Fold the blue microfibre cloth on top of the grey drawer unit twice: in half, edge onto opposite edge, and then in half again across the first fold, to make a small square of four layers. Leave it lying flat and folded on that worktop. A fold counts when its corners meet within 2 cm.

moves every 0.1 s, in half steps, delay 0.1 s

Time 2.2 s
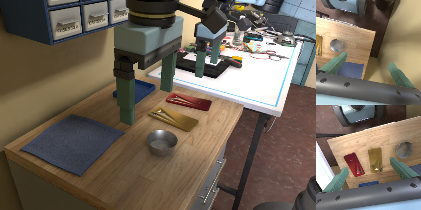C531 R537574424500600500452500412110e589530477 L499556341501600500452500412110e548500285

hold
L499500498
L496500493
L493498483503498501500
L488498474505494504500e512508480
L484498463507492505500e515510473
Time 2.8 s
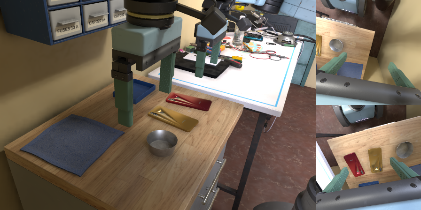C531 R537574424500600500452500412110e589530477 L499556340501600501452501412110e548500284

L481498453507492505500e518516467
L478502444509492504500e519524464
L477508437511492503500e521530459
L477512433512492505500e522538456
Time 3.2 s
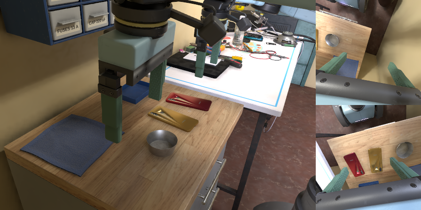C531 R537574424500600500452500412110e589530477 L495556330497600507458505410110e552504277

L479520432513492507500e522548454
L480532434514494504500e522554456
L479540436515494503500e516558462
L480550447517496502500e510570465
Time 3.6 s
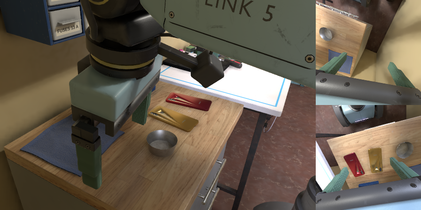C531 R537574424500600500452500412110e589530477 L490560316493598517462513408110e556514267

L481560460517500502500e507574471
L480570477515506503500e497578481
L478574494514508501500e486582492
L476578515514512501500e478582501
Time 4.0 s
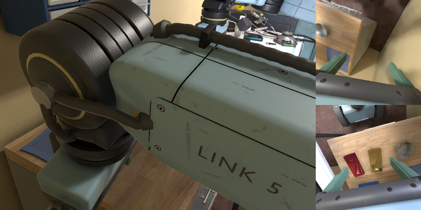C531 R537574424500600500452500412110e589530477 L485573308491595530462524411110e558530261

L476576536513516502500e474578512
L475572555511522503500e464574522
L474562569510524506500e458560532
L472554586508528507500e452550542
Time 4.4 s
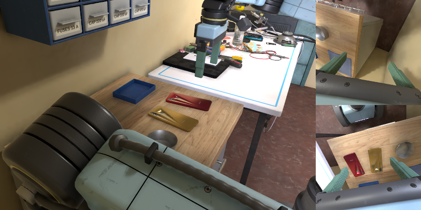C531 R537574424500600500452500412110e589530477 L480589315495591540451533419110e552547264

L474544594504530507500e450542550
L474532603501532511500e448536558
L477520604500532513500e448522560
L480512602497532515500e449510562
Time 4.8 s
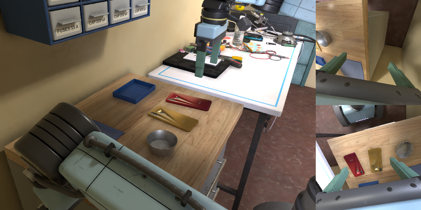C531 R537573424500600500452500412110e589530477 L475598335499589545432532434110e541557275

L480500597495532516500e452498563
L484492591493530515500e459490559
L485488581491528516500e463484557
L486484574492526518500e469482551
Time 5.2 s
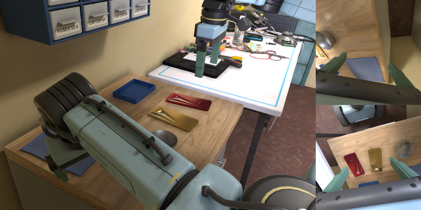C531 R537574424500600500452500412110e589530477 L471599357499591542415521452110e531557288

L488480566493524515500e474482548
L491480555492520514500e479478541
L491482546492516514500e484476534
L491484534493514513500e488482527
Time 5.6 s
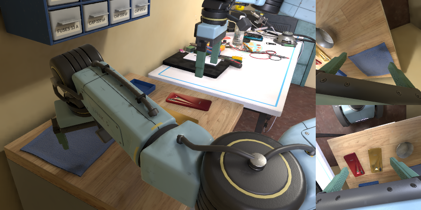C531 R537574424500600500452500412110e589530477 L468595371495593536406508467110e525553299

L495488523496510509500e492486518
L497494515497506504500
hold
hold
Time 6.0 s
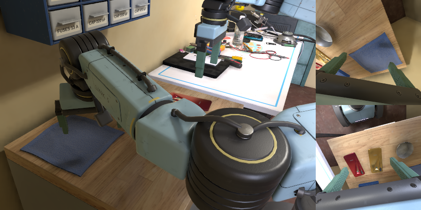C531 R537574424500600500452500412110e589530477 L467592377492594533403500475110e522550304

hold
R497504499502498504497 L499502503
R492510498502496508488 L498506508501500502493
R485518497502492512500 L495514516
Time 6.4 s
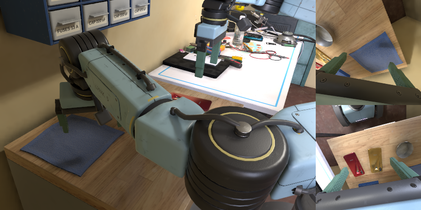C531 R537574424499600500453500412108e589530477 L467592377492594533403501475110e522550304

R480524497505488518488 L493520524500500500486
R477530495508484523500 L492526532
R472532495510482526488 L491526534498500501486
R471534493508482527500 L490528533
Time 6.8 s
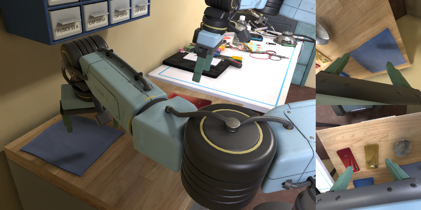C531 R533579423486599503461498408086e589532478 L466596382492594533403500475096e521552309

R471534493508484527488 L489528534500498500493
R471532493508482527500 L490528535
R471532493508482527489 L491528534501500502493
R471532493508482527500 L491528534
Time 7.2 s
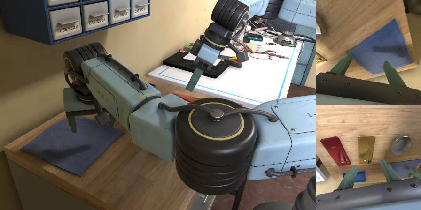C531 R527586421466594506474497403062e590535479 L464602390491594533403500475082e520554317

R472530490507484526493 L490528533500500500496
R475530491505486522500 L492530527
R480526493505488518500 L494532519
R485520494504492511500 L497532511
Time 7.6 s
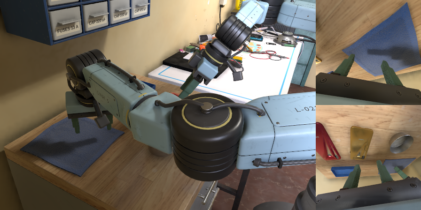C531 R521593420448585506486499401043e590539479 L462609397491594533403500475071e519557325

R488516495501496506500 L497530506
R492510498 L498522501
R496506500 L500514500
hold
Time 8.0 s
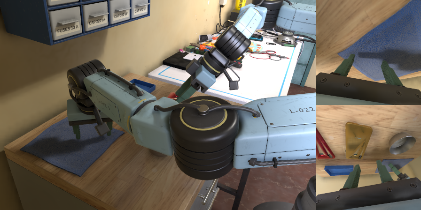C531 R518596419443582505490500400043e589542479 L461615398491594533403500475071e520560327

hold
R500500500 L500500500
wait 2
L500502500
hold
L501504502
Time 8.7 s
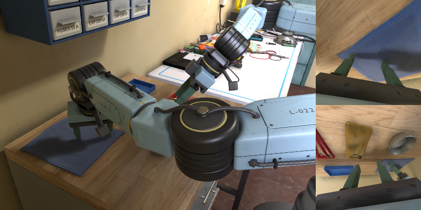C531 R518597419443582505490500400043e589542479 L461616398491594533403500475071e520560327

L499504503
L498504501
L498504501
L501504502
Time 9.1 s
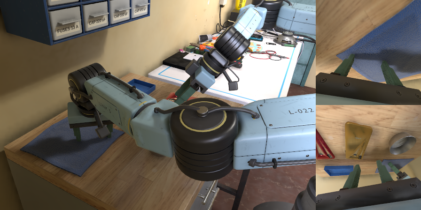C531 R518597419443582505490500400043e589542479 L461617398491594533403500475071e520560328

L502504504
L508504507498496501500
L517504511498492501497
L526504513500490500500
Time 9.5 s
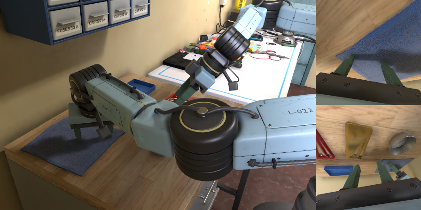C531 R518597419443582505490500400043e589542479 L461617399491594533403500474071e520561328

L532504517502490499490
L536504519500488500500
L536504519500486500510
L536504519500486500500
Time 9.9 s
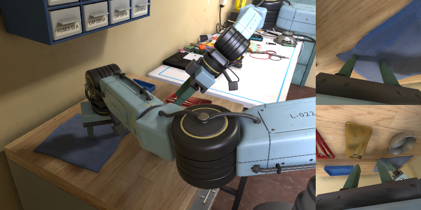C531 R518597419443582505490500400043e589542479 L468618403488594532406499466060e520562325

L535504518500488500500
L531504515500490500500
L525506512499492498500
L515506506499494498500
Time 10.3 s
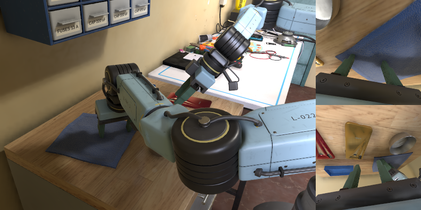C531 R518597419443582505490500400043e589542479 L475618406484594531410499457070e520562323

hold
hold
hold
R495502498 L500496500
R489506497 L499486498500502500497
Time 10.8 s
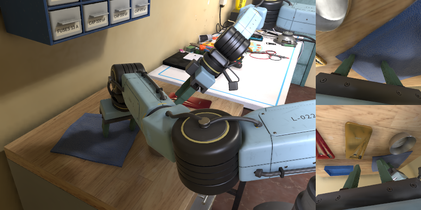C531 R518597419443582505490500400043e589542479 L477618407484594531411500455070e520562323

R484510495 L499474494500506500500
R477512492 L500468484497510499496
R470516491 L503472471496518500500
R466518491 L502480462496526500493
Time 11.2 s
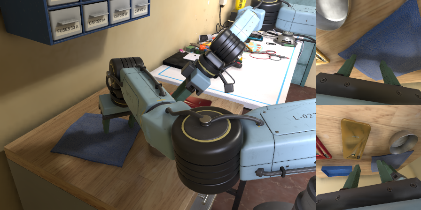C531 R514599418443582505490500400043e587543476 L477613405485594530409499458063e520560322

R465518490 L501486452495530498500
R465516490 L503492448492534498494
R465518490501500502500 L504496445492536498500
R465518490 L503498443492536498493
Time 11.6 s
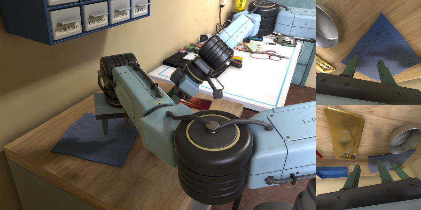C531 R507602416443582505490500400043e584546471 L478610396492595529402498479050e521558315

R465518490 L503498443493536499500
R466518491 L504496445493536499495
R467516490 L503496448493532499500
R471514493 L503496455493528499500e502488483
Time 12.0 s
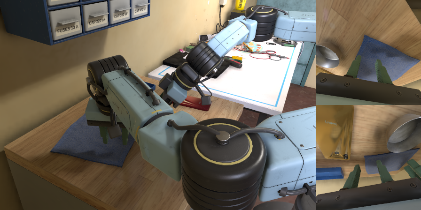C531 R499606414443582506490500400043e582549464 L478609384500597524400499507038e522557309

R478510494 L502498467495522498500e502488487
R486508496 L502500478496514497500
L499500489
R498500501502498499500 L498500496500502500497
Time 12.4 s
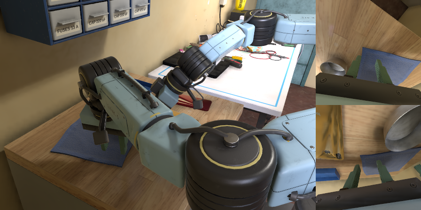C531 R494609412443582506490500400043e580551459 L479609376505598520403500523038e523555306

R500498500 L500498500
R500500500500500500500
hold
hold
hold
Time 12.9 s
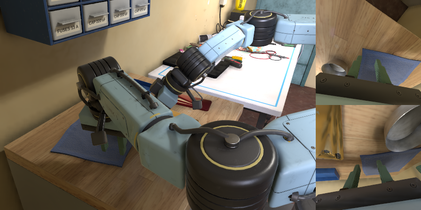C531 R494609412443582506491501400043e580551459 L479609376505598520403500524035e523555305

R494508497 L500510504
R485516497 L500520509500498500500
R477526496 L502532512498498501500
R476530497 L502536512
R482524496498500501500 L502530508
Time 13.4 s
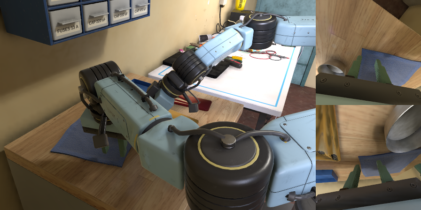C531 R491612412443582506491501400043e579553456 L479612377505598520403500523035e522557307

R488514500 L500518504
R494506501 L501508502
hold
R500500500
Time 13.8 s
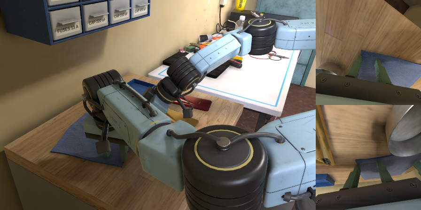C531 R488616412443582505491500400043e579555452 L479617379505598520403500523035e522559308

hold
L500500500
R498502501 L500504500
R498504501 L501506502
R497506499 L501508502
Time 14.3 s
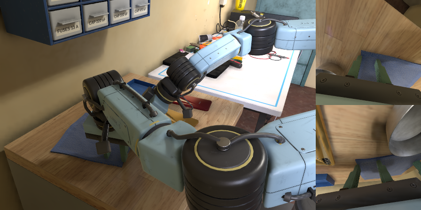C531 R488616412443582505491500400043e579556452 L479617379505598520403500523035e522559308

R496506500 L501508502
R496506500500500500497 L500508500
R497504499 L498508501500498500497
R496504497500500500497 L496508502
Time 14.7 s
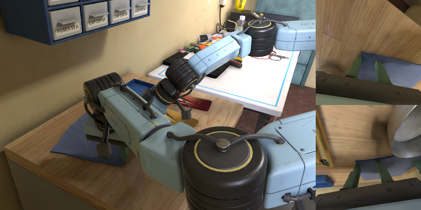C531 R487617412443582505491500400040e578556451 L479618379504598520403500523035e522560308

R495506496 L496508502500500500497
R496506493500500500497 L494508501
R498504492 L494508501500500500497
R498506492499500498497 L494508501
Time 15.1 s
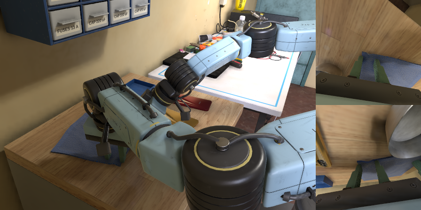C531 R487618411442581505491500400034e578557450 L479618379504598520403499522029e522560309

R498506492 L494508501500500500497
R498508492500500500497 L493508499
R498508492 L493508499499500498497
R498508492501500497497 L491508500
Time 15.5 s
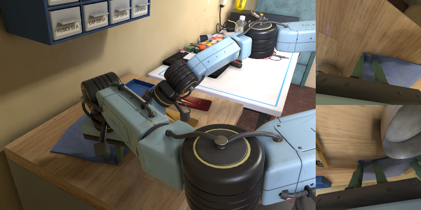C531 R486618409442581505491500400028e578557448 L478618380504598520403499522023e522560310

R498508492 L492510502500500500497
R500508491499498498497 L492508502
R500508491 L493508499500500500497
R500508496500500500497
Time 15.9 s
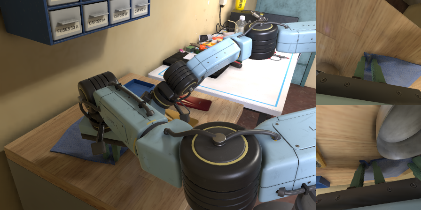C531 R486618408443582505491500400022e578557447 L476618380504598520403499522017e522560311

L497508499500500500497
R499508498499500498497
L499508498499500498497
R500508500499500498497
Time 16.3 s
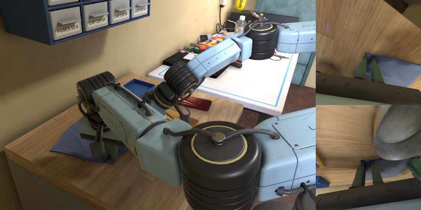C531 R486618407442581505491500400016e578557446 L476618380504598520403499523012e522560311

L499508498500500500497
R500508500502500499497
hold
R500508500499500498497
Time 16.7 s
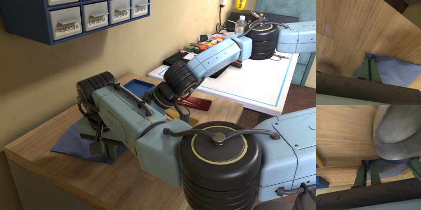C531 R486618407442581505491500400011e578557446 L476618380504598521403499523004e522560311

R500506500499500498500 L500506500
R503496501501498497497 L502496499499498498507
R504480500 L506480499
R505456502500496500500 L511458499499496498500
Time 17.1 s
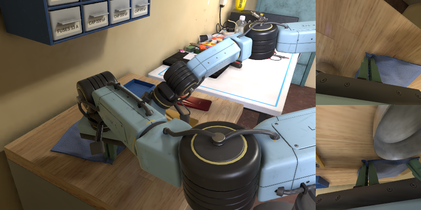C531 R486617407443582505492500400004e578557446 L476618380504598520403500522004e522560311

R509434500500494500500 L515436499499494498500
R512422500500492500500 L521420500500492500500
R516416500500492500507 L525414500500490500500
R522414502499490498500 L532412501499490498500
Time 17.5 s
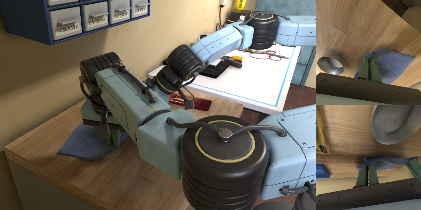C531 R488605407443582503496500400004e578549452 L479605380504598520402500518004e522555308

R524416503501488497500 L538416502499490498500
R529416503500488500500 L540416503500488500500e501462486
R530422502500488500500 L542422502502488499500
R530432504500490500500 L539430501499490498500
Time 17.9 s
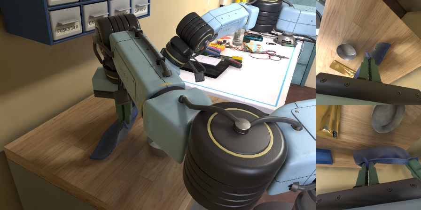C531 R493586407443582498504500400005e580539459 L486587380502598520401500510004e522548305

R524444503499492498500 L533444502499492498500
R516462500499494498500 L524462503499494498500
R509476500500494500500 L514476501500496500500
hold
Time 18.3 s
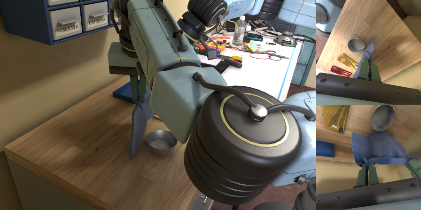C531 R499574408444582494510500400005e582532464 L494574380501598520400500504004e522543303

R501496502
L500502500
hold
L500500500
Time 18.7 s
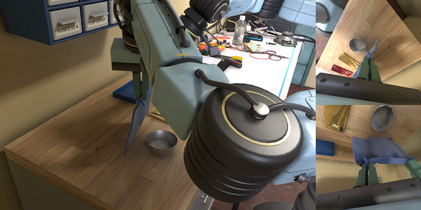C531 R499572408443582494511500401005e583531465 L495573380501598520400500503004e522543303

hold
hold
R497502499
R493508499 L493506499502498499500
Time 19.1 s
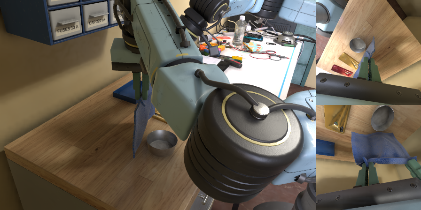C531 R499572408443582494511500401005e583531465 L495573380501598520400500503004e522543303

R485516501 L484514500
R471526502 L472526499
R460534501 L462536501
R451544502 L449544498501500502500
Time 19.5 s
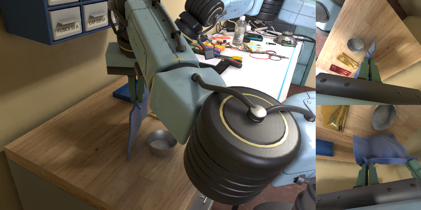C531 R496575408444582494511500401005e582533463 L491576380501598520400501502004e522544304

R445552503 L442550498
R444554501 L443554499
R451556502 L450558500
R469558501 L470560500
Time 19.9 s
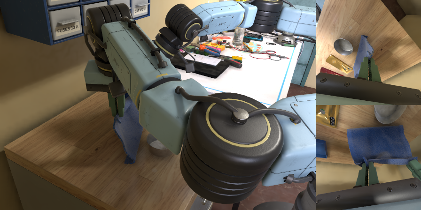C531 R484586409444582493511500401005e578541453 L480586380501598521400501503004e521548308

R491558500 L493558499e502520499
R512552500 L511550499e506514485
R525544500 L524542498
R525530500 L525530500
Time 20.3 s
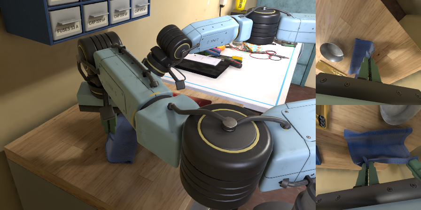C531 R481597409443582494511500401005e577547450 L476598380501598521400500502004e521552308

R521516500 L521518500
R512508500 L512506500
L504502500
hold
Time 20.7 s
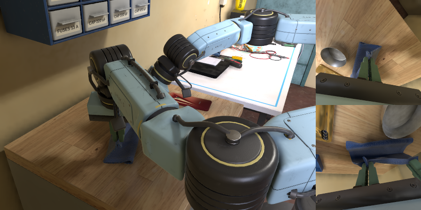C531 R486603409443582494511500401005e578549454 L481603380501598521400500502004e522554306

hold
R502486499 L500486500
R504470498 L503470501
R506446499 L507446501
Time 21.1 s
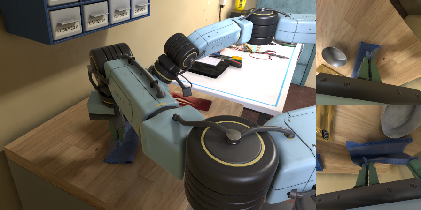C531 R486601409443582494511500401005e578549455 L481601380501598521400500502004e522554306

R512428498 L512428500
R522414499 L521414500
R531410499 L530410500
R536416499500500500500e512458526 L537414500
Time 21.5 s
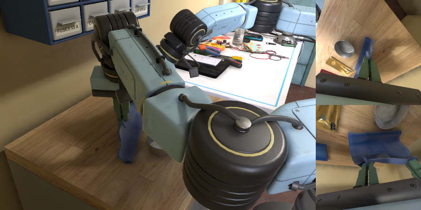C531 R490585408443582494511500401005e579540458 L485585380500598521400500502004e522549305

R538426498 L537426500
R530446500e505480513 L528446501499500498500e501472497
R518464499500500500500e508480511 L518466499
R507486501 L509484500
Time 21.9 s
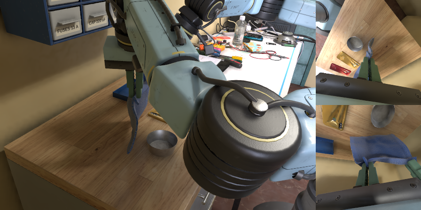C531 R497571408443582494511500401005e582532463 L491571380500598521400500502004e522542304

hold
hold
R499500498
hold
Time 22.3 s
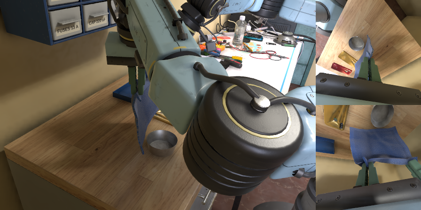C531 R497570408443582494511500401005e582531463 L492570380501598521400500502004e522541304

hold
hold
hold
hold
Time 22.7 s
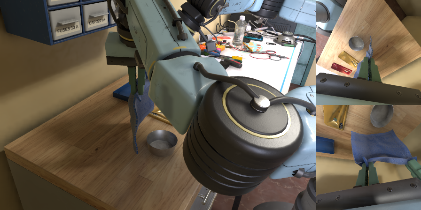C531 R497569408443582494511500401005e582531463 L492570380501598521400500502004e522541304

hold
hold
hold
hold
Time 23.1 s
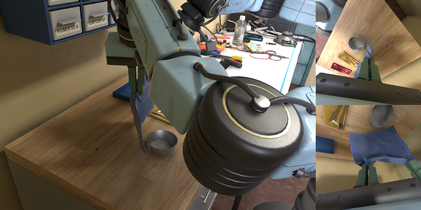C531 R497569408443582494511500401005e582531463 L492570380501598521400500502004e522541304

hold
hold
hold
hold
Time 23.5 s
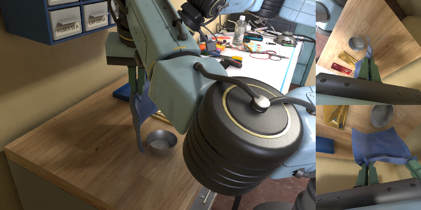C531 R497569408443582494511500401005e582531463 L492570380501598521400500502004e522541304

hold
hold
hold
hold
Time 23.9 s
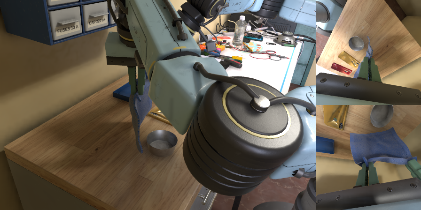C531 R497569408443582494511500401005e582531463 L492570380501598521400500502004e522541304

hold
hold
hold
hold
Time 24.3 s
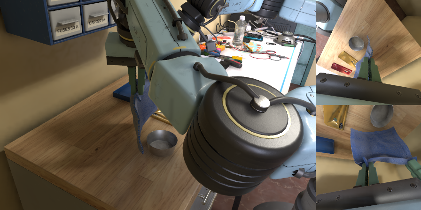C531 R497569408443582494511500401005e582531463 L492570380501598521400500502004e522541304

hold
hold
hold
hold
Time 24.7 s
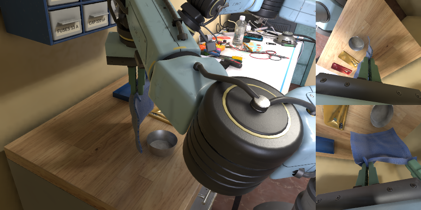C531 R497569408443582494511500401005e582531463 L492570380501598521400500502004e522541304

hold
hold
hold
hold
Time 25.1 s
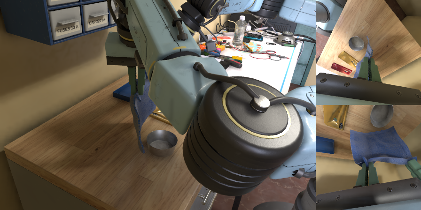C531 R497569408443582494511500401005e582531463 L492570380501598521400500502004e522541304

hold
hold
hold
hold
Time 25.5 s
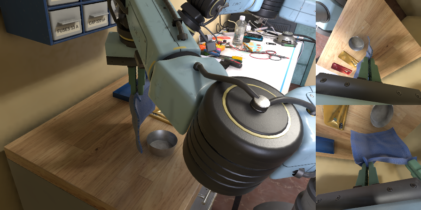C531 R497569408443582494511500401005e582531463 L492570380501598521400500502004e522541304

hold
hold
hold
hold
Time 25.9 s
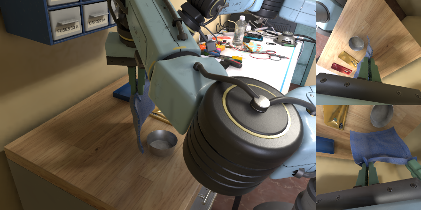C531 R497569408443582494511500401005e582531463 L492570380501598521400500502004e522541304

hold
hold
hold
hold
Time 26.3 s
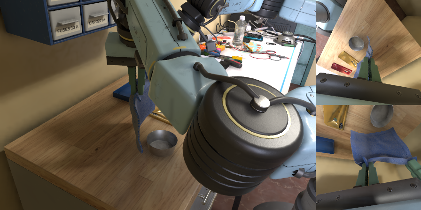C531 R497569408443582494511500401005e582531463 L492570380501598521400500502004e522541304

hold
hold
hold
hold
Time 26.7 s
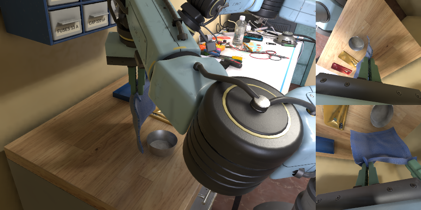C531 R497569408443582494511500401005e582531463 L492570380501598521400500502004e522541304

hold
hold
R496508500 L493508499
R487518500 L487518500
R475532500 L475534500
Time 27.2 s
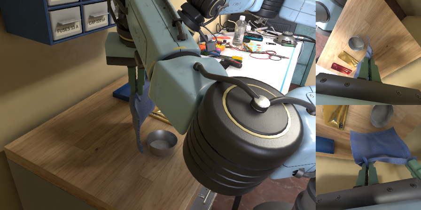C531 R497570408443582494511500401005e582531463 L492570380501598521400500502004e522541304

R464544501 L463544500
R454554503 L454554500501500502500
R448558501 L448560501
R448560501 L445562500
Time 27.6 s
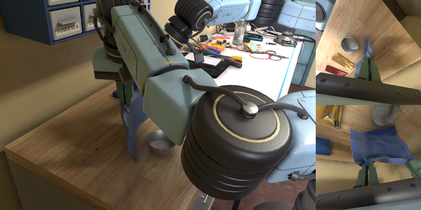C531 R489579408443582494511500401005e580536458 L485579380501598521400500503004e522545306

R453560501 L452560499
R470560500 L472560499
R491560500 L493560499
R513554502 L513554500
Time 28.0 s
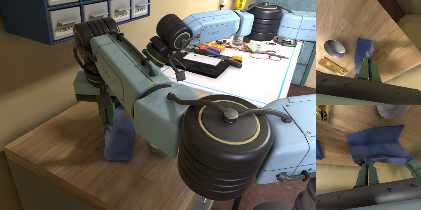C531 R480592408443582494511500401005e577545448 L475593380501598521400500503004e521550310

R528544501 L527544499
R530530500 L529528498e506506481
R522518499 L522516499
R513508500 L512508500
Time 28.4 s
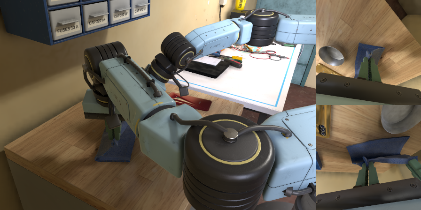C531 R484602408443582494511500401005e578549453 L479602380500598521400500503004e522554307

hold
hold
hold
R492508502500496500500 L499506503498498501500
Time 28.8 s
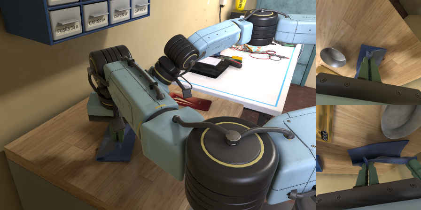C531 R486603409443582494511500401005e578549454 L481604380501598521400500503004e522554306

R485516506500494500500 L498516505498496501500
R477526508498492501500 L497526506500492500500
R473528508498492501500 L495528507500490500500
R477526508500492500500 L497524506500492500500
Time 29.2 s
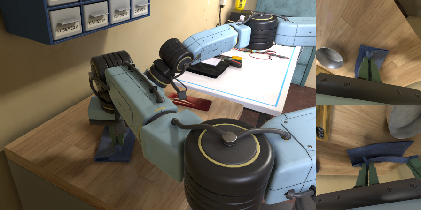C531 R482607410443582491515499401005e578552452 L480607381499598521400500498004e522556307

R483518507500494500510 L497518504500494500510
R491508505501496502505 L499510503500498500505
R497502504500498500521 L501502502500500500523
R499500507500500500500 L505498502
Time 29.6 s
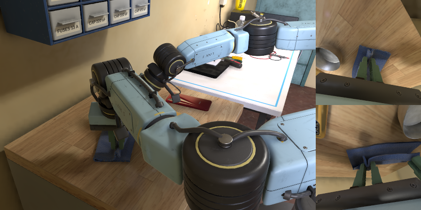C531 R479610411443582489519500402012e578555448 L480611382499598520400500495008e522557308

R499500510500502500530 L509498500500500500540
R497498511 L509498500
R497498511500500500503 L510498501500500500512
R497496511 L510498501
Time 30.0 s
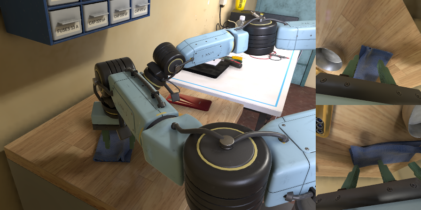C531 R479610413444582489519500402050e578555449 L482610382499598520400500495050e522557307

R499498510 L509498500
R499498507 L504498500
hold
hold
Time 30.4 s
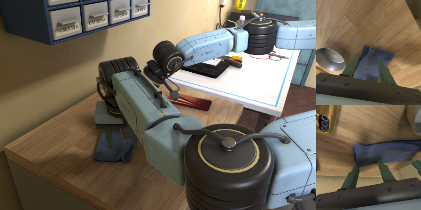C531 R478609415444582489519500402050e578555450 L483610382499598520400500495050e523557306

hold
R507496501 L499498503499496498500
R514490501 L500496504499490498500
R525480504 L499494507497482499500
R538474502 L499492510497476499500
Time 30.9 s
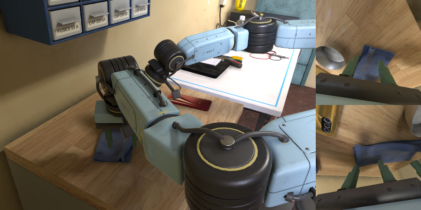C531 R480608415444582489519500402050e578554452 L483610383499598520400501492050e522557307

R548468504 L498488513498472496500
R551464506 L497488515497468495500
R552462508 L497488515495466496500
R554464507 L497488515496466497500
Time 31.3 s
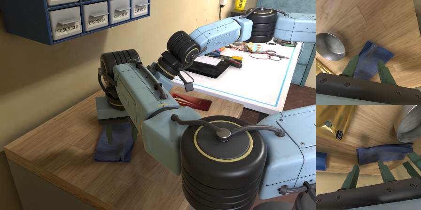C531 R489601416443582489519500402050e582549464 L483607385497598517404502471050e521556310

R553466505 L496488514496466497500
R548466504 L495490516498466496500e494488522
R543474504 L496492523498466496500
R539480504 L496496525496466497497
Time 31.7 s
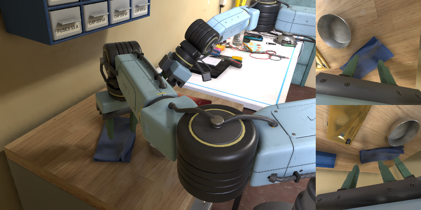C531 R501594417443582489519500402050e586543474 L482605389496599514415504448050e520555315

R534486504 L497500529495466496500
R529488503 L496502530497466495500
R529490503 L495502532498466496500
R529492503 L495502532496466497497
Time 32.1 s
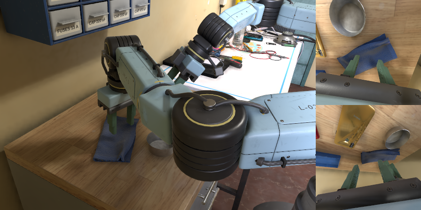C531 R508590418443582489519500402050e590540479 L481604395496599510431504428047e519554323

R529492503 L495502532496466497500
R529492503 L495502532496466497497
R529492503 L495502532498466496500
R530492504 L497502531498466496500
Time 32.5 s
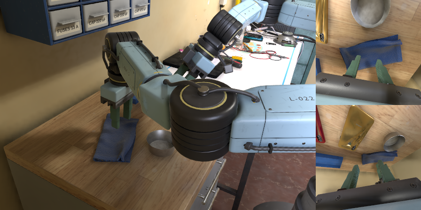C531 R515588418443582489519500402050e592539483 L480605402496600506452503412041e519554333

R529492503 L497504531496466497500
R527492503 L495504532496466497497
R529492503 L495502532498466496500
R528492505 L497502531498468496500
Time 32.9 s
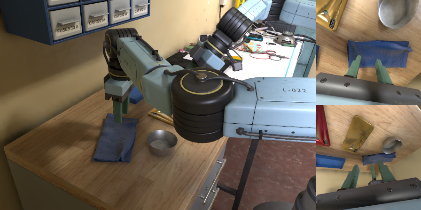C531 R520587419443582489519500402050e595537486 L479606408497600503473502404038e520554343

R526492502 L497502529496470497500
R522492502 L496502525496474497500
R517494502 L496500518499480498500
R510496501 L498500513500488500497
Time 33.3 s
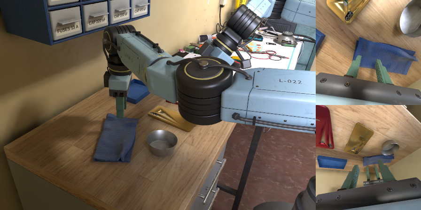C531 R527585420443582489519500402050e598536489 L478606415500600500499500400038e523553354

R504498500 L498500505500494500500
hold
hold
hold
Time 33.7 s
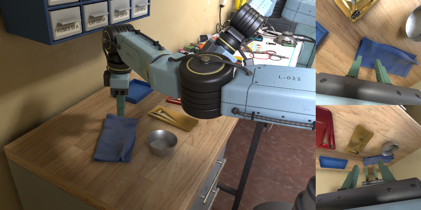C531 R528584420444582489519500402050e599536490 L478606417500600500505500400035e524553357

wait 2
L500500496500504500500
L501500490500512500500
L502502483501520502500e490498469
Re501506502 L504502477502526504500
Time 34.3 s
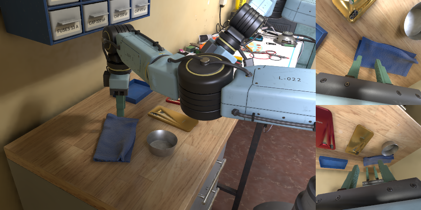C531 R528584420444582489519500402050e599536490 L478606416500600500501500400035e523553355

L503500473504532503500
L504502470503536501500
L502500470501538502500
L503502469501538502500
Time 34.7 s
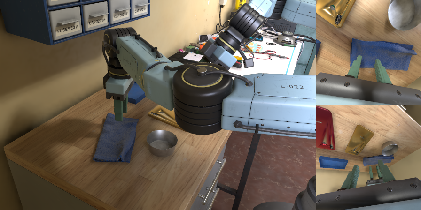C531 R528584420444582489519500402050e599536490 L479606410498600502479502402035e520554346

L503502469504536503500
L503502469504536503500
L503502469501536502500e499498457
L504502470501536502500e499492460
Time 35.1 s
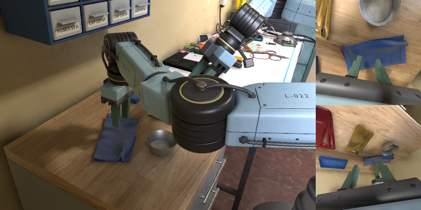C531 R528584420444582489519500402050e599536490 L480607403497600505452503412035e519555336

L504502470502538504500e499496460
L503502469502538504500
L503500469504536503500
L506500469503536501500
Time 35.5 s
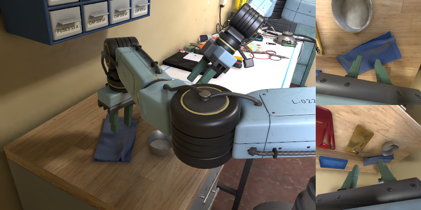C531 R528584420444582489519500402050e598536490 L480607396496600507430502429035e519555327

L506502469501536502500
L503502469501538502500
L503502469504538503500
L504500470504536503500
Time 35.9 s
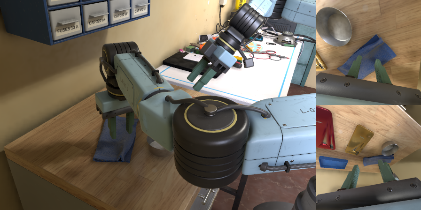C531 R528584420444582489519500402050e598536490 L481607390497599510413502451035e520555319

L504500470502536504500
L503502469501536502500
L504502470501534502500
L504502475501530502500
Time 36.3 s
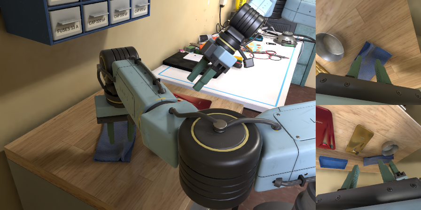C531 R528584420444582489519500402050e598536490 L482607383498599512403501477035e521556311

L504500482501522502500
L502500487501514502500
L501500493
L499500498
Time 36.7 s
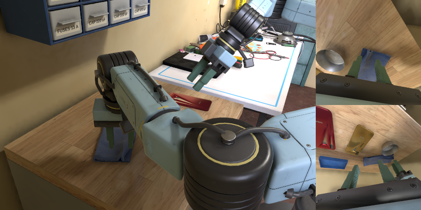C531 R528584420444582489519500402050e598536490 L483608379499599514400500494035e522556307

hold
hold
L501512502500500500497
L502524504500500500496
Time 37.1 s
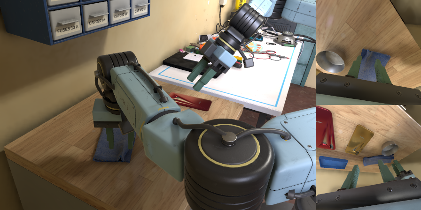C531 R528584420444582489519500402050e598536490 L483608379499599514400500495035e522556307

L502530504
L502530504502500499497
L501524502
L501514502500500500497
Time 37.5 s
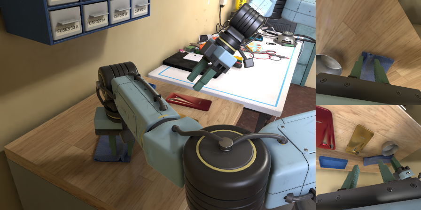C531 R528584420444582489519500402050e598536490 L483614379499599514400500495028e523558307

hold
L500500500500500500497
hold
L499500498500500500497
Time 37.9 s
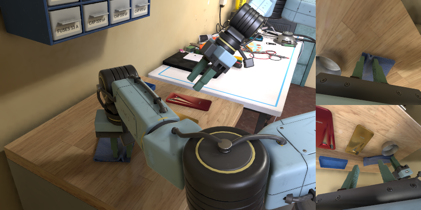C531 R528584420444582489519500402050e598536490 L483615379499599514400500495022e523559307

hold
L500500500500500500497
hold
L500500500500500500497
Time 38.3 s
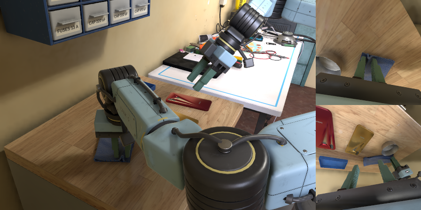C531 R528584420444582489519500402050e598536490 L483615379499599514400500495016e523559307

hold
L500500500500500500497
hold
hold
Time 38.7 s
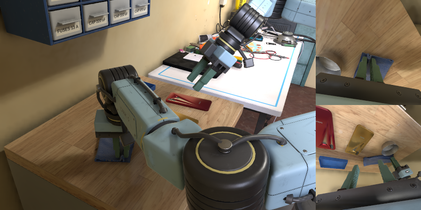C531 R528584420444582489519500402050e598536490 L483615379499599514400500495010e523559307

L500500500500500500497
hold
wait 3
L503498501
L503496501
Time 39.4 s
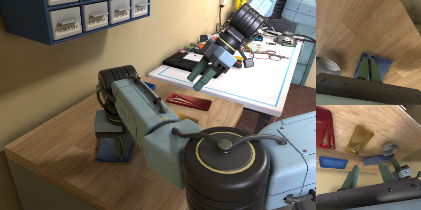C531 R528584420444582489519500402050e598536490 L483615379499599514400500495006e523559307

L505490502e497486499
L510484501e498486496
L513488502
L513496502
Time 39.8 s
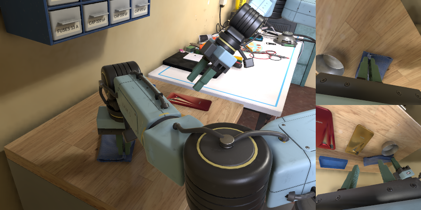C531 R528584420444582489519500402050e598536490 L484613380499599514400500495006e522557307

L510500501
hold
hold
hold
L503502501499500503497
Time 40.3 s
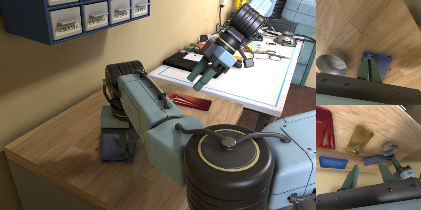C531 R528584420444582489519500402050e598536490 L486613380499599514400500495006e523557306

L505506502498500505500
L507510501499500507500
L507512501499500510507
L510510501500500512500
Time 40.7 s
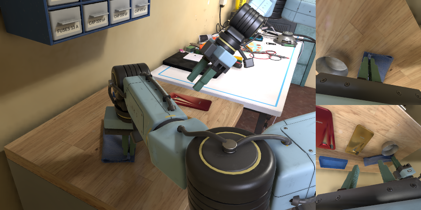C531 R528584420444582489519500402050e598536490 L487614380495599514400496495004e523557305

L507508501500500512510
L502506499500500509506
L496504500498500505500
L496504500499500503503
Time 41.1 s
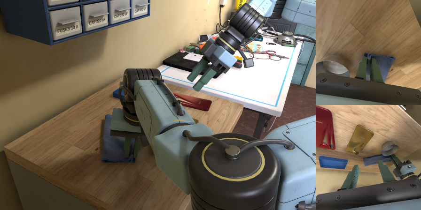C531 R528584420444582489519500402050e598536490 L488616380488598514401488495011e524558303

L497506499499500503500
L499508498
L500508500
hold
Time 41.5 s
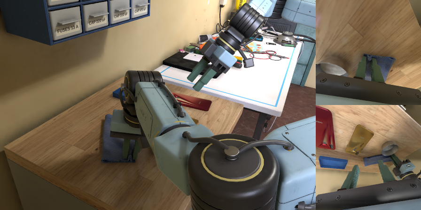C531 R528584420444582489519500402050e598536490 L488617380486598513401487495014e524559303

hold
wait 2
L498502501501500502500
hold
hold
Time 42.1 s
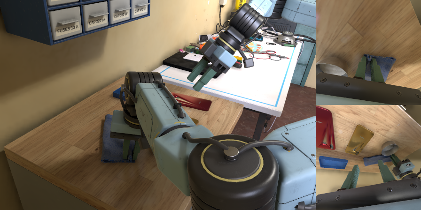C531 R528584420444582489519500402050e598536490 L488617380485598513401486495014e524559303

L498502501500500500505
L497502499
L496502500501500497504
L493500499
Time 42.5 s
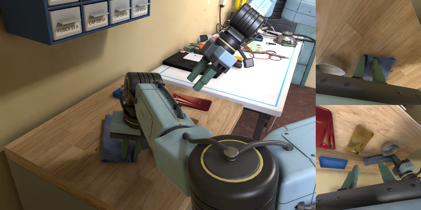C531 R528584420444582489519500402050e598536490 L487618380486598513401486495022e524559303

L494500501501502497505
L496502500500500496500
L496502500500500496504
L494502501
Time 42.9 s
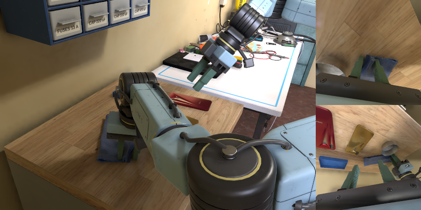C531 R528584420444582489519500402050e598536490 L486618380489598513401489495031e524559304

L493502499501500497504
L496502500
L496502500501500497505
L496502500500500496500
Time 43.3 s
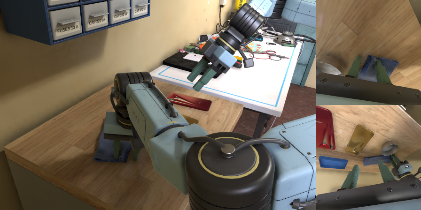C531 R528584420444582489519500402050e598536490 L485618380490599514401491495040e523559305

L496502500
hold
L499502498
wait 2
L500496500
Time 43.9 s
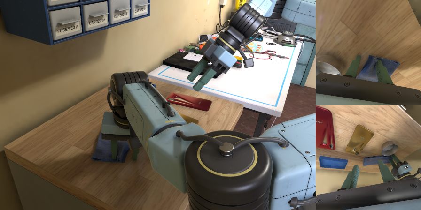C531 R528584420444582489519500402050e598536490 L484618380492599514400493495040e523559306

L500492500500500500497
L495490498500500504500
L490492499499500507497
L487494500499500510500
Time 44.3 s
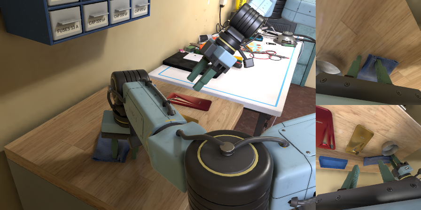C531 R528584420444582489519500402050e598536490 L484617380491599514400491495037e523559305

L487498500499500510497
L491504500499500507500
L496508500500500504497
L498508501500500504500
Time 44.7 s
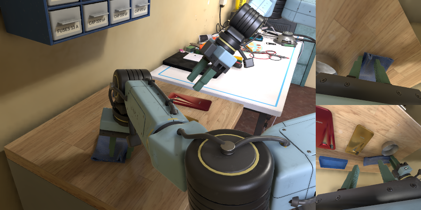C531 R528584420444582489519500402050e598536490 L481616380484598513401485495031e523558305

L498506501500500504497
hold
L500502500500500500497
hold
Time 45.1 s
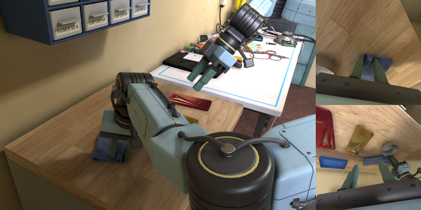C531 R528584420444582489519500402050e598536490 L481618380482597513402482495025e523559305

L500500500500500500497
hold
L499502498499498498497
hold
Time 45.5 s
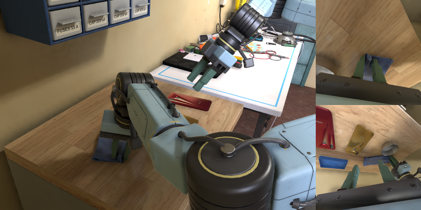C531 R528584420444582489519500402050e598536490 L481618380482597513402482495019e523559305

L500504500500500500497
hold
L500502500
L500502500500500500505
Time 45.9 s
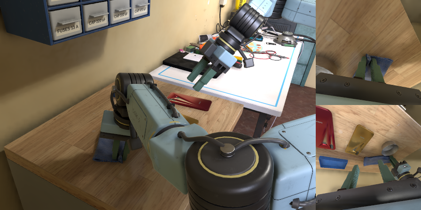C531 R528584420444582489519500402050e598536490 L481618380482598513402483495014e523559305

L498502501499500498500
L496502500500500496506
L496502500
L495502498501500497504
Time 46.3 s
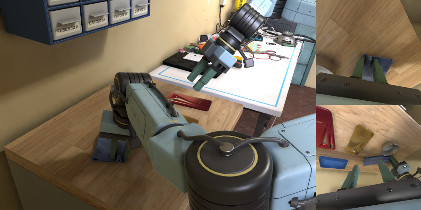C531 R528584420444582489519500402050e598536490 L481618380484598513401484495022e523559306

L495502498500500496500
L495502498500500496503
L496502500500500496500
L496502500501500497504
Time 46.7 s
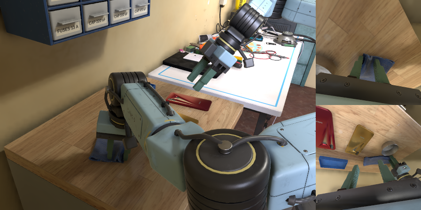C531 R528584420444582489519500402050e598536490 L480618380486598513401487495029e523559307

L494502501501500497500
L496502500500500496504
L496502500500500496500
L496502500501500497500
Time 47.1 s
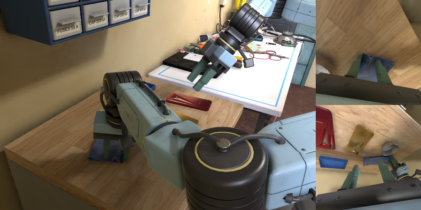C531 R528584420444582489519500402050e598536490 L479618380489599513401490495037e523559308

hold
hold
hold
L500494500
L497486499500500500497
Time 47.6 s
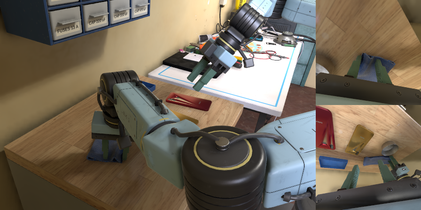C531 R528584420444582489519500402050e598536490 L478618380490599513401491495037e522559308

L495482498
L492482498499500503497
L488490500500500504500
L488500500500500504497
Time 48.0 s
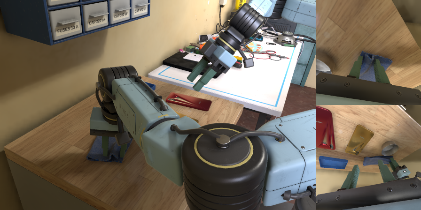C531 R528584420444582489519500402050e598536490 L477615380490599513401490495031e522558308

L493508499
L497512499
L500512500
L500508500
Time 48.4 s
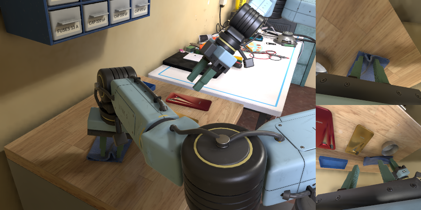C531 R528584420444582489519500402050e598536490 L476616380488598513401489495028e522559309

L500504500
hold
hold
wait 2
L499502498501500502500
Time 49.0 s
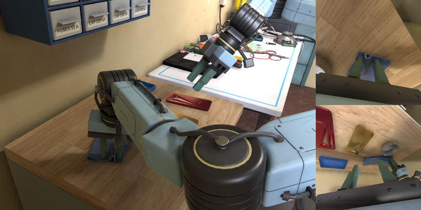C531 R528584420444582489519500402050e598536490 L476617380488598513401489495028e522559309

hold
L500504500
L499504503500500500504
L496504502499500498500
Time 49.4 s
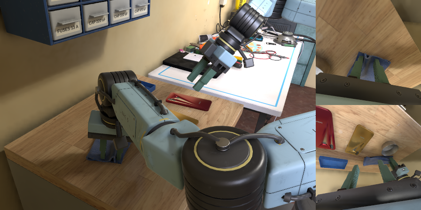C531 R528584420444582489519500402050e598536490 L476617379487598514401488495028e522559308

L496502500500500496505
L496502500500500496500
L496504500500500496504
L496502500500500496500
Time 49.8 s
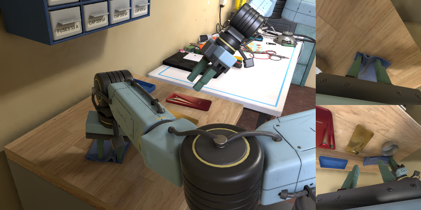C531 R528584420444582489519500402050e598536490 L475618380490599513401490495039e522559310

L496502500500500496503
L495502498500500496500
hold
L497502499
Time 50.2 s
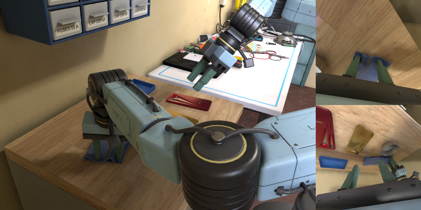C531 R528584420444582489519500402050e598536490 L474618380493599513400494495042e522559311

hold
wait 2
L500494500
L500488500502500499503
L501478506502500499503
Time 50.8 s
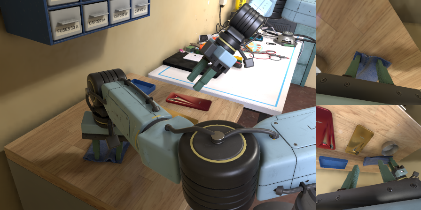C531 R528584420444582489519500402050e598536490 L474618380493599513400494495042e522559311

L503472514500500500506
L504470532497502499500
L507474551496504497513
L512482571496506497500
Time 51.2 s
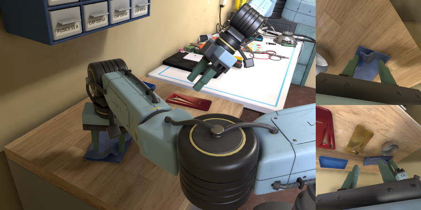C531 R528584420444582489519500402050e598536490 L474612383494599513400495496051e521557314

L513488586495506496512
L515492594495506496500
L515494594495508496510
L513494586496508497500
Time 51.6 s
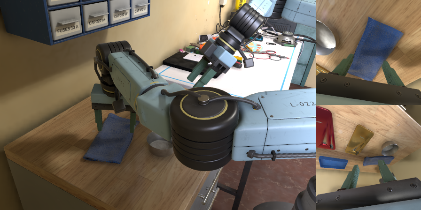C531 R528584420444582489519500402050e598536490 L477609400498599510400498500076e519556331

L513494575496506497504
L509496554
L505498534500502500500
L501500515500502500500
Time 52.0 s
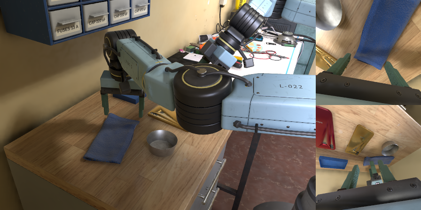C531 R528584420444582489519500402050e598536490 L480608416500600507400500505090e521555349

hold
L500500500
hold
L500502500
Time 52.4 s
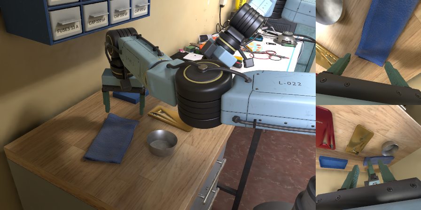C531 R528584420444582489519500402050e598536490 L481608418500600507400500506090e522554352

L504508503498504501500
L505514504496508502500
L507524508496510505500e502500508
L508530507496512505500e503506505
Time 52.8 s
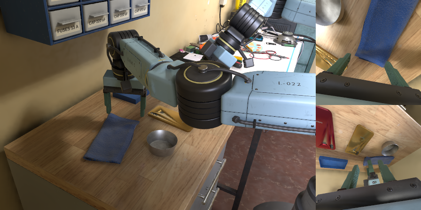C531 R528584420444582489519500402050e598536490 L481610419500600506400499509090e522555353

L507528505497510504500
L505524504
L501516502
L500512500
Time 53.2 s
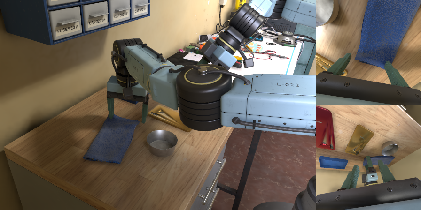C531 R528584420444582489519500402050e598536490 L483616420497600504401497515090e523557354

hold
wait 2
L500500500
L500502500498500501500
hold
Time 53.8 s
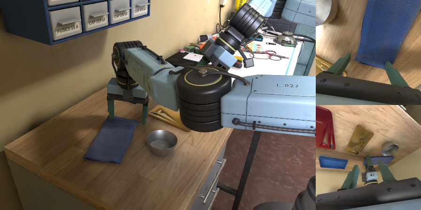C531 R528584420444582489519500402050e598536490 L483617420497600504401497515090e523558354

L500502500
L499504498
hold
L498504501500502500497
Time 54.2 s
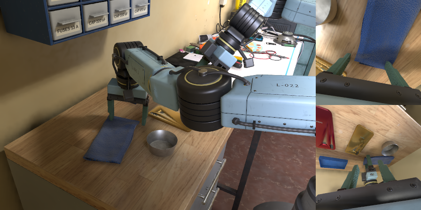C531 R528584420444582489519500402050e598536490 L482617420497600504401497515090e523558354

L496502502
L494502501500500500500
L494502501500500500497
L494502501
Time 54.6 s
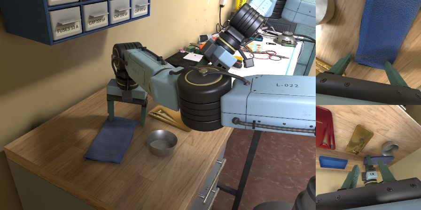C531 R528584420444582489519500402050e598536490 L482618420497600504401496515087e524558355

L496502500500500500497
L496502500
L494502501500500500497
hold
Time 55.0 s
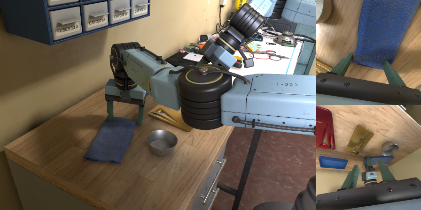C531 R528584420444582489519500402050e598536490 L481618420497600504401496515081e524558356

L498502501500500500497
hold
L500502500500500500497
hold
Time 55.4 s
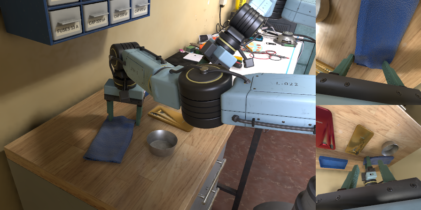C531 R528584420444582489519500402050e598536490 L480618420496600504401496515075e524558357

L500502500499500498497
L500500500500500500500
L500498500500500504500
L502498499501500511500
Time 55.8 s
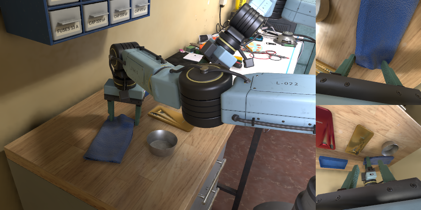C531 R528584420444582489519500402050e598536490 L480618421496600504401496515069e524558357

L504494498503500519500
L504488498505498527500
L504488498504498528500
L503490501503500521500
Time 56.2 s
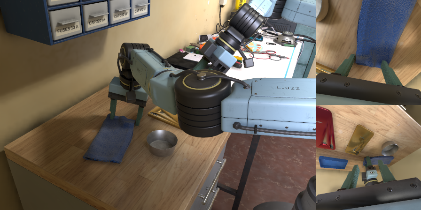C531 R528584420444582489519500402050e599536490 L480617420483598506403482514069e522558349

L501494502502500512500
L500498500
hold
hold
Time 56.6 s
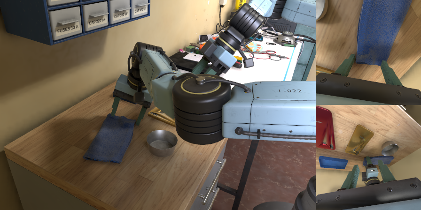C531 R528584420444582489519500402050e598536490 L481615420472596508405471514069e521558345

L502494499500496500500
L503484501502492499500
L503474501503484496500
L504468498502476495500
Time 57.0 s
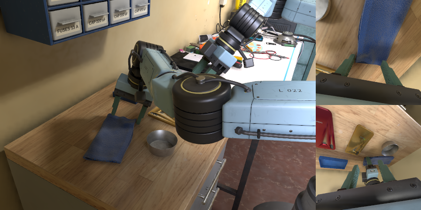C531 R528584420444582489519500402050e598536490 L481614420472596507405471511069e521557345

L504468498503470494500
L504474498503468494497
L501486497503466494500
L498494496503466494497
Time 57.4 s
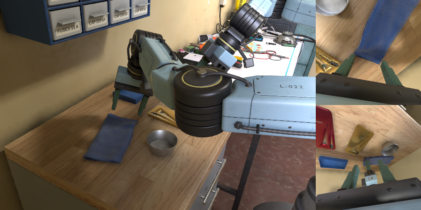C531 R528584420444582489519500402050e598536490 L482607420475597504404476490066e521555347

L498498496503466494500
L498500496503466494497
L498500496504466495500e501494506
L498500496504466495497
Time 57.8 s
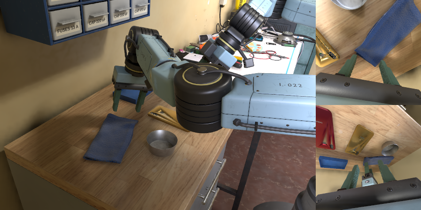C531 R528584420444582489519500402050e598536490 L481607419479598500408481465060e521555349

L498498496503466494500
R500500500 L498500496503468494497
L498500496503468494500
L499500498503466494497
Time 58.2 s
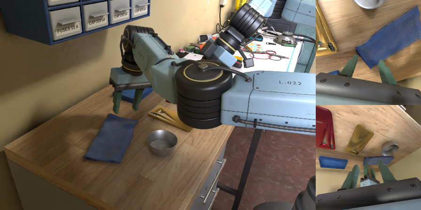C531 R528584420444582489519500402050e598536490 L481606418484599498419486443054e522554351

L499500498503466494500
L499500498503466494497
L497500499503466494500
L497500499503466494497
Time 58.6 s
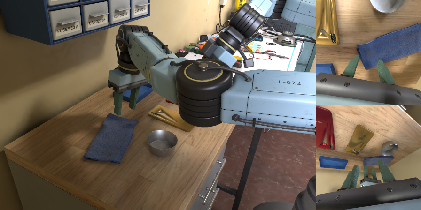C531 R528584420444582489519500402050e598536490 L481606418489599497436491424048e523555353

L498500496503466494500
L498500496504468495497
L499500498504468495500
L497498499503466494497
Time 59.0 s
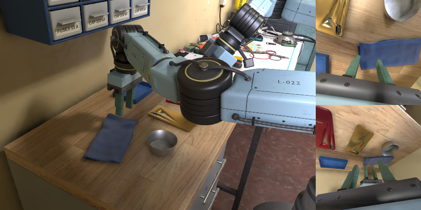C531 R528584420444582489519500402050e598536490 L480606417494600498457496410042e523555355

L497498499503470494500
L499498498503474496497
L499500498503480496500
L499500498501488497500
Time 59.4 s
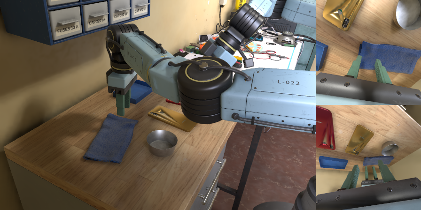C531 R528584420444582489519500402050e598536490 L480606417499600499479499402036e524555356

L500500500500494500500
L500500500500498500500
hold
hold
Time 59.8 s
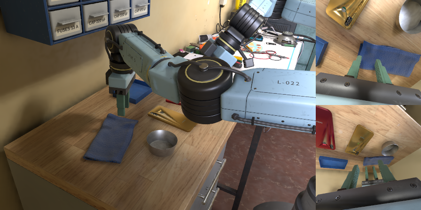C531 R528584420444582489519500402050e598536490 L480606417500600500485500401036e524555356

L501512502
L502526499
L501540497e502512492
L501546497
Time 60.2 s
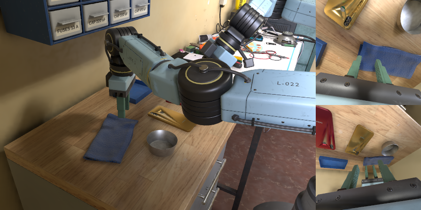C531 R528584420444582489519500402050e598536490 L480609417500600500485500401036e524556356

L502536499
L503524501
L500510500
hold
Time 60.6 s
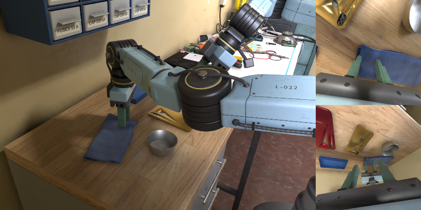C531 R528584420444582489519500402050e598536490 L480616417500600500485500401036e524559356

hold
L500502500
L500504500
L500508500
L500508500
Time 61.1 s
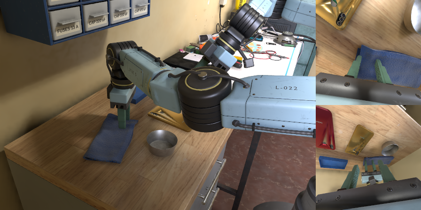C531 R528584420444582489519500402050e598536490 L480617417500600500485500401036e524560356

L500508500
L500508500
L500508500500500500497
hold
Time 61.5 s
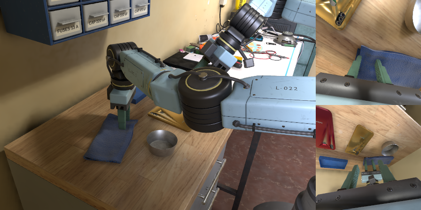C531 R528584420444582489519500402050e598536490 L480618417500600500485500401036e525560356

L499508498500500500497
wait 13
L499510498
hold
L499508498
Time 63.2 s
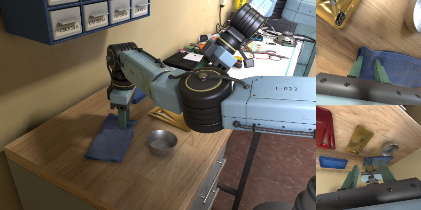C531 R528584420443582489519500402050e598536490 L480618417500600500485500401030e524560356

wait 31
L499508498500500500497
hold
L499508498500500500497
L499508498500500500497
hold
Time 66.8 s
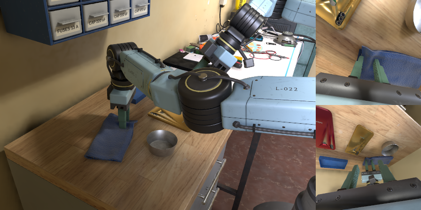C531 R528584420444582489519500402050e598536490 L480618417500600501484501401025e524560356

L502508499499500498497
hold
hold
L502508499500500500497
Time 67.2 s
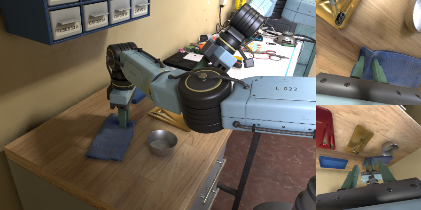C531 R528584420444582489519500402050e598536490 L480618417500600500484500401022e524560356

hold
L500508500500500500497
hold
hold
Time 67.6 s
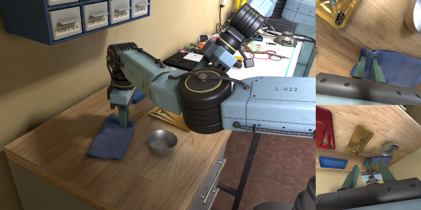C531 R528584420443582489519500402050e598536490 L480618417499600501484501401017e524560356

hold
L502510499499500498497
hold
L502508499499500498497
hold
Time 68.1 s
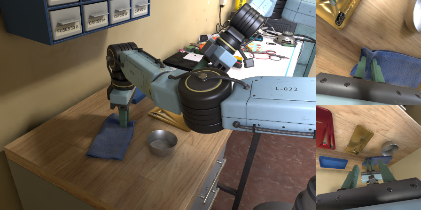C531 R528584420444582489519500402050e598536490 L480618417500600501484501401013e524560356

hold
hold
L499508498500500500497
hold
L501508497500500500497
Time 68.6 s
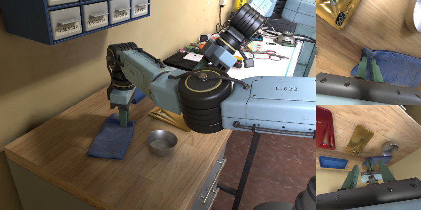C531 R528584420444582489519500402050e598536490 L480618417500600501484501401011e524560356

hold
hold
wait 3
L500494496
L499486489499498498500
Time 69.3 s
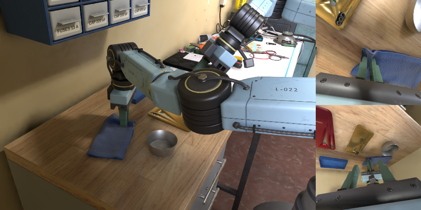C531 R528584420444582489519500402050e598536490 L480618417500600501484501401009e524560356

L498470483
L496454477505498497500
L497444470514500497500
L496448463523500496500
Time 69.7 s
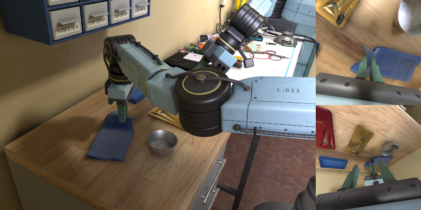C531 R528584420444582489519500402050e598536490 L480610413501600503485504401009e522558351

L495460462529500495500
L495470462534500495500
L495482462536500494500
L495492462536500494500
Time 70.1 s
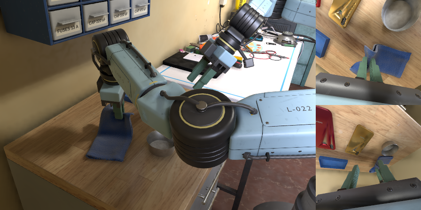C531 R528584420444582489519500402050e599536490 L478602405504597526486526404009e520559332

L495502466534500495500
L496506472529500495500
L497506479523500496500
L500504487515500499500
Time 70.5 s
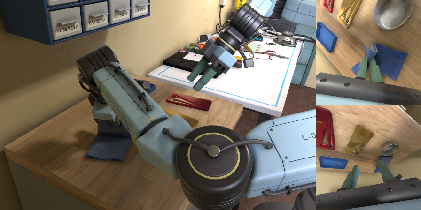C531 R528584420444582489519500402050e598536490 L478602398508588547487548413009e522565317

L499502494
L499500498502498499500
hold
hold
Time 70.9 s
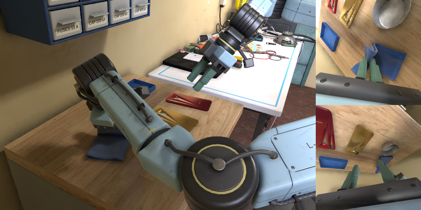C531 R528584420444582489519500402050e598536490 L477602396508585552488552416009e523567313

L502510495506502499500
L502520487512502498500e509510475
L503530480520500498500
L504532477522500499504
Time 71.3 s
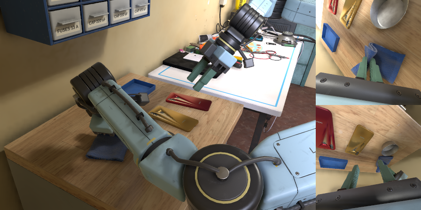C531 R528584420444582489519500402050e598536490 L478605395509582557488557419009e524568311

L503526480518502499500
L500514488512502498508
L500506496506500499500
L499502498502500499504
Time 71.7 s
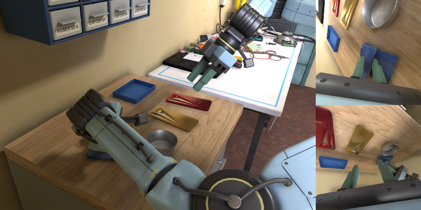C531 R528584420444582489519500402050e599536490 L478610391511574566488567427021e527573304

L500500500500500500500
L500496500
L501488493
L499478485
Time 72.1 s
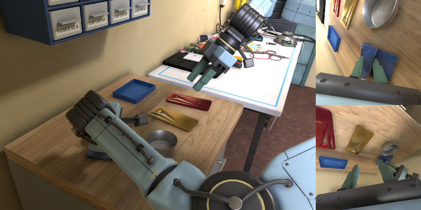C531 R528584420444582489519500402050e598536490 L478609391510574566488567427025e528573304

L497468481
L496462477
L496456472
L495452471
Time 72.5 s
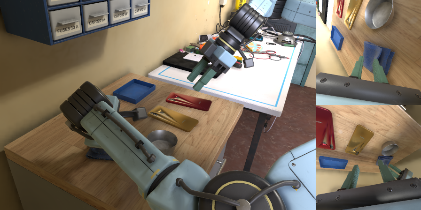C531 R528584420444582489519500402050e598536490 L477602386510574566488567427025e528570301

L497458474
L498470480
L499482489
hold
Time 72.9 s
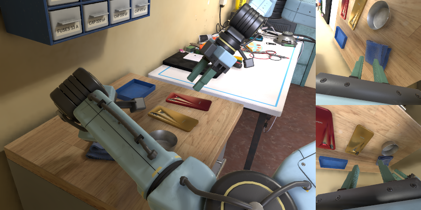C531 R528584420444582489519500402050e598536490 L477594381510574566488567427025e528567298

hold
hold
L499504503496500502500
L500508504490498503500
L502512508485498506500
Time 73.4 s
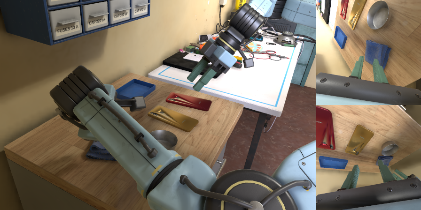C531 R528584420444582489519500402050e598536490 L477594381510576565488566425025e528566298

L502518512478498510503
L503522514472496511500
L504524516470496512500
L504524516468496513500
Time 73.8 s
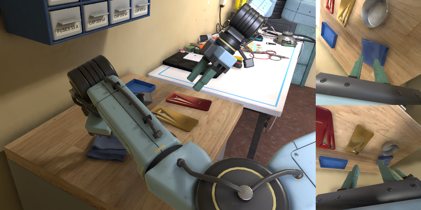C531 R528584420444582489519500402050e598536490 L477598384502586551486550415028e526565301

L503524514468496513500
L503522514468496513500
L503522514468496513503
L503524514470496512500e488490541
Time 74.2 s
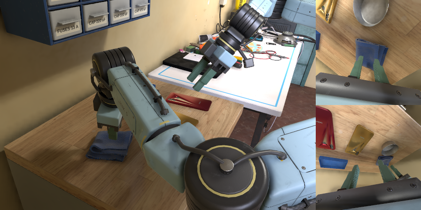C531 R528584420444582489519500402050e598536490 L478603387492595529484527405028e523564308

L502524512475498509500
L502526508481498508500
L500530504489498504500
L500530500
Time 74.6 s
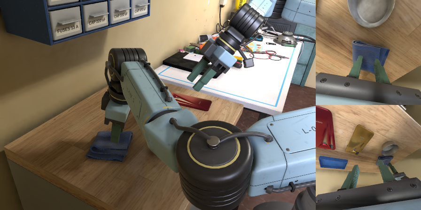C531 R528584420444582489519500402050e598536490 L479609390485598513485510402031e521563316

L500526500498500501500
L500518500
L501512502
hold
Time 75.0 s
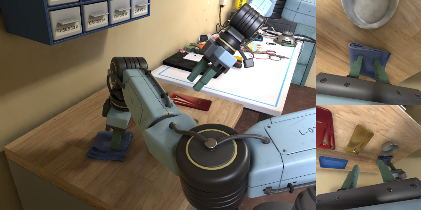C531 R528584420444582489519500402050e598536490 L478614390484598511485509401031e522565317

L500504500
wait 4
L500502500
hold
hold
L500502500
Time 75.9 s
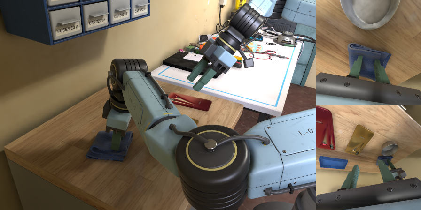C531 R528584420444582489519500402050e598536490 L478615390484598511485509401031e522565317

L500504500500500500497
L499502498
L500502496500500500497
L499502494
L500502496500500500497
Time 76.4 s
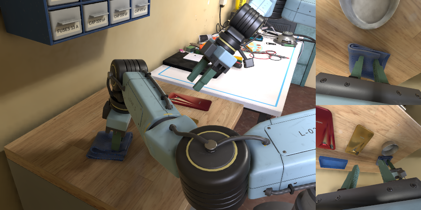C531 R528584420444582489519500402050e598536490 L478615389484598511485509401026e522565317

L500502496
L500502496500500500497
L499502494
L497502495500500500497
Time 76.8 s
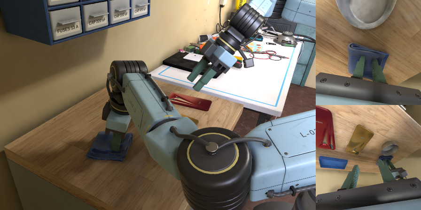C531 R528584420444582489519500402050e598536490 L478615388484598511485509401020e522566316

L497502495
L499502494500500500497
L499502494
L500504496500500500497
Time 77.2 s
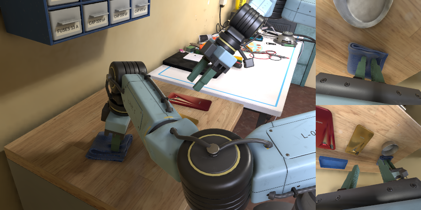C531 R528584420444582489519500402050e598536490 L478615387484598511485509401014e522566315

hold
L499502498500500500497
hold
L500502500500500500497
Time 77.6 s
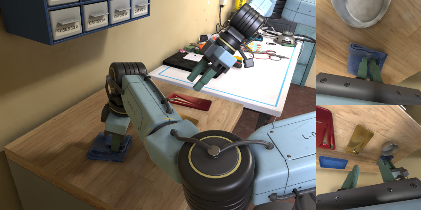C531 R528584420444582489519500402050e598536490 L478615387484598511485509402008e523566314

L500500500
L500496500
L500492500
L500486500499500498500
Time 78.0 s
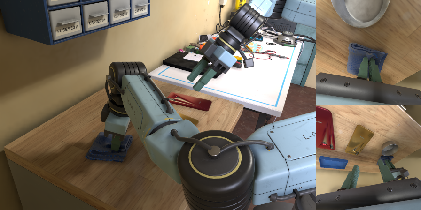C531 R528584420444582489519500402050e598536490 L478615386484598511485509402005e523565314

L500482500499500498507
L499482503
L499486503
L500492500
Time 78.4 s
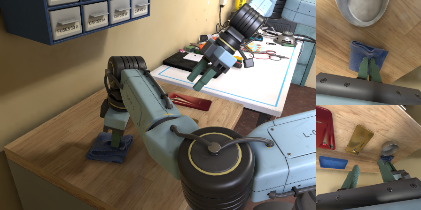C531 R528584420444582489519500402050e598536490 L478612387485598511485509401006e522564315

hold
hold
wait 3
L499496498
L500494496
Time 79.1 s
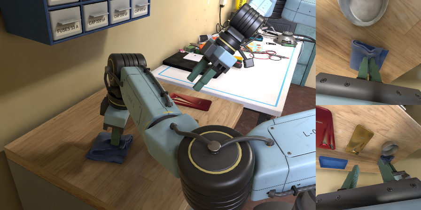C531 R528584420444582489519500402050e598536490 L478611387485598511485508401006e522564315

L500492491501500502500
L498492488
L498496488
L499498489
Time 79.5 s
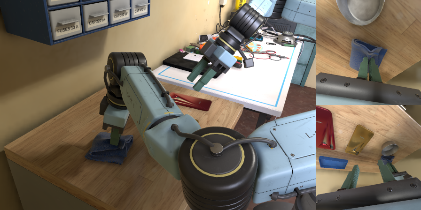C531 R528584420444582489519500402050e598536490 L478609385484598511485509402006e522563313

hold
L499500498
hold
hold
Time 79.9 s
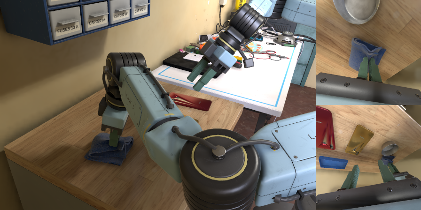C531 R528584420444582489519500402050e598536490 L477609383484598511485509402006e522563312

L501500497
L500500496500500500510
L499500494500500500504
L499498494500500500522
L499498494
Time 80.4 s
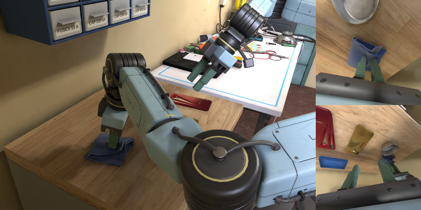C531 R528584420444582489519500402050e598536490 L477609383484598511485509402009e523563311

L500498491500500500531
L498498488
L499494485
L503482480
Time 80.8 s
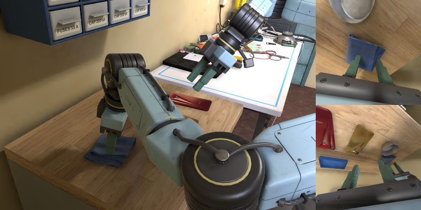C531 R528584420444582489519500402050e598536490 L477609381484598511485509402042e523563309

L508472477
L508468477
L507474483
L504484491
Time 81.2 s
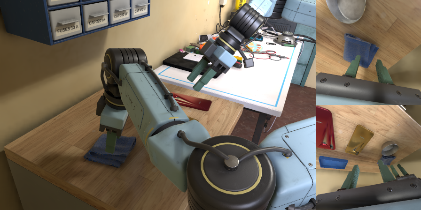C531 R528584420444582489519500402050e598536490 L478603376484598511485509402042e524561305

hold
L500500500
hold
hold
L502506504501506497500
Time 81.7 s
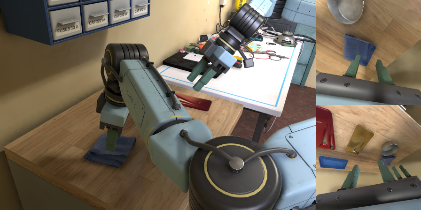C531 R528584420444582489519500402050e598536490 L479601375484598511485509402042e524560304

L505514509501514493500
L510526515501522490500
L513534520500528488500
L515538519500530487500
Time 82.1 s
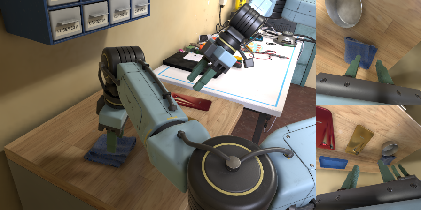C531 R528584420444582489519500402050e598536490 L480604377489599513476510403042e524561305

L512536518499526489500
L508534511501516493500
L504530507500508496500
L501520502499504498500
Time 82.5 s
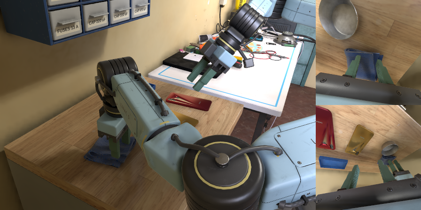C531 R528584420444582489519500402050e598536490 L482612380500599514460512409042e523564310

L500514500500502500497
L502508499500500500509
L500502500500500500497
L500500500
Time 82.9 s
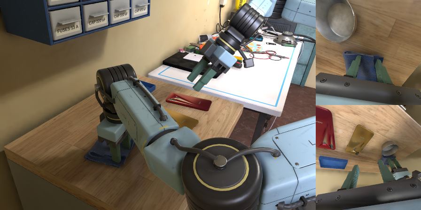C531 R528584420444582489519500402050e598536490 L483615380501599513458513410041e523566310

hold
hold
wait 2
L500502500500498500503
hold
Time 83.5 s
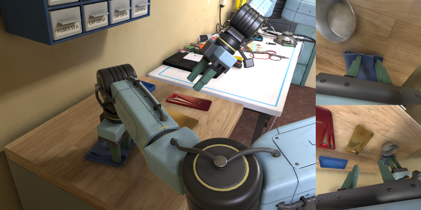C531 R528584420444582489519500402050e598536490 L483615381501599514458513410038e523566310

hold
L499502498500500500497
L498502496
L497502495502500499497
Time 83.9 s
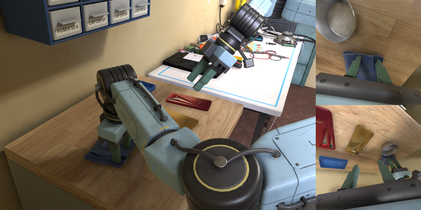C531 R528584420444582489519500402050e598536490 L483616380501599514459513410038e523566310

L497502495
L497504495503500501497
L497502495504500500500
L497502495504500498497
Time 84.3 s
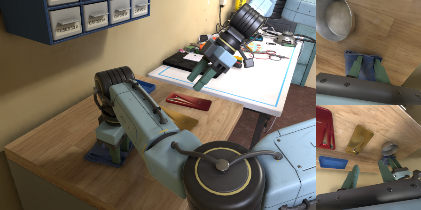C531 R528584420444582489519500402050e598536490 L482616379501599515459514410033e524566309

L498504496
L498504496502500499497
L499502494
L499502494498500501497
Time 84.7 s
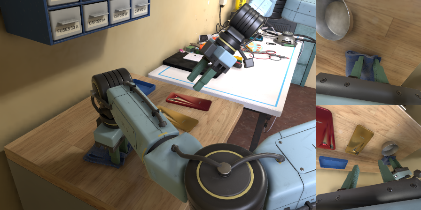C531 R528584420444582489519500402050e598536490 L482616378502598517459516410027e524566308

L499504498490500503500
L500504500485500506497
L500502500485500506500
L500502500489500504500
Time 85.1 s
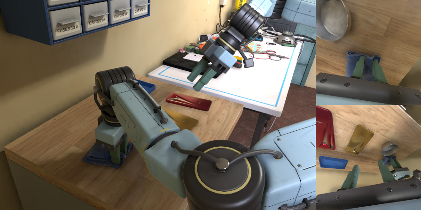C531 R528584420444582489519500402050e598536490 L481616378499599511459509409021e524566309

L498504496
L497504495498500501504
L497502495498500501500
L499502494498500501509
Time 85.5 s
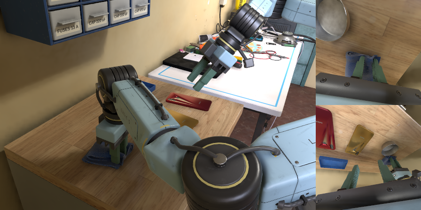C531 R528584420444582489519500402050e598536490 L481616377497600507459505409025e523565310

L499504494498500501500
L497504495498500501504
L497502495
L497502495498500501505
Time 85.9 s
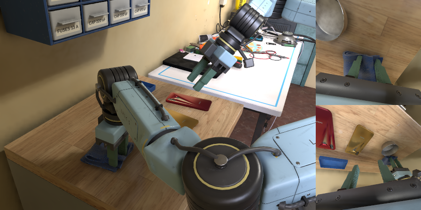C531 R528584420444582489519500402050e598536490 L481616376497600506458504409034e523565310

L497502495
L498502496
L498502496
hold
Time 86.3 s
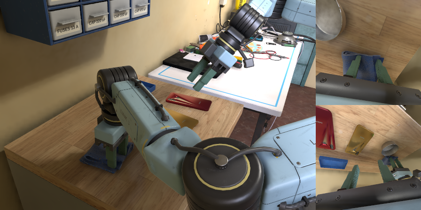C531 R528584420444582489519500402050e598536490 L480616376496600506458504409039e523565310

hold
hold
L500494500
L500488500500500500497
L497480504501498502500
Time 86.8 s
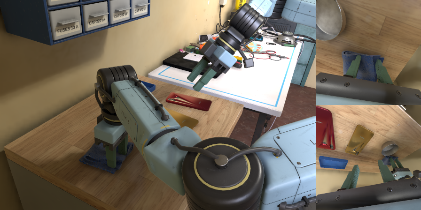C531 R528584420444582489519500402050e598536490 L480615376496600506458504409039e523565310

L494476510505496504497
L493480520509496509500
L491492521511496512500
L492508518510496510500
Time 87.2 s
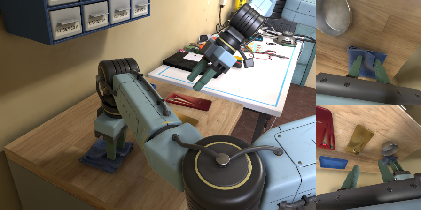C531 R528584420444582489519500402050e598536490 L479611378492599510461506408033e523564309

L495516512506498506500
L498518505502498504500
L499512503
L500506500
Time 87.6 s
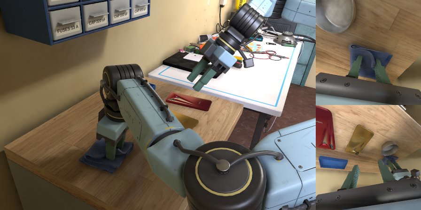C531 R528584420444582489519500402050e598536490 L478614380487598514462508408033e524566309

hold
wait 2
L499502498
hold
L500502500
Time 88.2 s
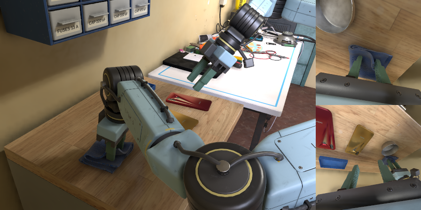C531 R528584420444582489519500402050e598536490 L478615380487598514462508408033e524566309

L500504500
hold
L500504500
L499504503500500500497
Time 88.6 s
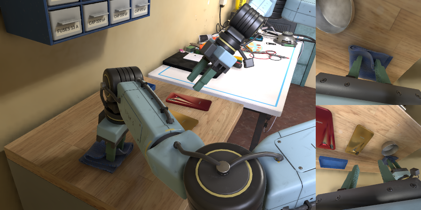C531 R528584420444582489519500402050e598536490 L478615380487598514462508408033e524566308

L500502504
L502502504500500500497
L503502505
L501502506500500500497
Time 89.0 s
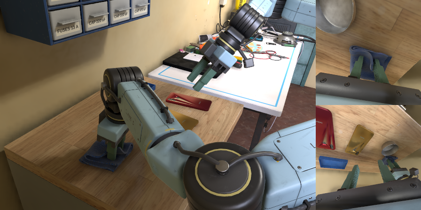C531 R528584420444582489519500402050e598536490 L478616381487598514462508408028e524566309

L501502506
L502502504500500500497
L502502504
L503502505500500500497
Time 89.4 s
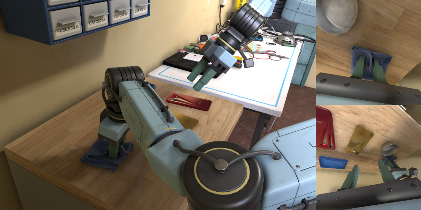C531 R528584420444582489519500402050e598536490 L479616382487598514462508408022e524567310

L501502506
L501502506500500500497
hold
L502502504500500500497
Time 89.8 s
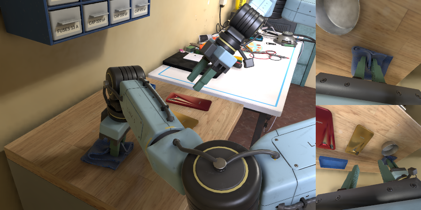C531 R528584420444582489519500402050e598536490 L479616383487598514462508408016e524567311

hold
L501502502500500500497
hold
L500502500499500498497
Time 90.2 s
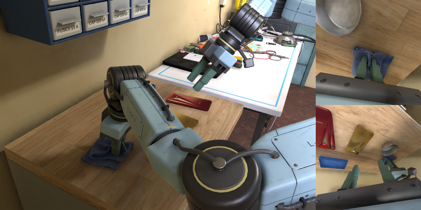C531 R528584420444582489519500402050e598536490 L479616384487598514462508408011e524567311

hold
hold
L500494500
L499486498503502501497
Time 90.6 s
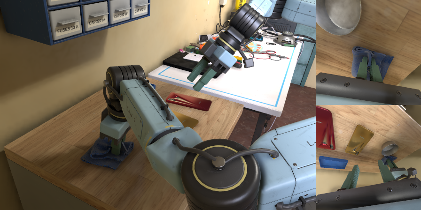C531 R528584420444582489519500402050e598536490 L479616384488598513462508408008e524567311

L494476494503504501500
L490470490502506499500
L483472486500510500500
L479480482500514500500
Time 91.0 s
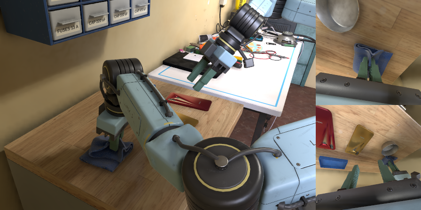C531 R528584420444582489519500402050e598536490 L478611382488598515459509409006e523565310

L481488481500514500500
L486494487500512500500
L493498495
hold
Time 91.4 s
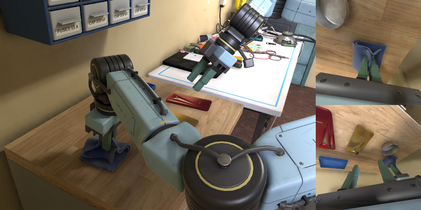C531 R528584420444582489519500402050e598536490 L474608379490598516451509413006e523563309

hold
hold
L502498495500498500500
L503498489500496500500
L505500484500492500500
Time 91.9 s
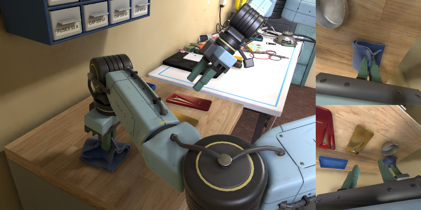C531 R528584420444582489519500402050e598536490 L474608379489598516451509413006e523563309

L506502481500492500500
L504508486500494500500
L502514495
L501518502500498500500
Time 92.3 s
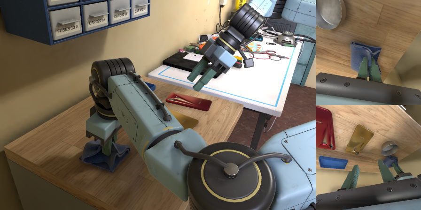C531 R528584420444582489519500402050e598536490 L475609375489598515456509411006e524563305

L503516505
L504512507
L503508505
hold
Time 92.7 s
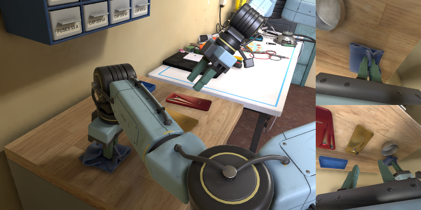C531 R528584420444582489519500402050e598536490 L476612376488598516457509410006e524565306

hold
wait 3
L501494502
L502490504
L503486510
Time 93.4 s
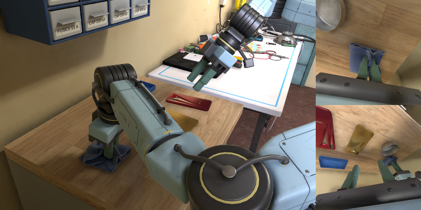C531 R528584420444582489519500402050e598536490 L476612376488598515457509410006e524565306

L505488513
L505498513498500501500
L505508509496500502500
L503516505495500503500
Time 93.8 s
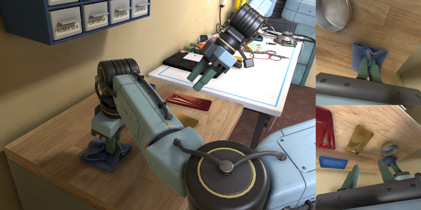C531 R528584420444582489519500402050e598536490 L477611379488598515457508410006e524564308

L501520502493500504500
L500518500493500504500
L500514500495500503500
hold
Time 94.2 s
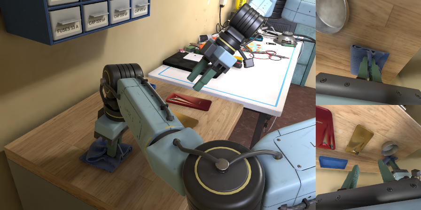C531 R528584420444582489519500402050e598536490 L477614379486598511457503410006e524566309

hold
hold
L500502500498500501500
L500502500496500502500
L500500500494500501500
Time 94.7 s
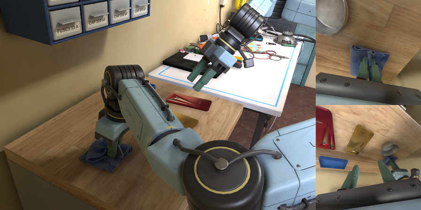C531 R528584420444582489519500402050e598536490 L477615379485598509457502410006e524566310

hold
L499502498500500500507
L497502495
L496500493500500500509
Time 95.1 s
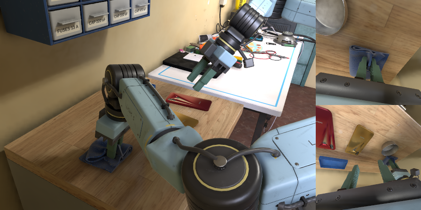C531 R528584420444582489519500402050e598536490 L477615379484598507457500410013e523566310

L496500493
L496500493500500500508
L495500491
L495500491500500500508
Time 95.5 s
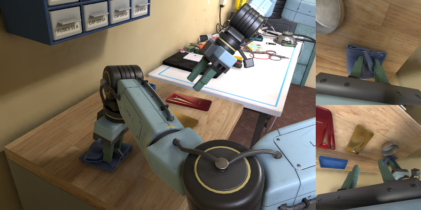C531 R528584420444582489519500402050e598536490 L476615378484599507457500410028e524566309

L495502491
L498502492500500500509
L497500490
L495500491500500500509
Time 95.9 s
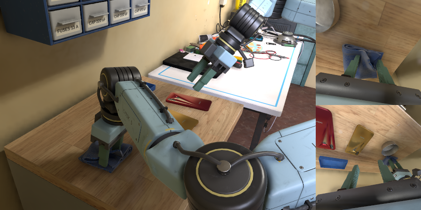C531 R528584420444582489519500402050e598536490 L476615376484599507457500410045e524566308

L495500491
L496500493
hold
hold
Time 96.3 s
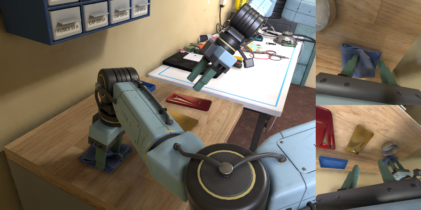C531 R528584420444582489519500402050e598536490 L475615374485599507457500410054e524565307

hold
L500492500500500500497
L500482500
L500470500500500500497
L500462500
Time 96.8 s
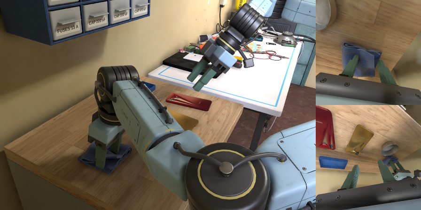C531 R528584420444582489519500402050e598536490 L475613374485599507457500410051e524565307

L500466500500500500497
L501476502
L501490502500500500497
L500498500
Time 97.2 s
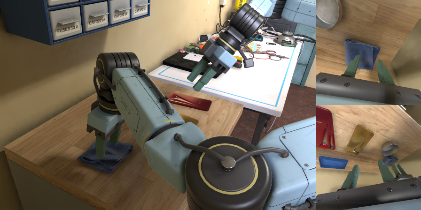C531 R528584420444582489519500402050e598536490 L475606374484598507457500410045e523562307

L500500500500500500497
hold
L500500500500500500497
L502502499505500497500
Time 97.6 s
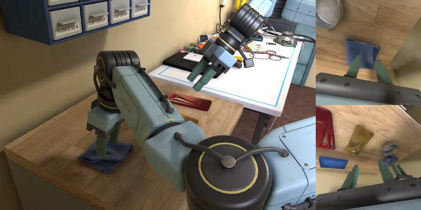C531 R528584420444582489519500402050e598536490 L475606374484598507457500410039e523562307

L503502496511498494497
L503504494518496488500
L504504495525496484500
L505504493527496483500
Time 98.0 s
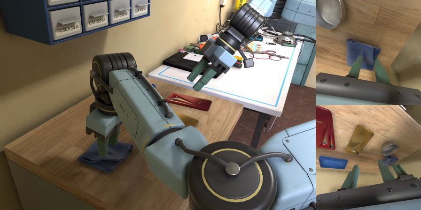C531 R528584420444582489519500402050e598536490 L475606374488598513457506410033e524563305

L505502493530496484497
L507502492532494483500
L508502493531494481500
L505500493529494482500
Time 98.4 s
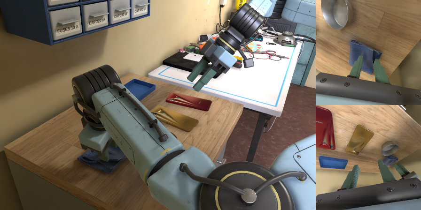C531 R528584420444582489519500402050e598536490 L476607372500594533463530412030e527565298

L505500493529494482497
L504500491529494482500
L505502493529496482500
L504504495526496486500
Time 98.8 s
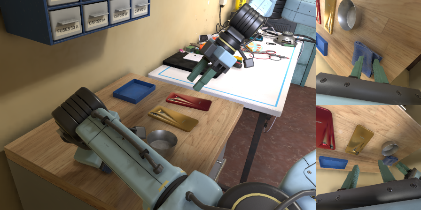C531 R528584420444582489519500402050e598536490 L478607370512582555474556421027e530568294

L504506498521496488500
L504512503512498493500
L504518507505500497500
L502516508
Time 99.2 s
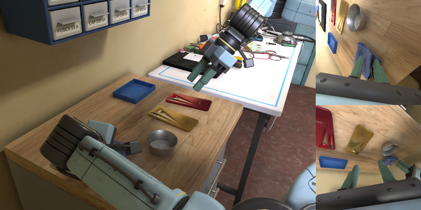C531 R528584420444582489519500402050e598536490 L479608370517572568482570431027e532572292

L500512504
L501508502
hold
hold
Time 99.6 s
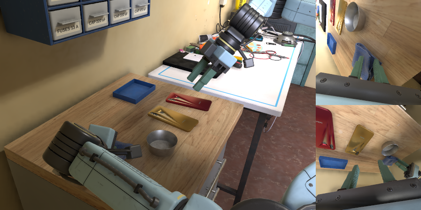C531 R528584420444582489519500402050e598536490 L479611371518571568482570431027e533573293

hold
L500496500
L501494502502498499500
L502492504
L502494508500500500497e497492499
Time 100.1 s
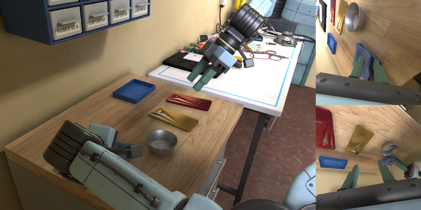C531 R528584420444582489519500402050e598536490 L479610371517571568482571431027e533573293

L502496512500500500500
L504498516
L504500516
L503500514500500500497
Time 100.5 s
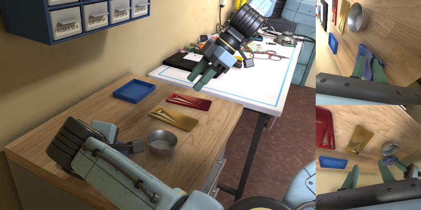C531 R528584420444582489519500402050e598536490 L480610373517571569483571431024e532572293

L502502508
L501504502500500500497
L498504496
L498504496500500500497
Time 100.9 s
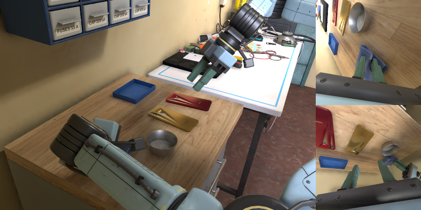C531 R528584420444582489519500402050e598536490 L480610375517571569483571431018e532572294

L500504496
L500504496500500500497
L497504495
L498504496500500500497
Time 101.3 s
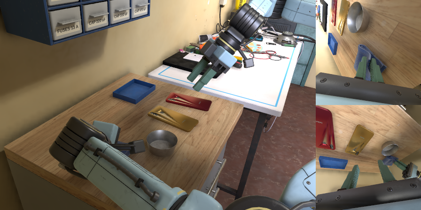C531 R528584420444582489519500402050e598536490 L480611374517571569483571431012e532573294

L501502497
L502500499500500500497
L500500500
hold
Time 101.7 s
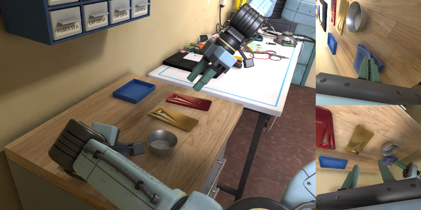C531 R528584420444582489519500402050e598536490 L480611374517571569483571432003e532573294

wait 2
L499500498
L497500495
L495500491
L492500490
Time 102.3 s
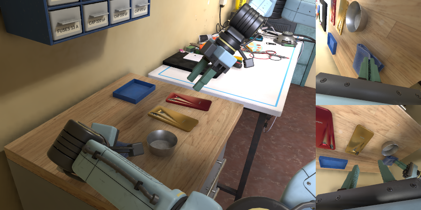C531 R528584420444582489519500402050e598536490 L479611373517571569483571432003e532573294

L492500490
L492500490
L495500491
L496500493
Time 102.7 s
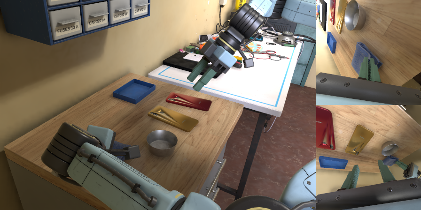C531 R528584420444582489519500402050e598536490 L478611371518571569483571432003e532573294

hold
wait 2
L499502498
L498502496
L497504495
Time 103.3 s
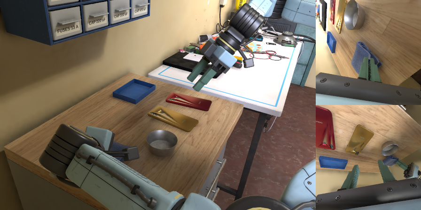C531 R528584420444582489519500402050e598536490 L477612370517571569483571431003e532572294

L497504495500500500507
hold
L500500500500500500506
L498496501
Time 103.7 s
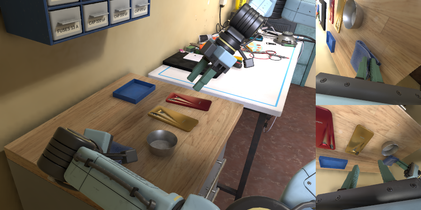C531 R528584420444582489519500402050e598536490 L477612369517571569483571432010e532573294

L497494499
L496494493
L495496487
L491496484
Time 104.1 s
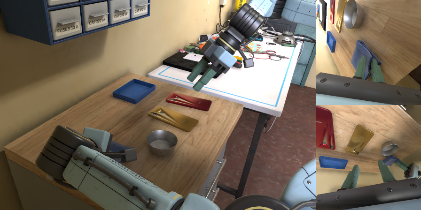C531 R528584420444582489519500402050e598536490 L476611369518571569483571431016e532572294

L489494481
L490492478
L488488474
L487478475
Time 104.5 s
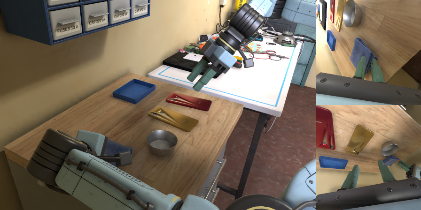C531 R528584420444582489519500402050e598536490 L475610365517571569483571431016e532571293

L488470474
L491470480
L494476485
L496486493
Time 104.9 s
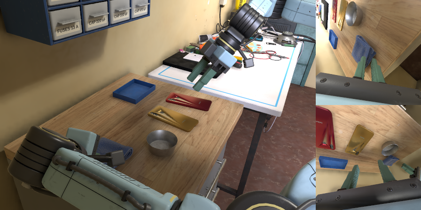C531 R528584420444582489519500402050e598536490 L472605360517571569483571431016e531569292

hold
hold
hold
L502504504500506500503
L505508504500512500507
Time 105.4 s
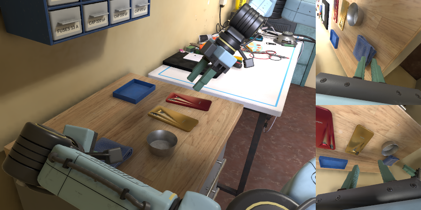C531 R528584420444582489519500402050e598536490 L471603359517571569483571431016e531568292

L511514508500520500500
L515518510500528500504
L516520512500530500500
L513520511500528500500
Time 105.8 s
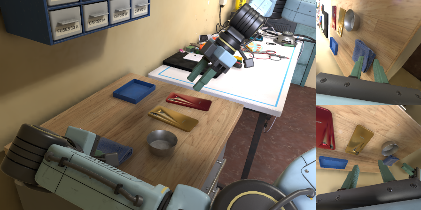C531 R528584420444582489519500402050e598536490 L473605360527571566473571435027e529569298

L513518511500520500500
L512518514500512500500
L509516513
L508514511
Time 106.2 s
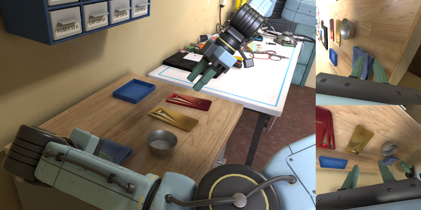C531 R528584420444582489519500402050e598536490 L476609363537570561463571440027e527570304

L505510509
L503506505500500500500
L502502504
hold
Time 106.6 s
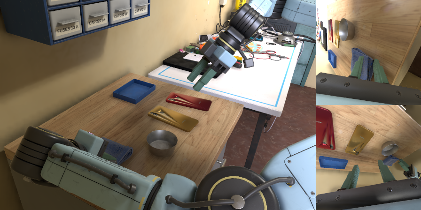C531 R528584420444582489519500402050e598536490 L477612365537570561463571440027e527571304

hold
hold
L500502500
L498504501
L499506503498500501500
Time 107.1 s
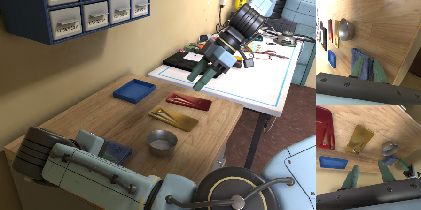C531 R528584420444582489519500402050e598536490 L478612365537570561463571440027e527571304

L502504504
L503502505
L504500507
L506498511
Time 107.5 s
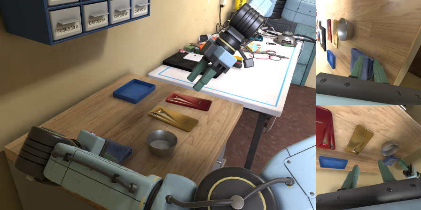C531 R528584420444582489519500402050e598536490 L478613366537571560463570440027e527571304

L506498511
L505496509
L505494509500500500497
L506494511
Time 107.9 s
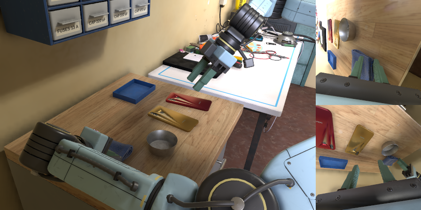C531 R528584420444582489519500402050e598536490 L479612368537571560463570440025e527572304

L506496511500500500496
L505498509
L504498507e497496499
Le496492497
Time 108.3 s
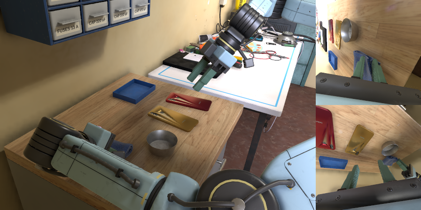C531 R528584420444582489519500402050e598536490 L480611370537571560463570440020e527572304

hold
hold
L499502498
L498502496
L496504493501500497500
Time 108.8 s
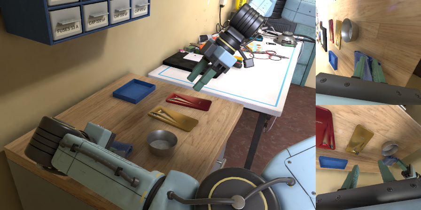C531 R528584420444582489519500402050e598536490 L480611370537571560463570440020e527571304

L493504492
L495504496
L498504496
hold
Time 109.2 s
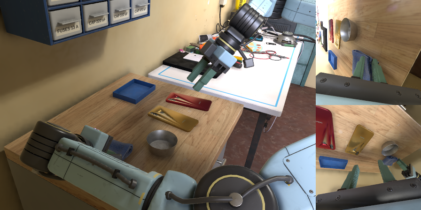C531 R528584420444582489519500402050e598536490 L479612369538570560463571440020e527571305

L499500498
hold
hold
L501502502
L502502504
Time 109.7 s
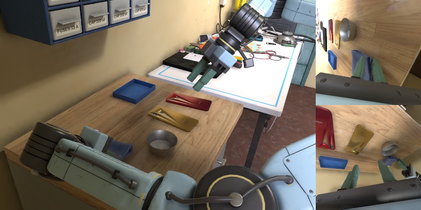C531 R528584420444582489519500402050e598536490 L479612368538570560463571440020e527571305

L503504505
L504504507
L505504509
L505504509500500500497
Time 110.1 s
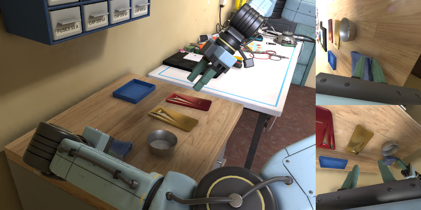C531 R528584420444582489519500402050e598536490 L480613370538570560463571440020e527572305

L504504507
L504504503
L503504501500500500497
L500504500
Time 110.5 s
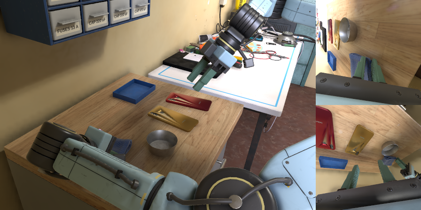C531 R528584420444582489519500402050e598536490 L481614371538570560463571440014e527572305

L500502500500500500497
hold
L500500500500500500497
hold
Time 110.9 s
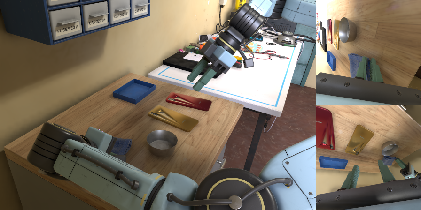C531 R528584420444582489519500402050e598536490 L481614371538570560463571440011e527572305

L500500500500500500497
L500500500
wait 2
L500498500
L499492498
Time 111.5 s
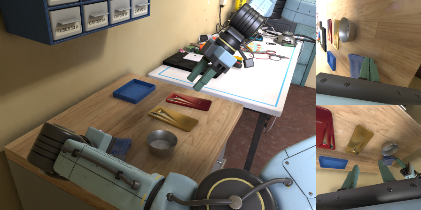C531 R528584420444582489519500402050e598536490 L481614371538571560463571440001e527572305

L498490496
L498490496
hold
L500496500
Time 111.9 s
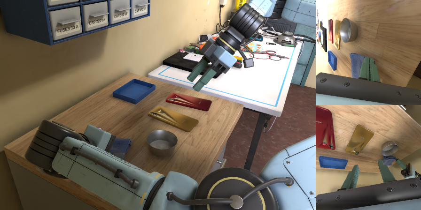C531 R528584420444582489519500402050e598536490 L480612370538571560463571440001e527572304

hold
hold
hold
L496494497497500504507
L495486496494496506513
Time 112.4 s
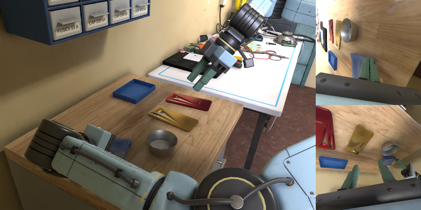C531 R528584420444582489519500402050e598536490 L481612370538571560463571440001e527572304

L494476494489492508500
L494474494483490511505
L492478502481488515500
L494490510477488517503
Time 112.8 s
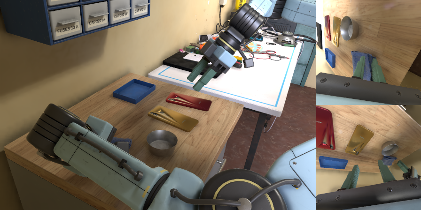C531 R528584420444582489519500402050e598536490 L479608369530577556462563433019e528569301

L495496516476486518500
L494500519476486518504
L494502519477486517500
L494500519477486517503
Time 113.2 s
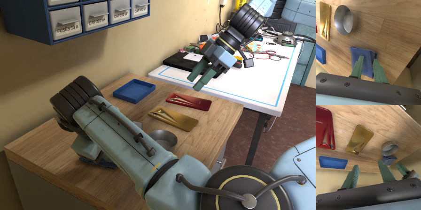C531 R528584420444582489519500402050e598536490 L478607372514589543462545419026e527566300

L494500519476486518500
L496500518476486518503
L495500516476486518500
L495498516476486515500
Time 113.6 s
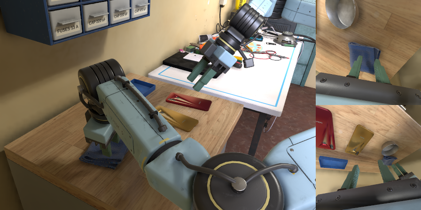C531 R528584420444582489519500402050e598536490 L477607376497596527467525409032e525565303

L496498514483490511500
L498498508489494508500
hold
hold
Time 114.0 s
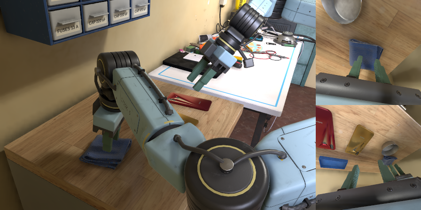C531 R528584420444582489519500402050e598536490 L476606379486598514473510404032e523564308

hold
L501510502
L501520506
L502530508
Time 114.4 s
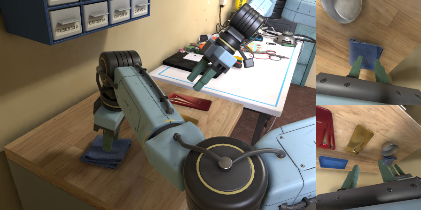C531 R528584420444582489519500402050e598536490 L476607379485598513473509404032e523564309

L502534508
L500528504
L500518500
L500508500
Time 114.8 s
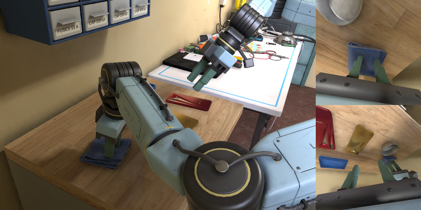C531 R528584420444582489519500402050e598536490 L476613381486598513473509404032e524567310

L500502500
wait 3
L500502500
hold
L498504501
hold
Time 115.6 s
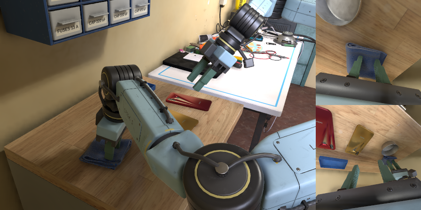C531 R528584420444582489519500402050e598536490 L476614381486598513473509404032e524567310

L500504500
L500504500500500500497
L499502498
L498502496500500500497
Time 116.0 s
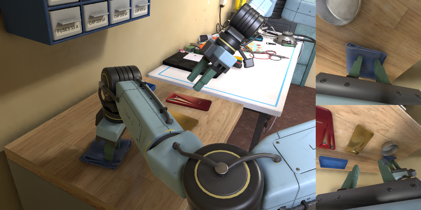C531 R528584420444582489519500402050e598536490 L476615381486598513473509404031e524567310

L499502494500500500497
L499502494
L499502494500500500497
L497502495
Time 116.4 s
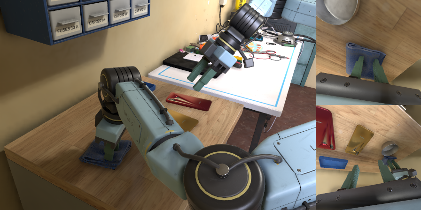C531 R528584420444582489519500402050e598536490 L476615380485598513473509404026e524567309

L497502495500500500497
L499502494
L499504494500500500497
hold
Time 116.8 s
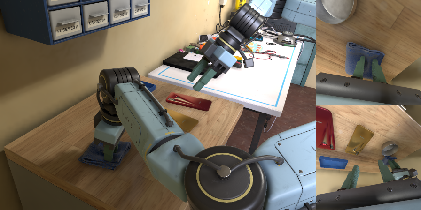C531 R528584420444582489519500402050e598536490 L476615379485598513473509404020e524567308

L498502496500500500497
L500502496
L501502497500500500497
L499502498
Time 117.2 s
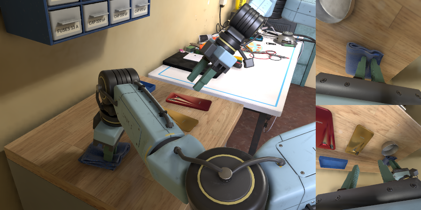C531 R528584420444582489519500402050e598536490 L475615378485598514473509404014e525567307

L500502500499498498497
L500502500
L500502500500500500497
hold
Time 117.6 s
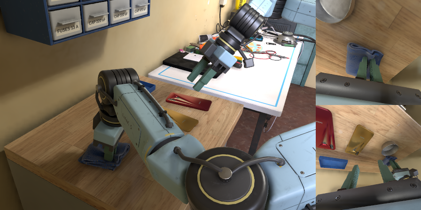C531 R528584420444582489519500402050e598536490 L475615378486598513474509404009e525567308

hold
hold
L500496500
L499490498
L496480497498502501500
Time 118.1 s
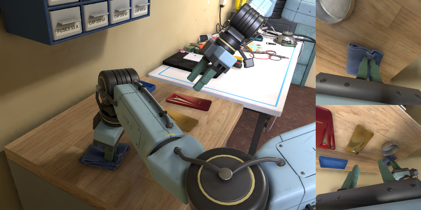C531 R528584420444582489519500402050e598536490 L476615378486598513473509404007e525567308

L495474496498504501500
L491476496500508500500
L488482491500512500500
L489488492500510500500
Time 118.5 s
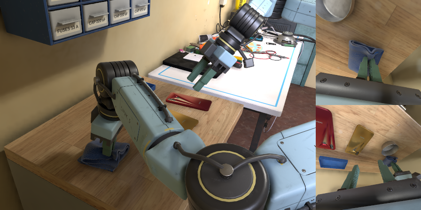C531 R528584420444582489519500402050e598536490 L474610377486598513470508405007e524565308

L492494493500506500500
L495498498500504500500
L497498499
hold
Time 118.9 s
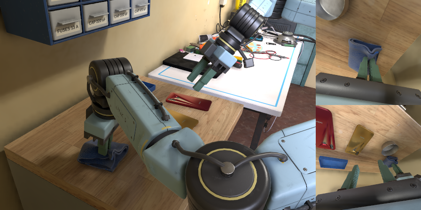C531 R528584420444582489519500402050e598536490 L473609375487598514465508407007e524564307

hold
L502504499
L501508497
L501508497
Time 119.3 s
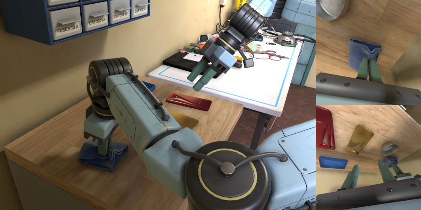C531 R528584420444582489519500402050e598536490 L473609375486598514465508407007e524564307

L499504498500500500511
L500502496
L499500494500500500523
L498500492
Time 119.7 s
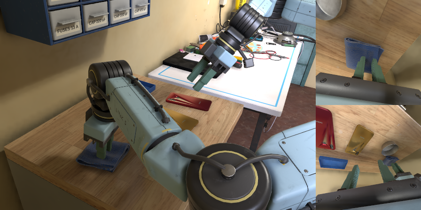C531 R528584420444582489519500402050e598536490 L473610374486598514465508407025e524565307

L497498490500500500510
L496496489
L497490486
L502478483
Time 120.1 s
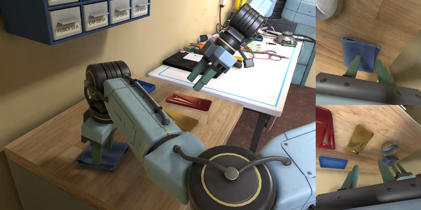C531 R528584420444582489519500402050e598536490 L472609372486598514465508407042e525565305

L506466481
L505466484
L505472488
L503484494
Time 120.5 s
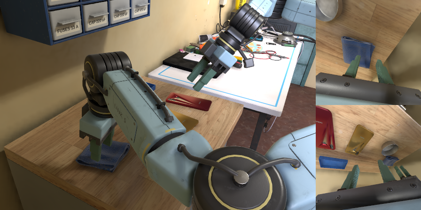C531 R528584420444582489519500402050e598536490 L473603369486598514465508407042e525562302

hold
hold
hold
L488504516498500505500
L475508534497498511503
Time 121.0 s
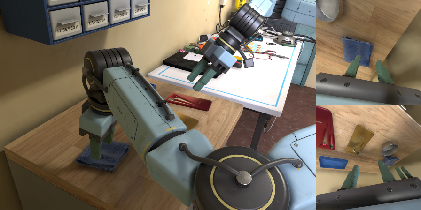C531 R528584420444582489519500402050e598536490 L473602368486598514465508407042e525561301

L461512553497498515500
L453516564496498518500
L461528553495498516500
L475540534497498511500
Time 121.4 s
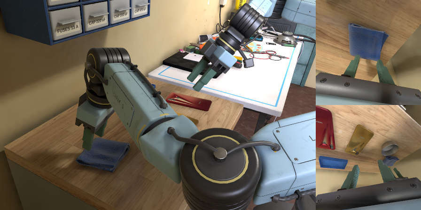C531 R528584420444582489519500402050e598536490 L464605380475596511466502406045e522563312

L489544513
L497540504e505510497
L500530500501500502500
L499518498
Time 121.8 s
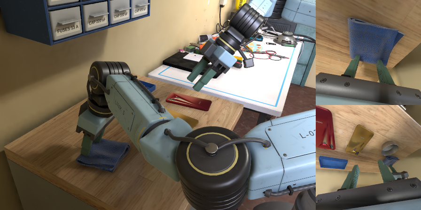C531 R528584420444582489519500402050e598536490 L462614383472595510466500406045e522566317

L502506499
L502492499
L500468500
L500446500
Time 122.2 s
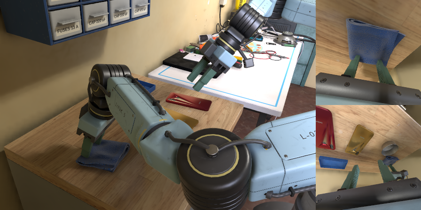C531 R528584420444582489519500402050e598536490 L462613383471595510467500406045e522566316

L500446500
L500460500
L498478501
hold
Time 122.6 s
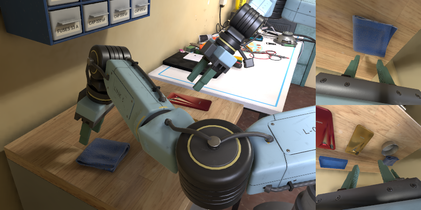C531 R528584420444582489519500402050e598536490 L462603383471595510467500406045e521562316

hold
hold
L507496492500500500503
L514490479500500500509
L522480461
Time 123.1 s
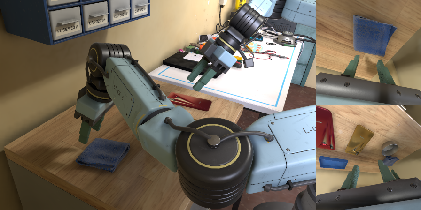C531 R528584420444582489519500402050e598536490 L463603382471595510467500406048e521562316

L530474447500500500509
L539466433
L544462426500500500508
L545460423
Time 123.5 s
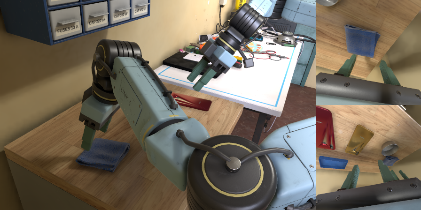C531 R528584420444582489519500402050e598536490 L469597371471595510467500406063e524560303

L546464425499500498507
L541466432
L534468441
L526478456
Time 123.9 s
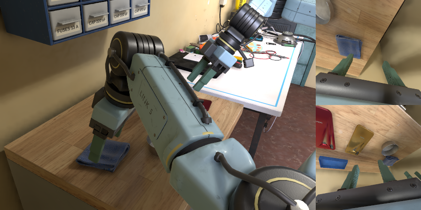C531 R528584420444582489519500402050e598536490 L478589355471595510467500406078e531556287

L517486473
L508494486
L502498495500500500503
hold
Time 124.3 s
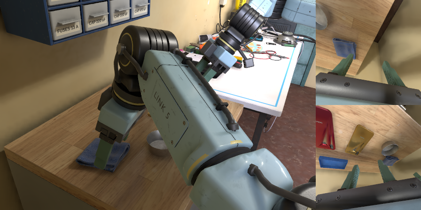C531 R528584420444582489519500402050e598536490 L482586348471595510466500406078e535553281

hold
hold
hold
hold
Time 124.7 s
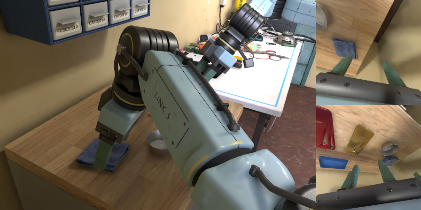C531 R528584420444582489519500402050e598536490 L482586348471595510466500406081e535553280

hold
hold
hold
hold
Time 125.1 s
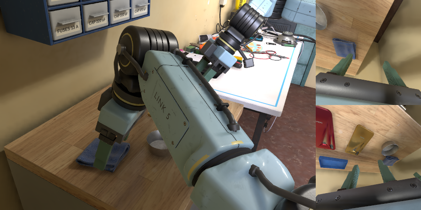C531 R528584420444582489519500402050e598536490 L482586348471595510466500406081e535553280

hold
hold
hold
hold
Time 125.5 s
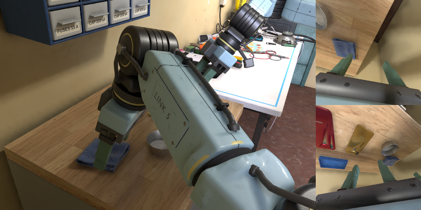C531 R528584420444582489519500402050e598536490 L482586348471595510466500406081e535553280

done
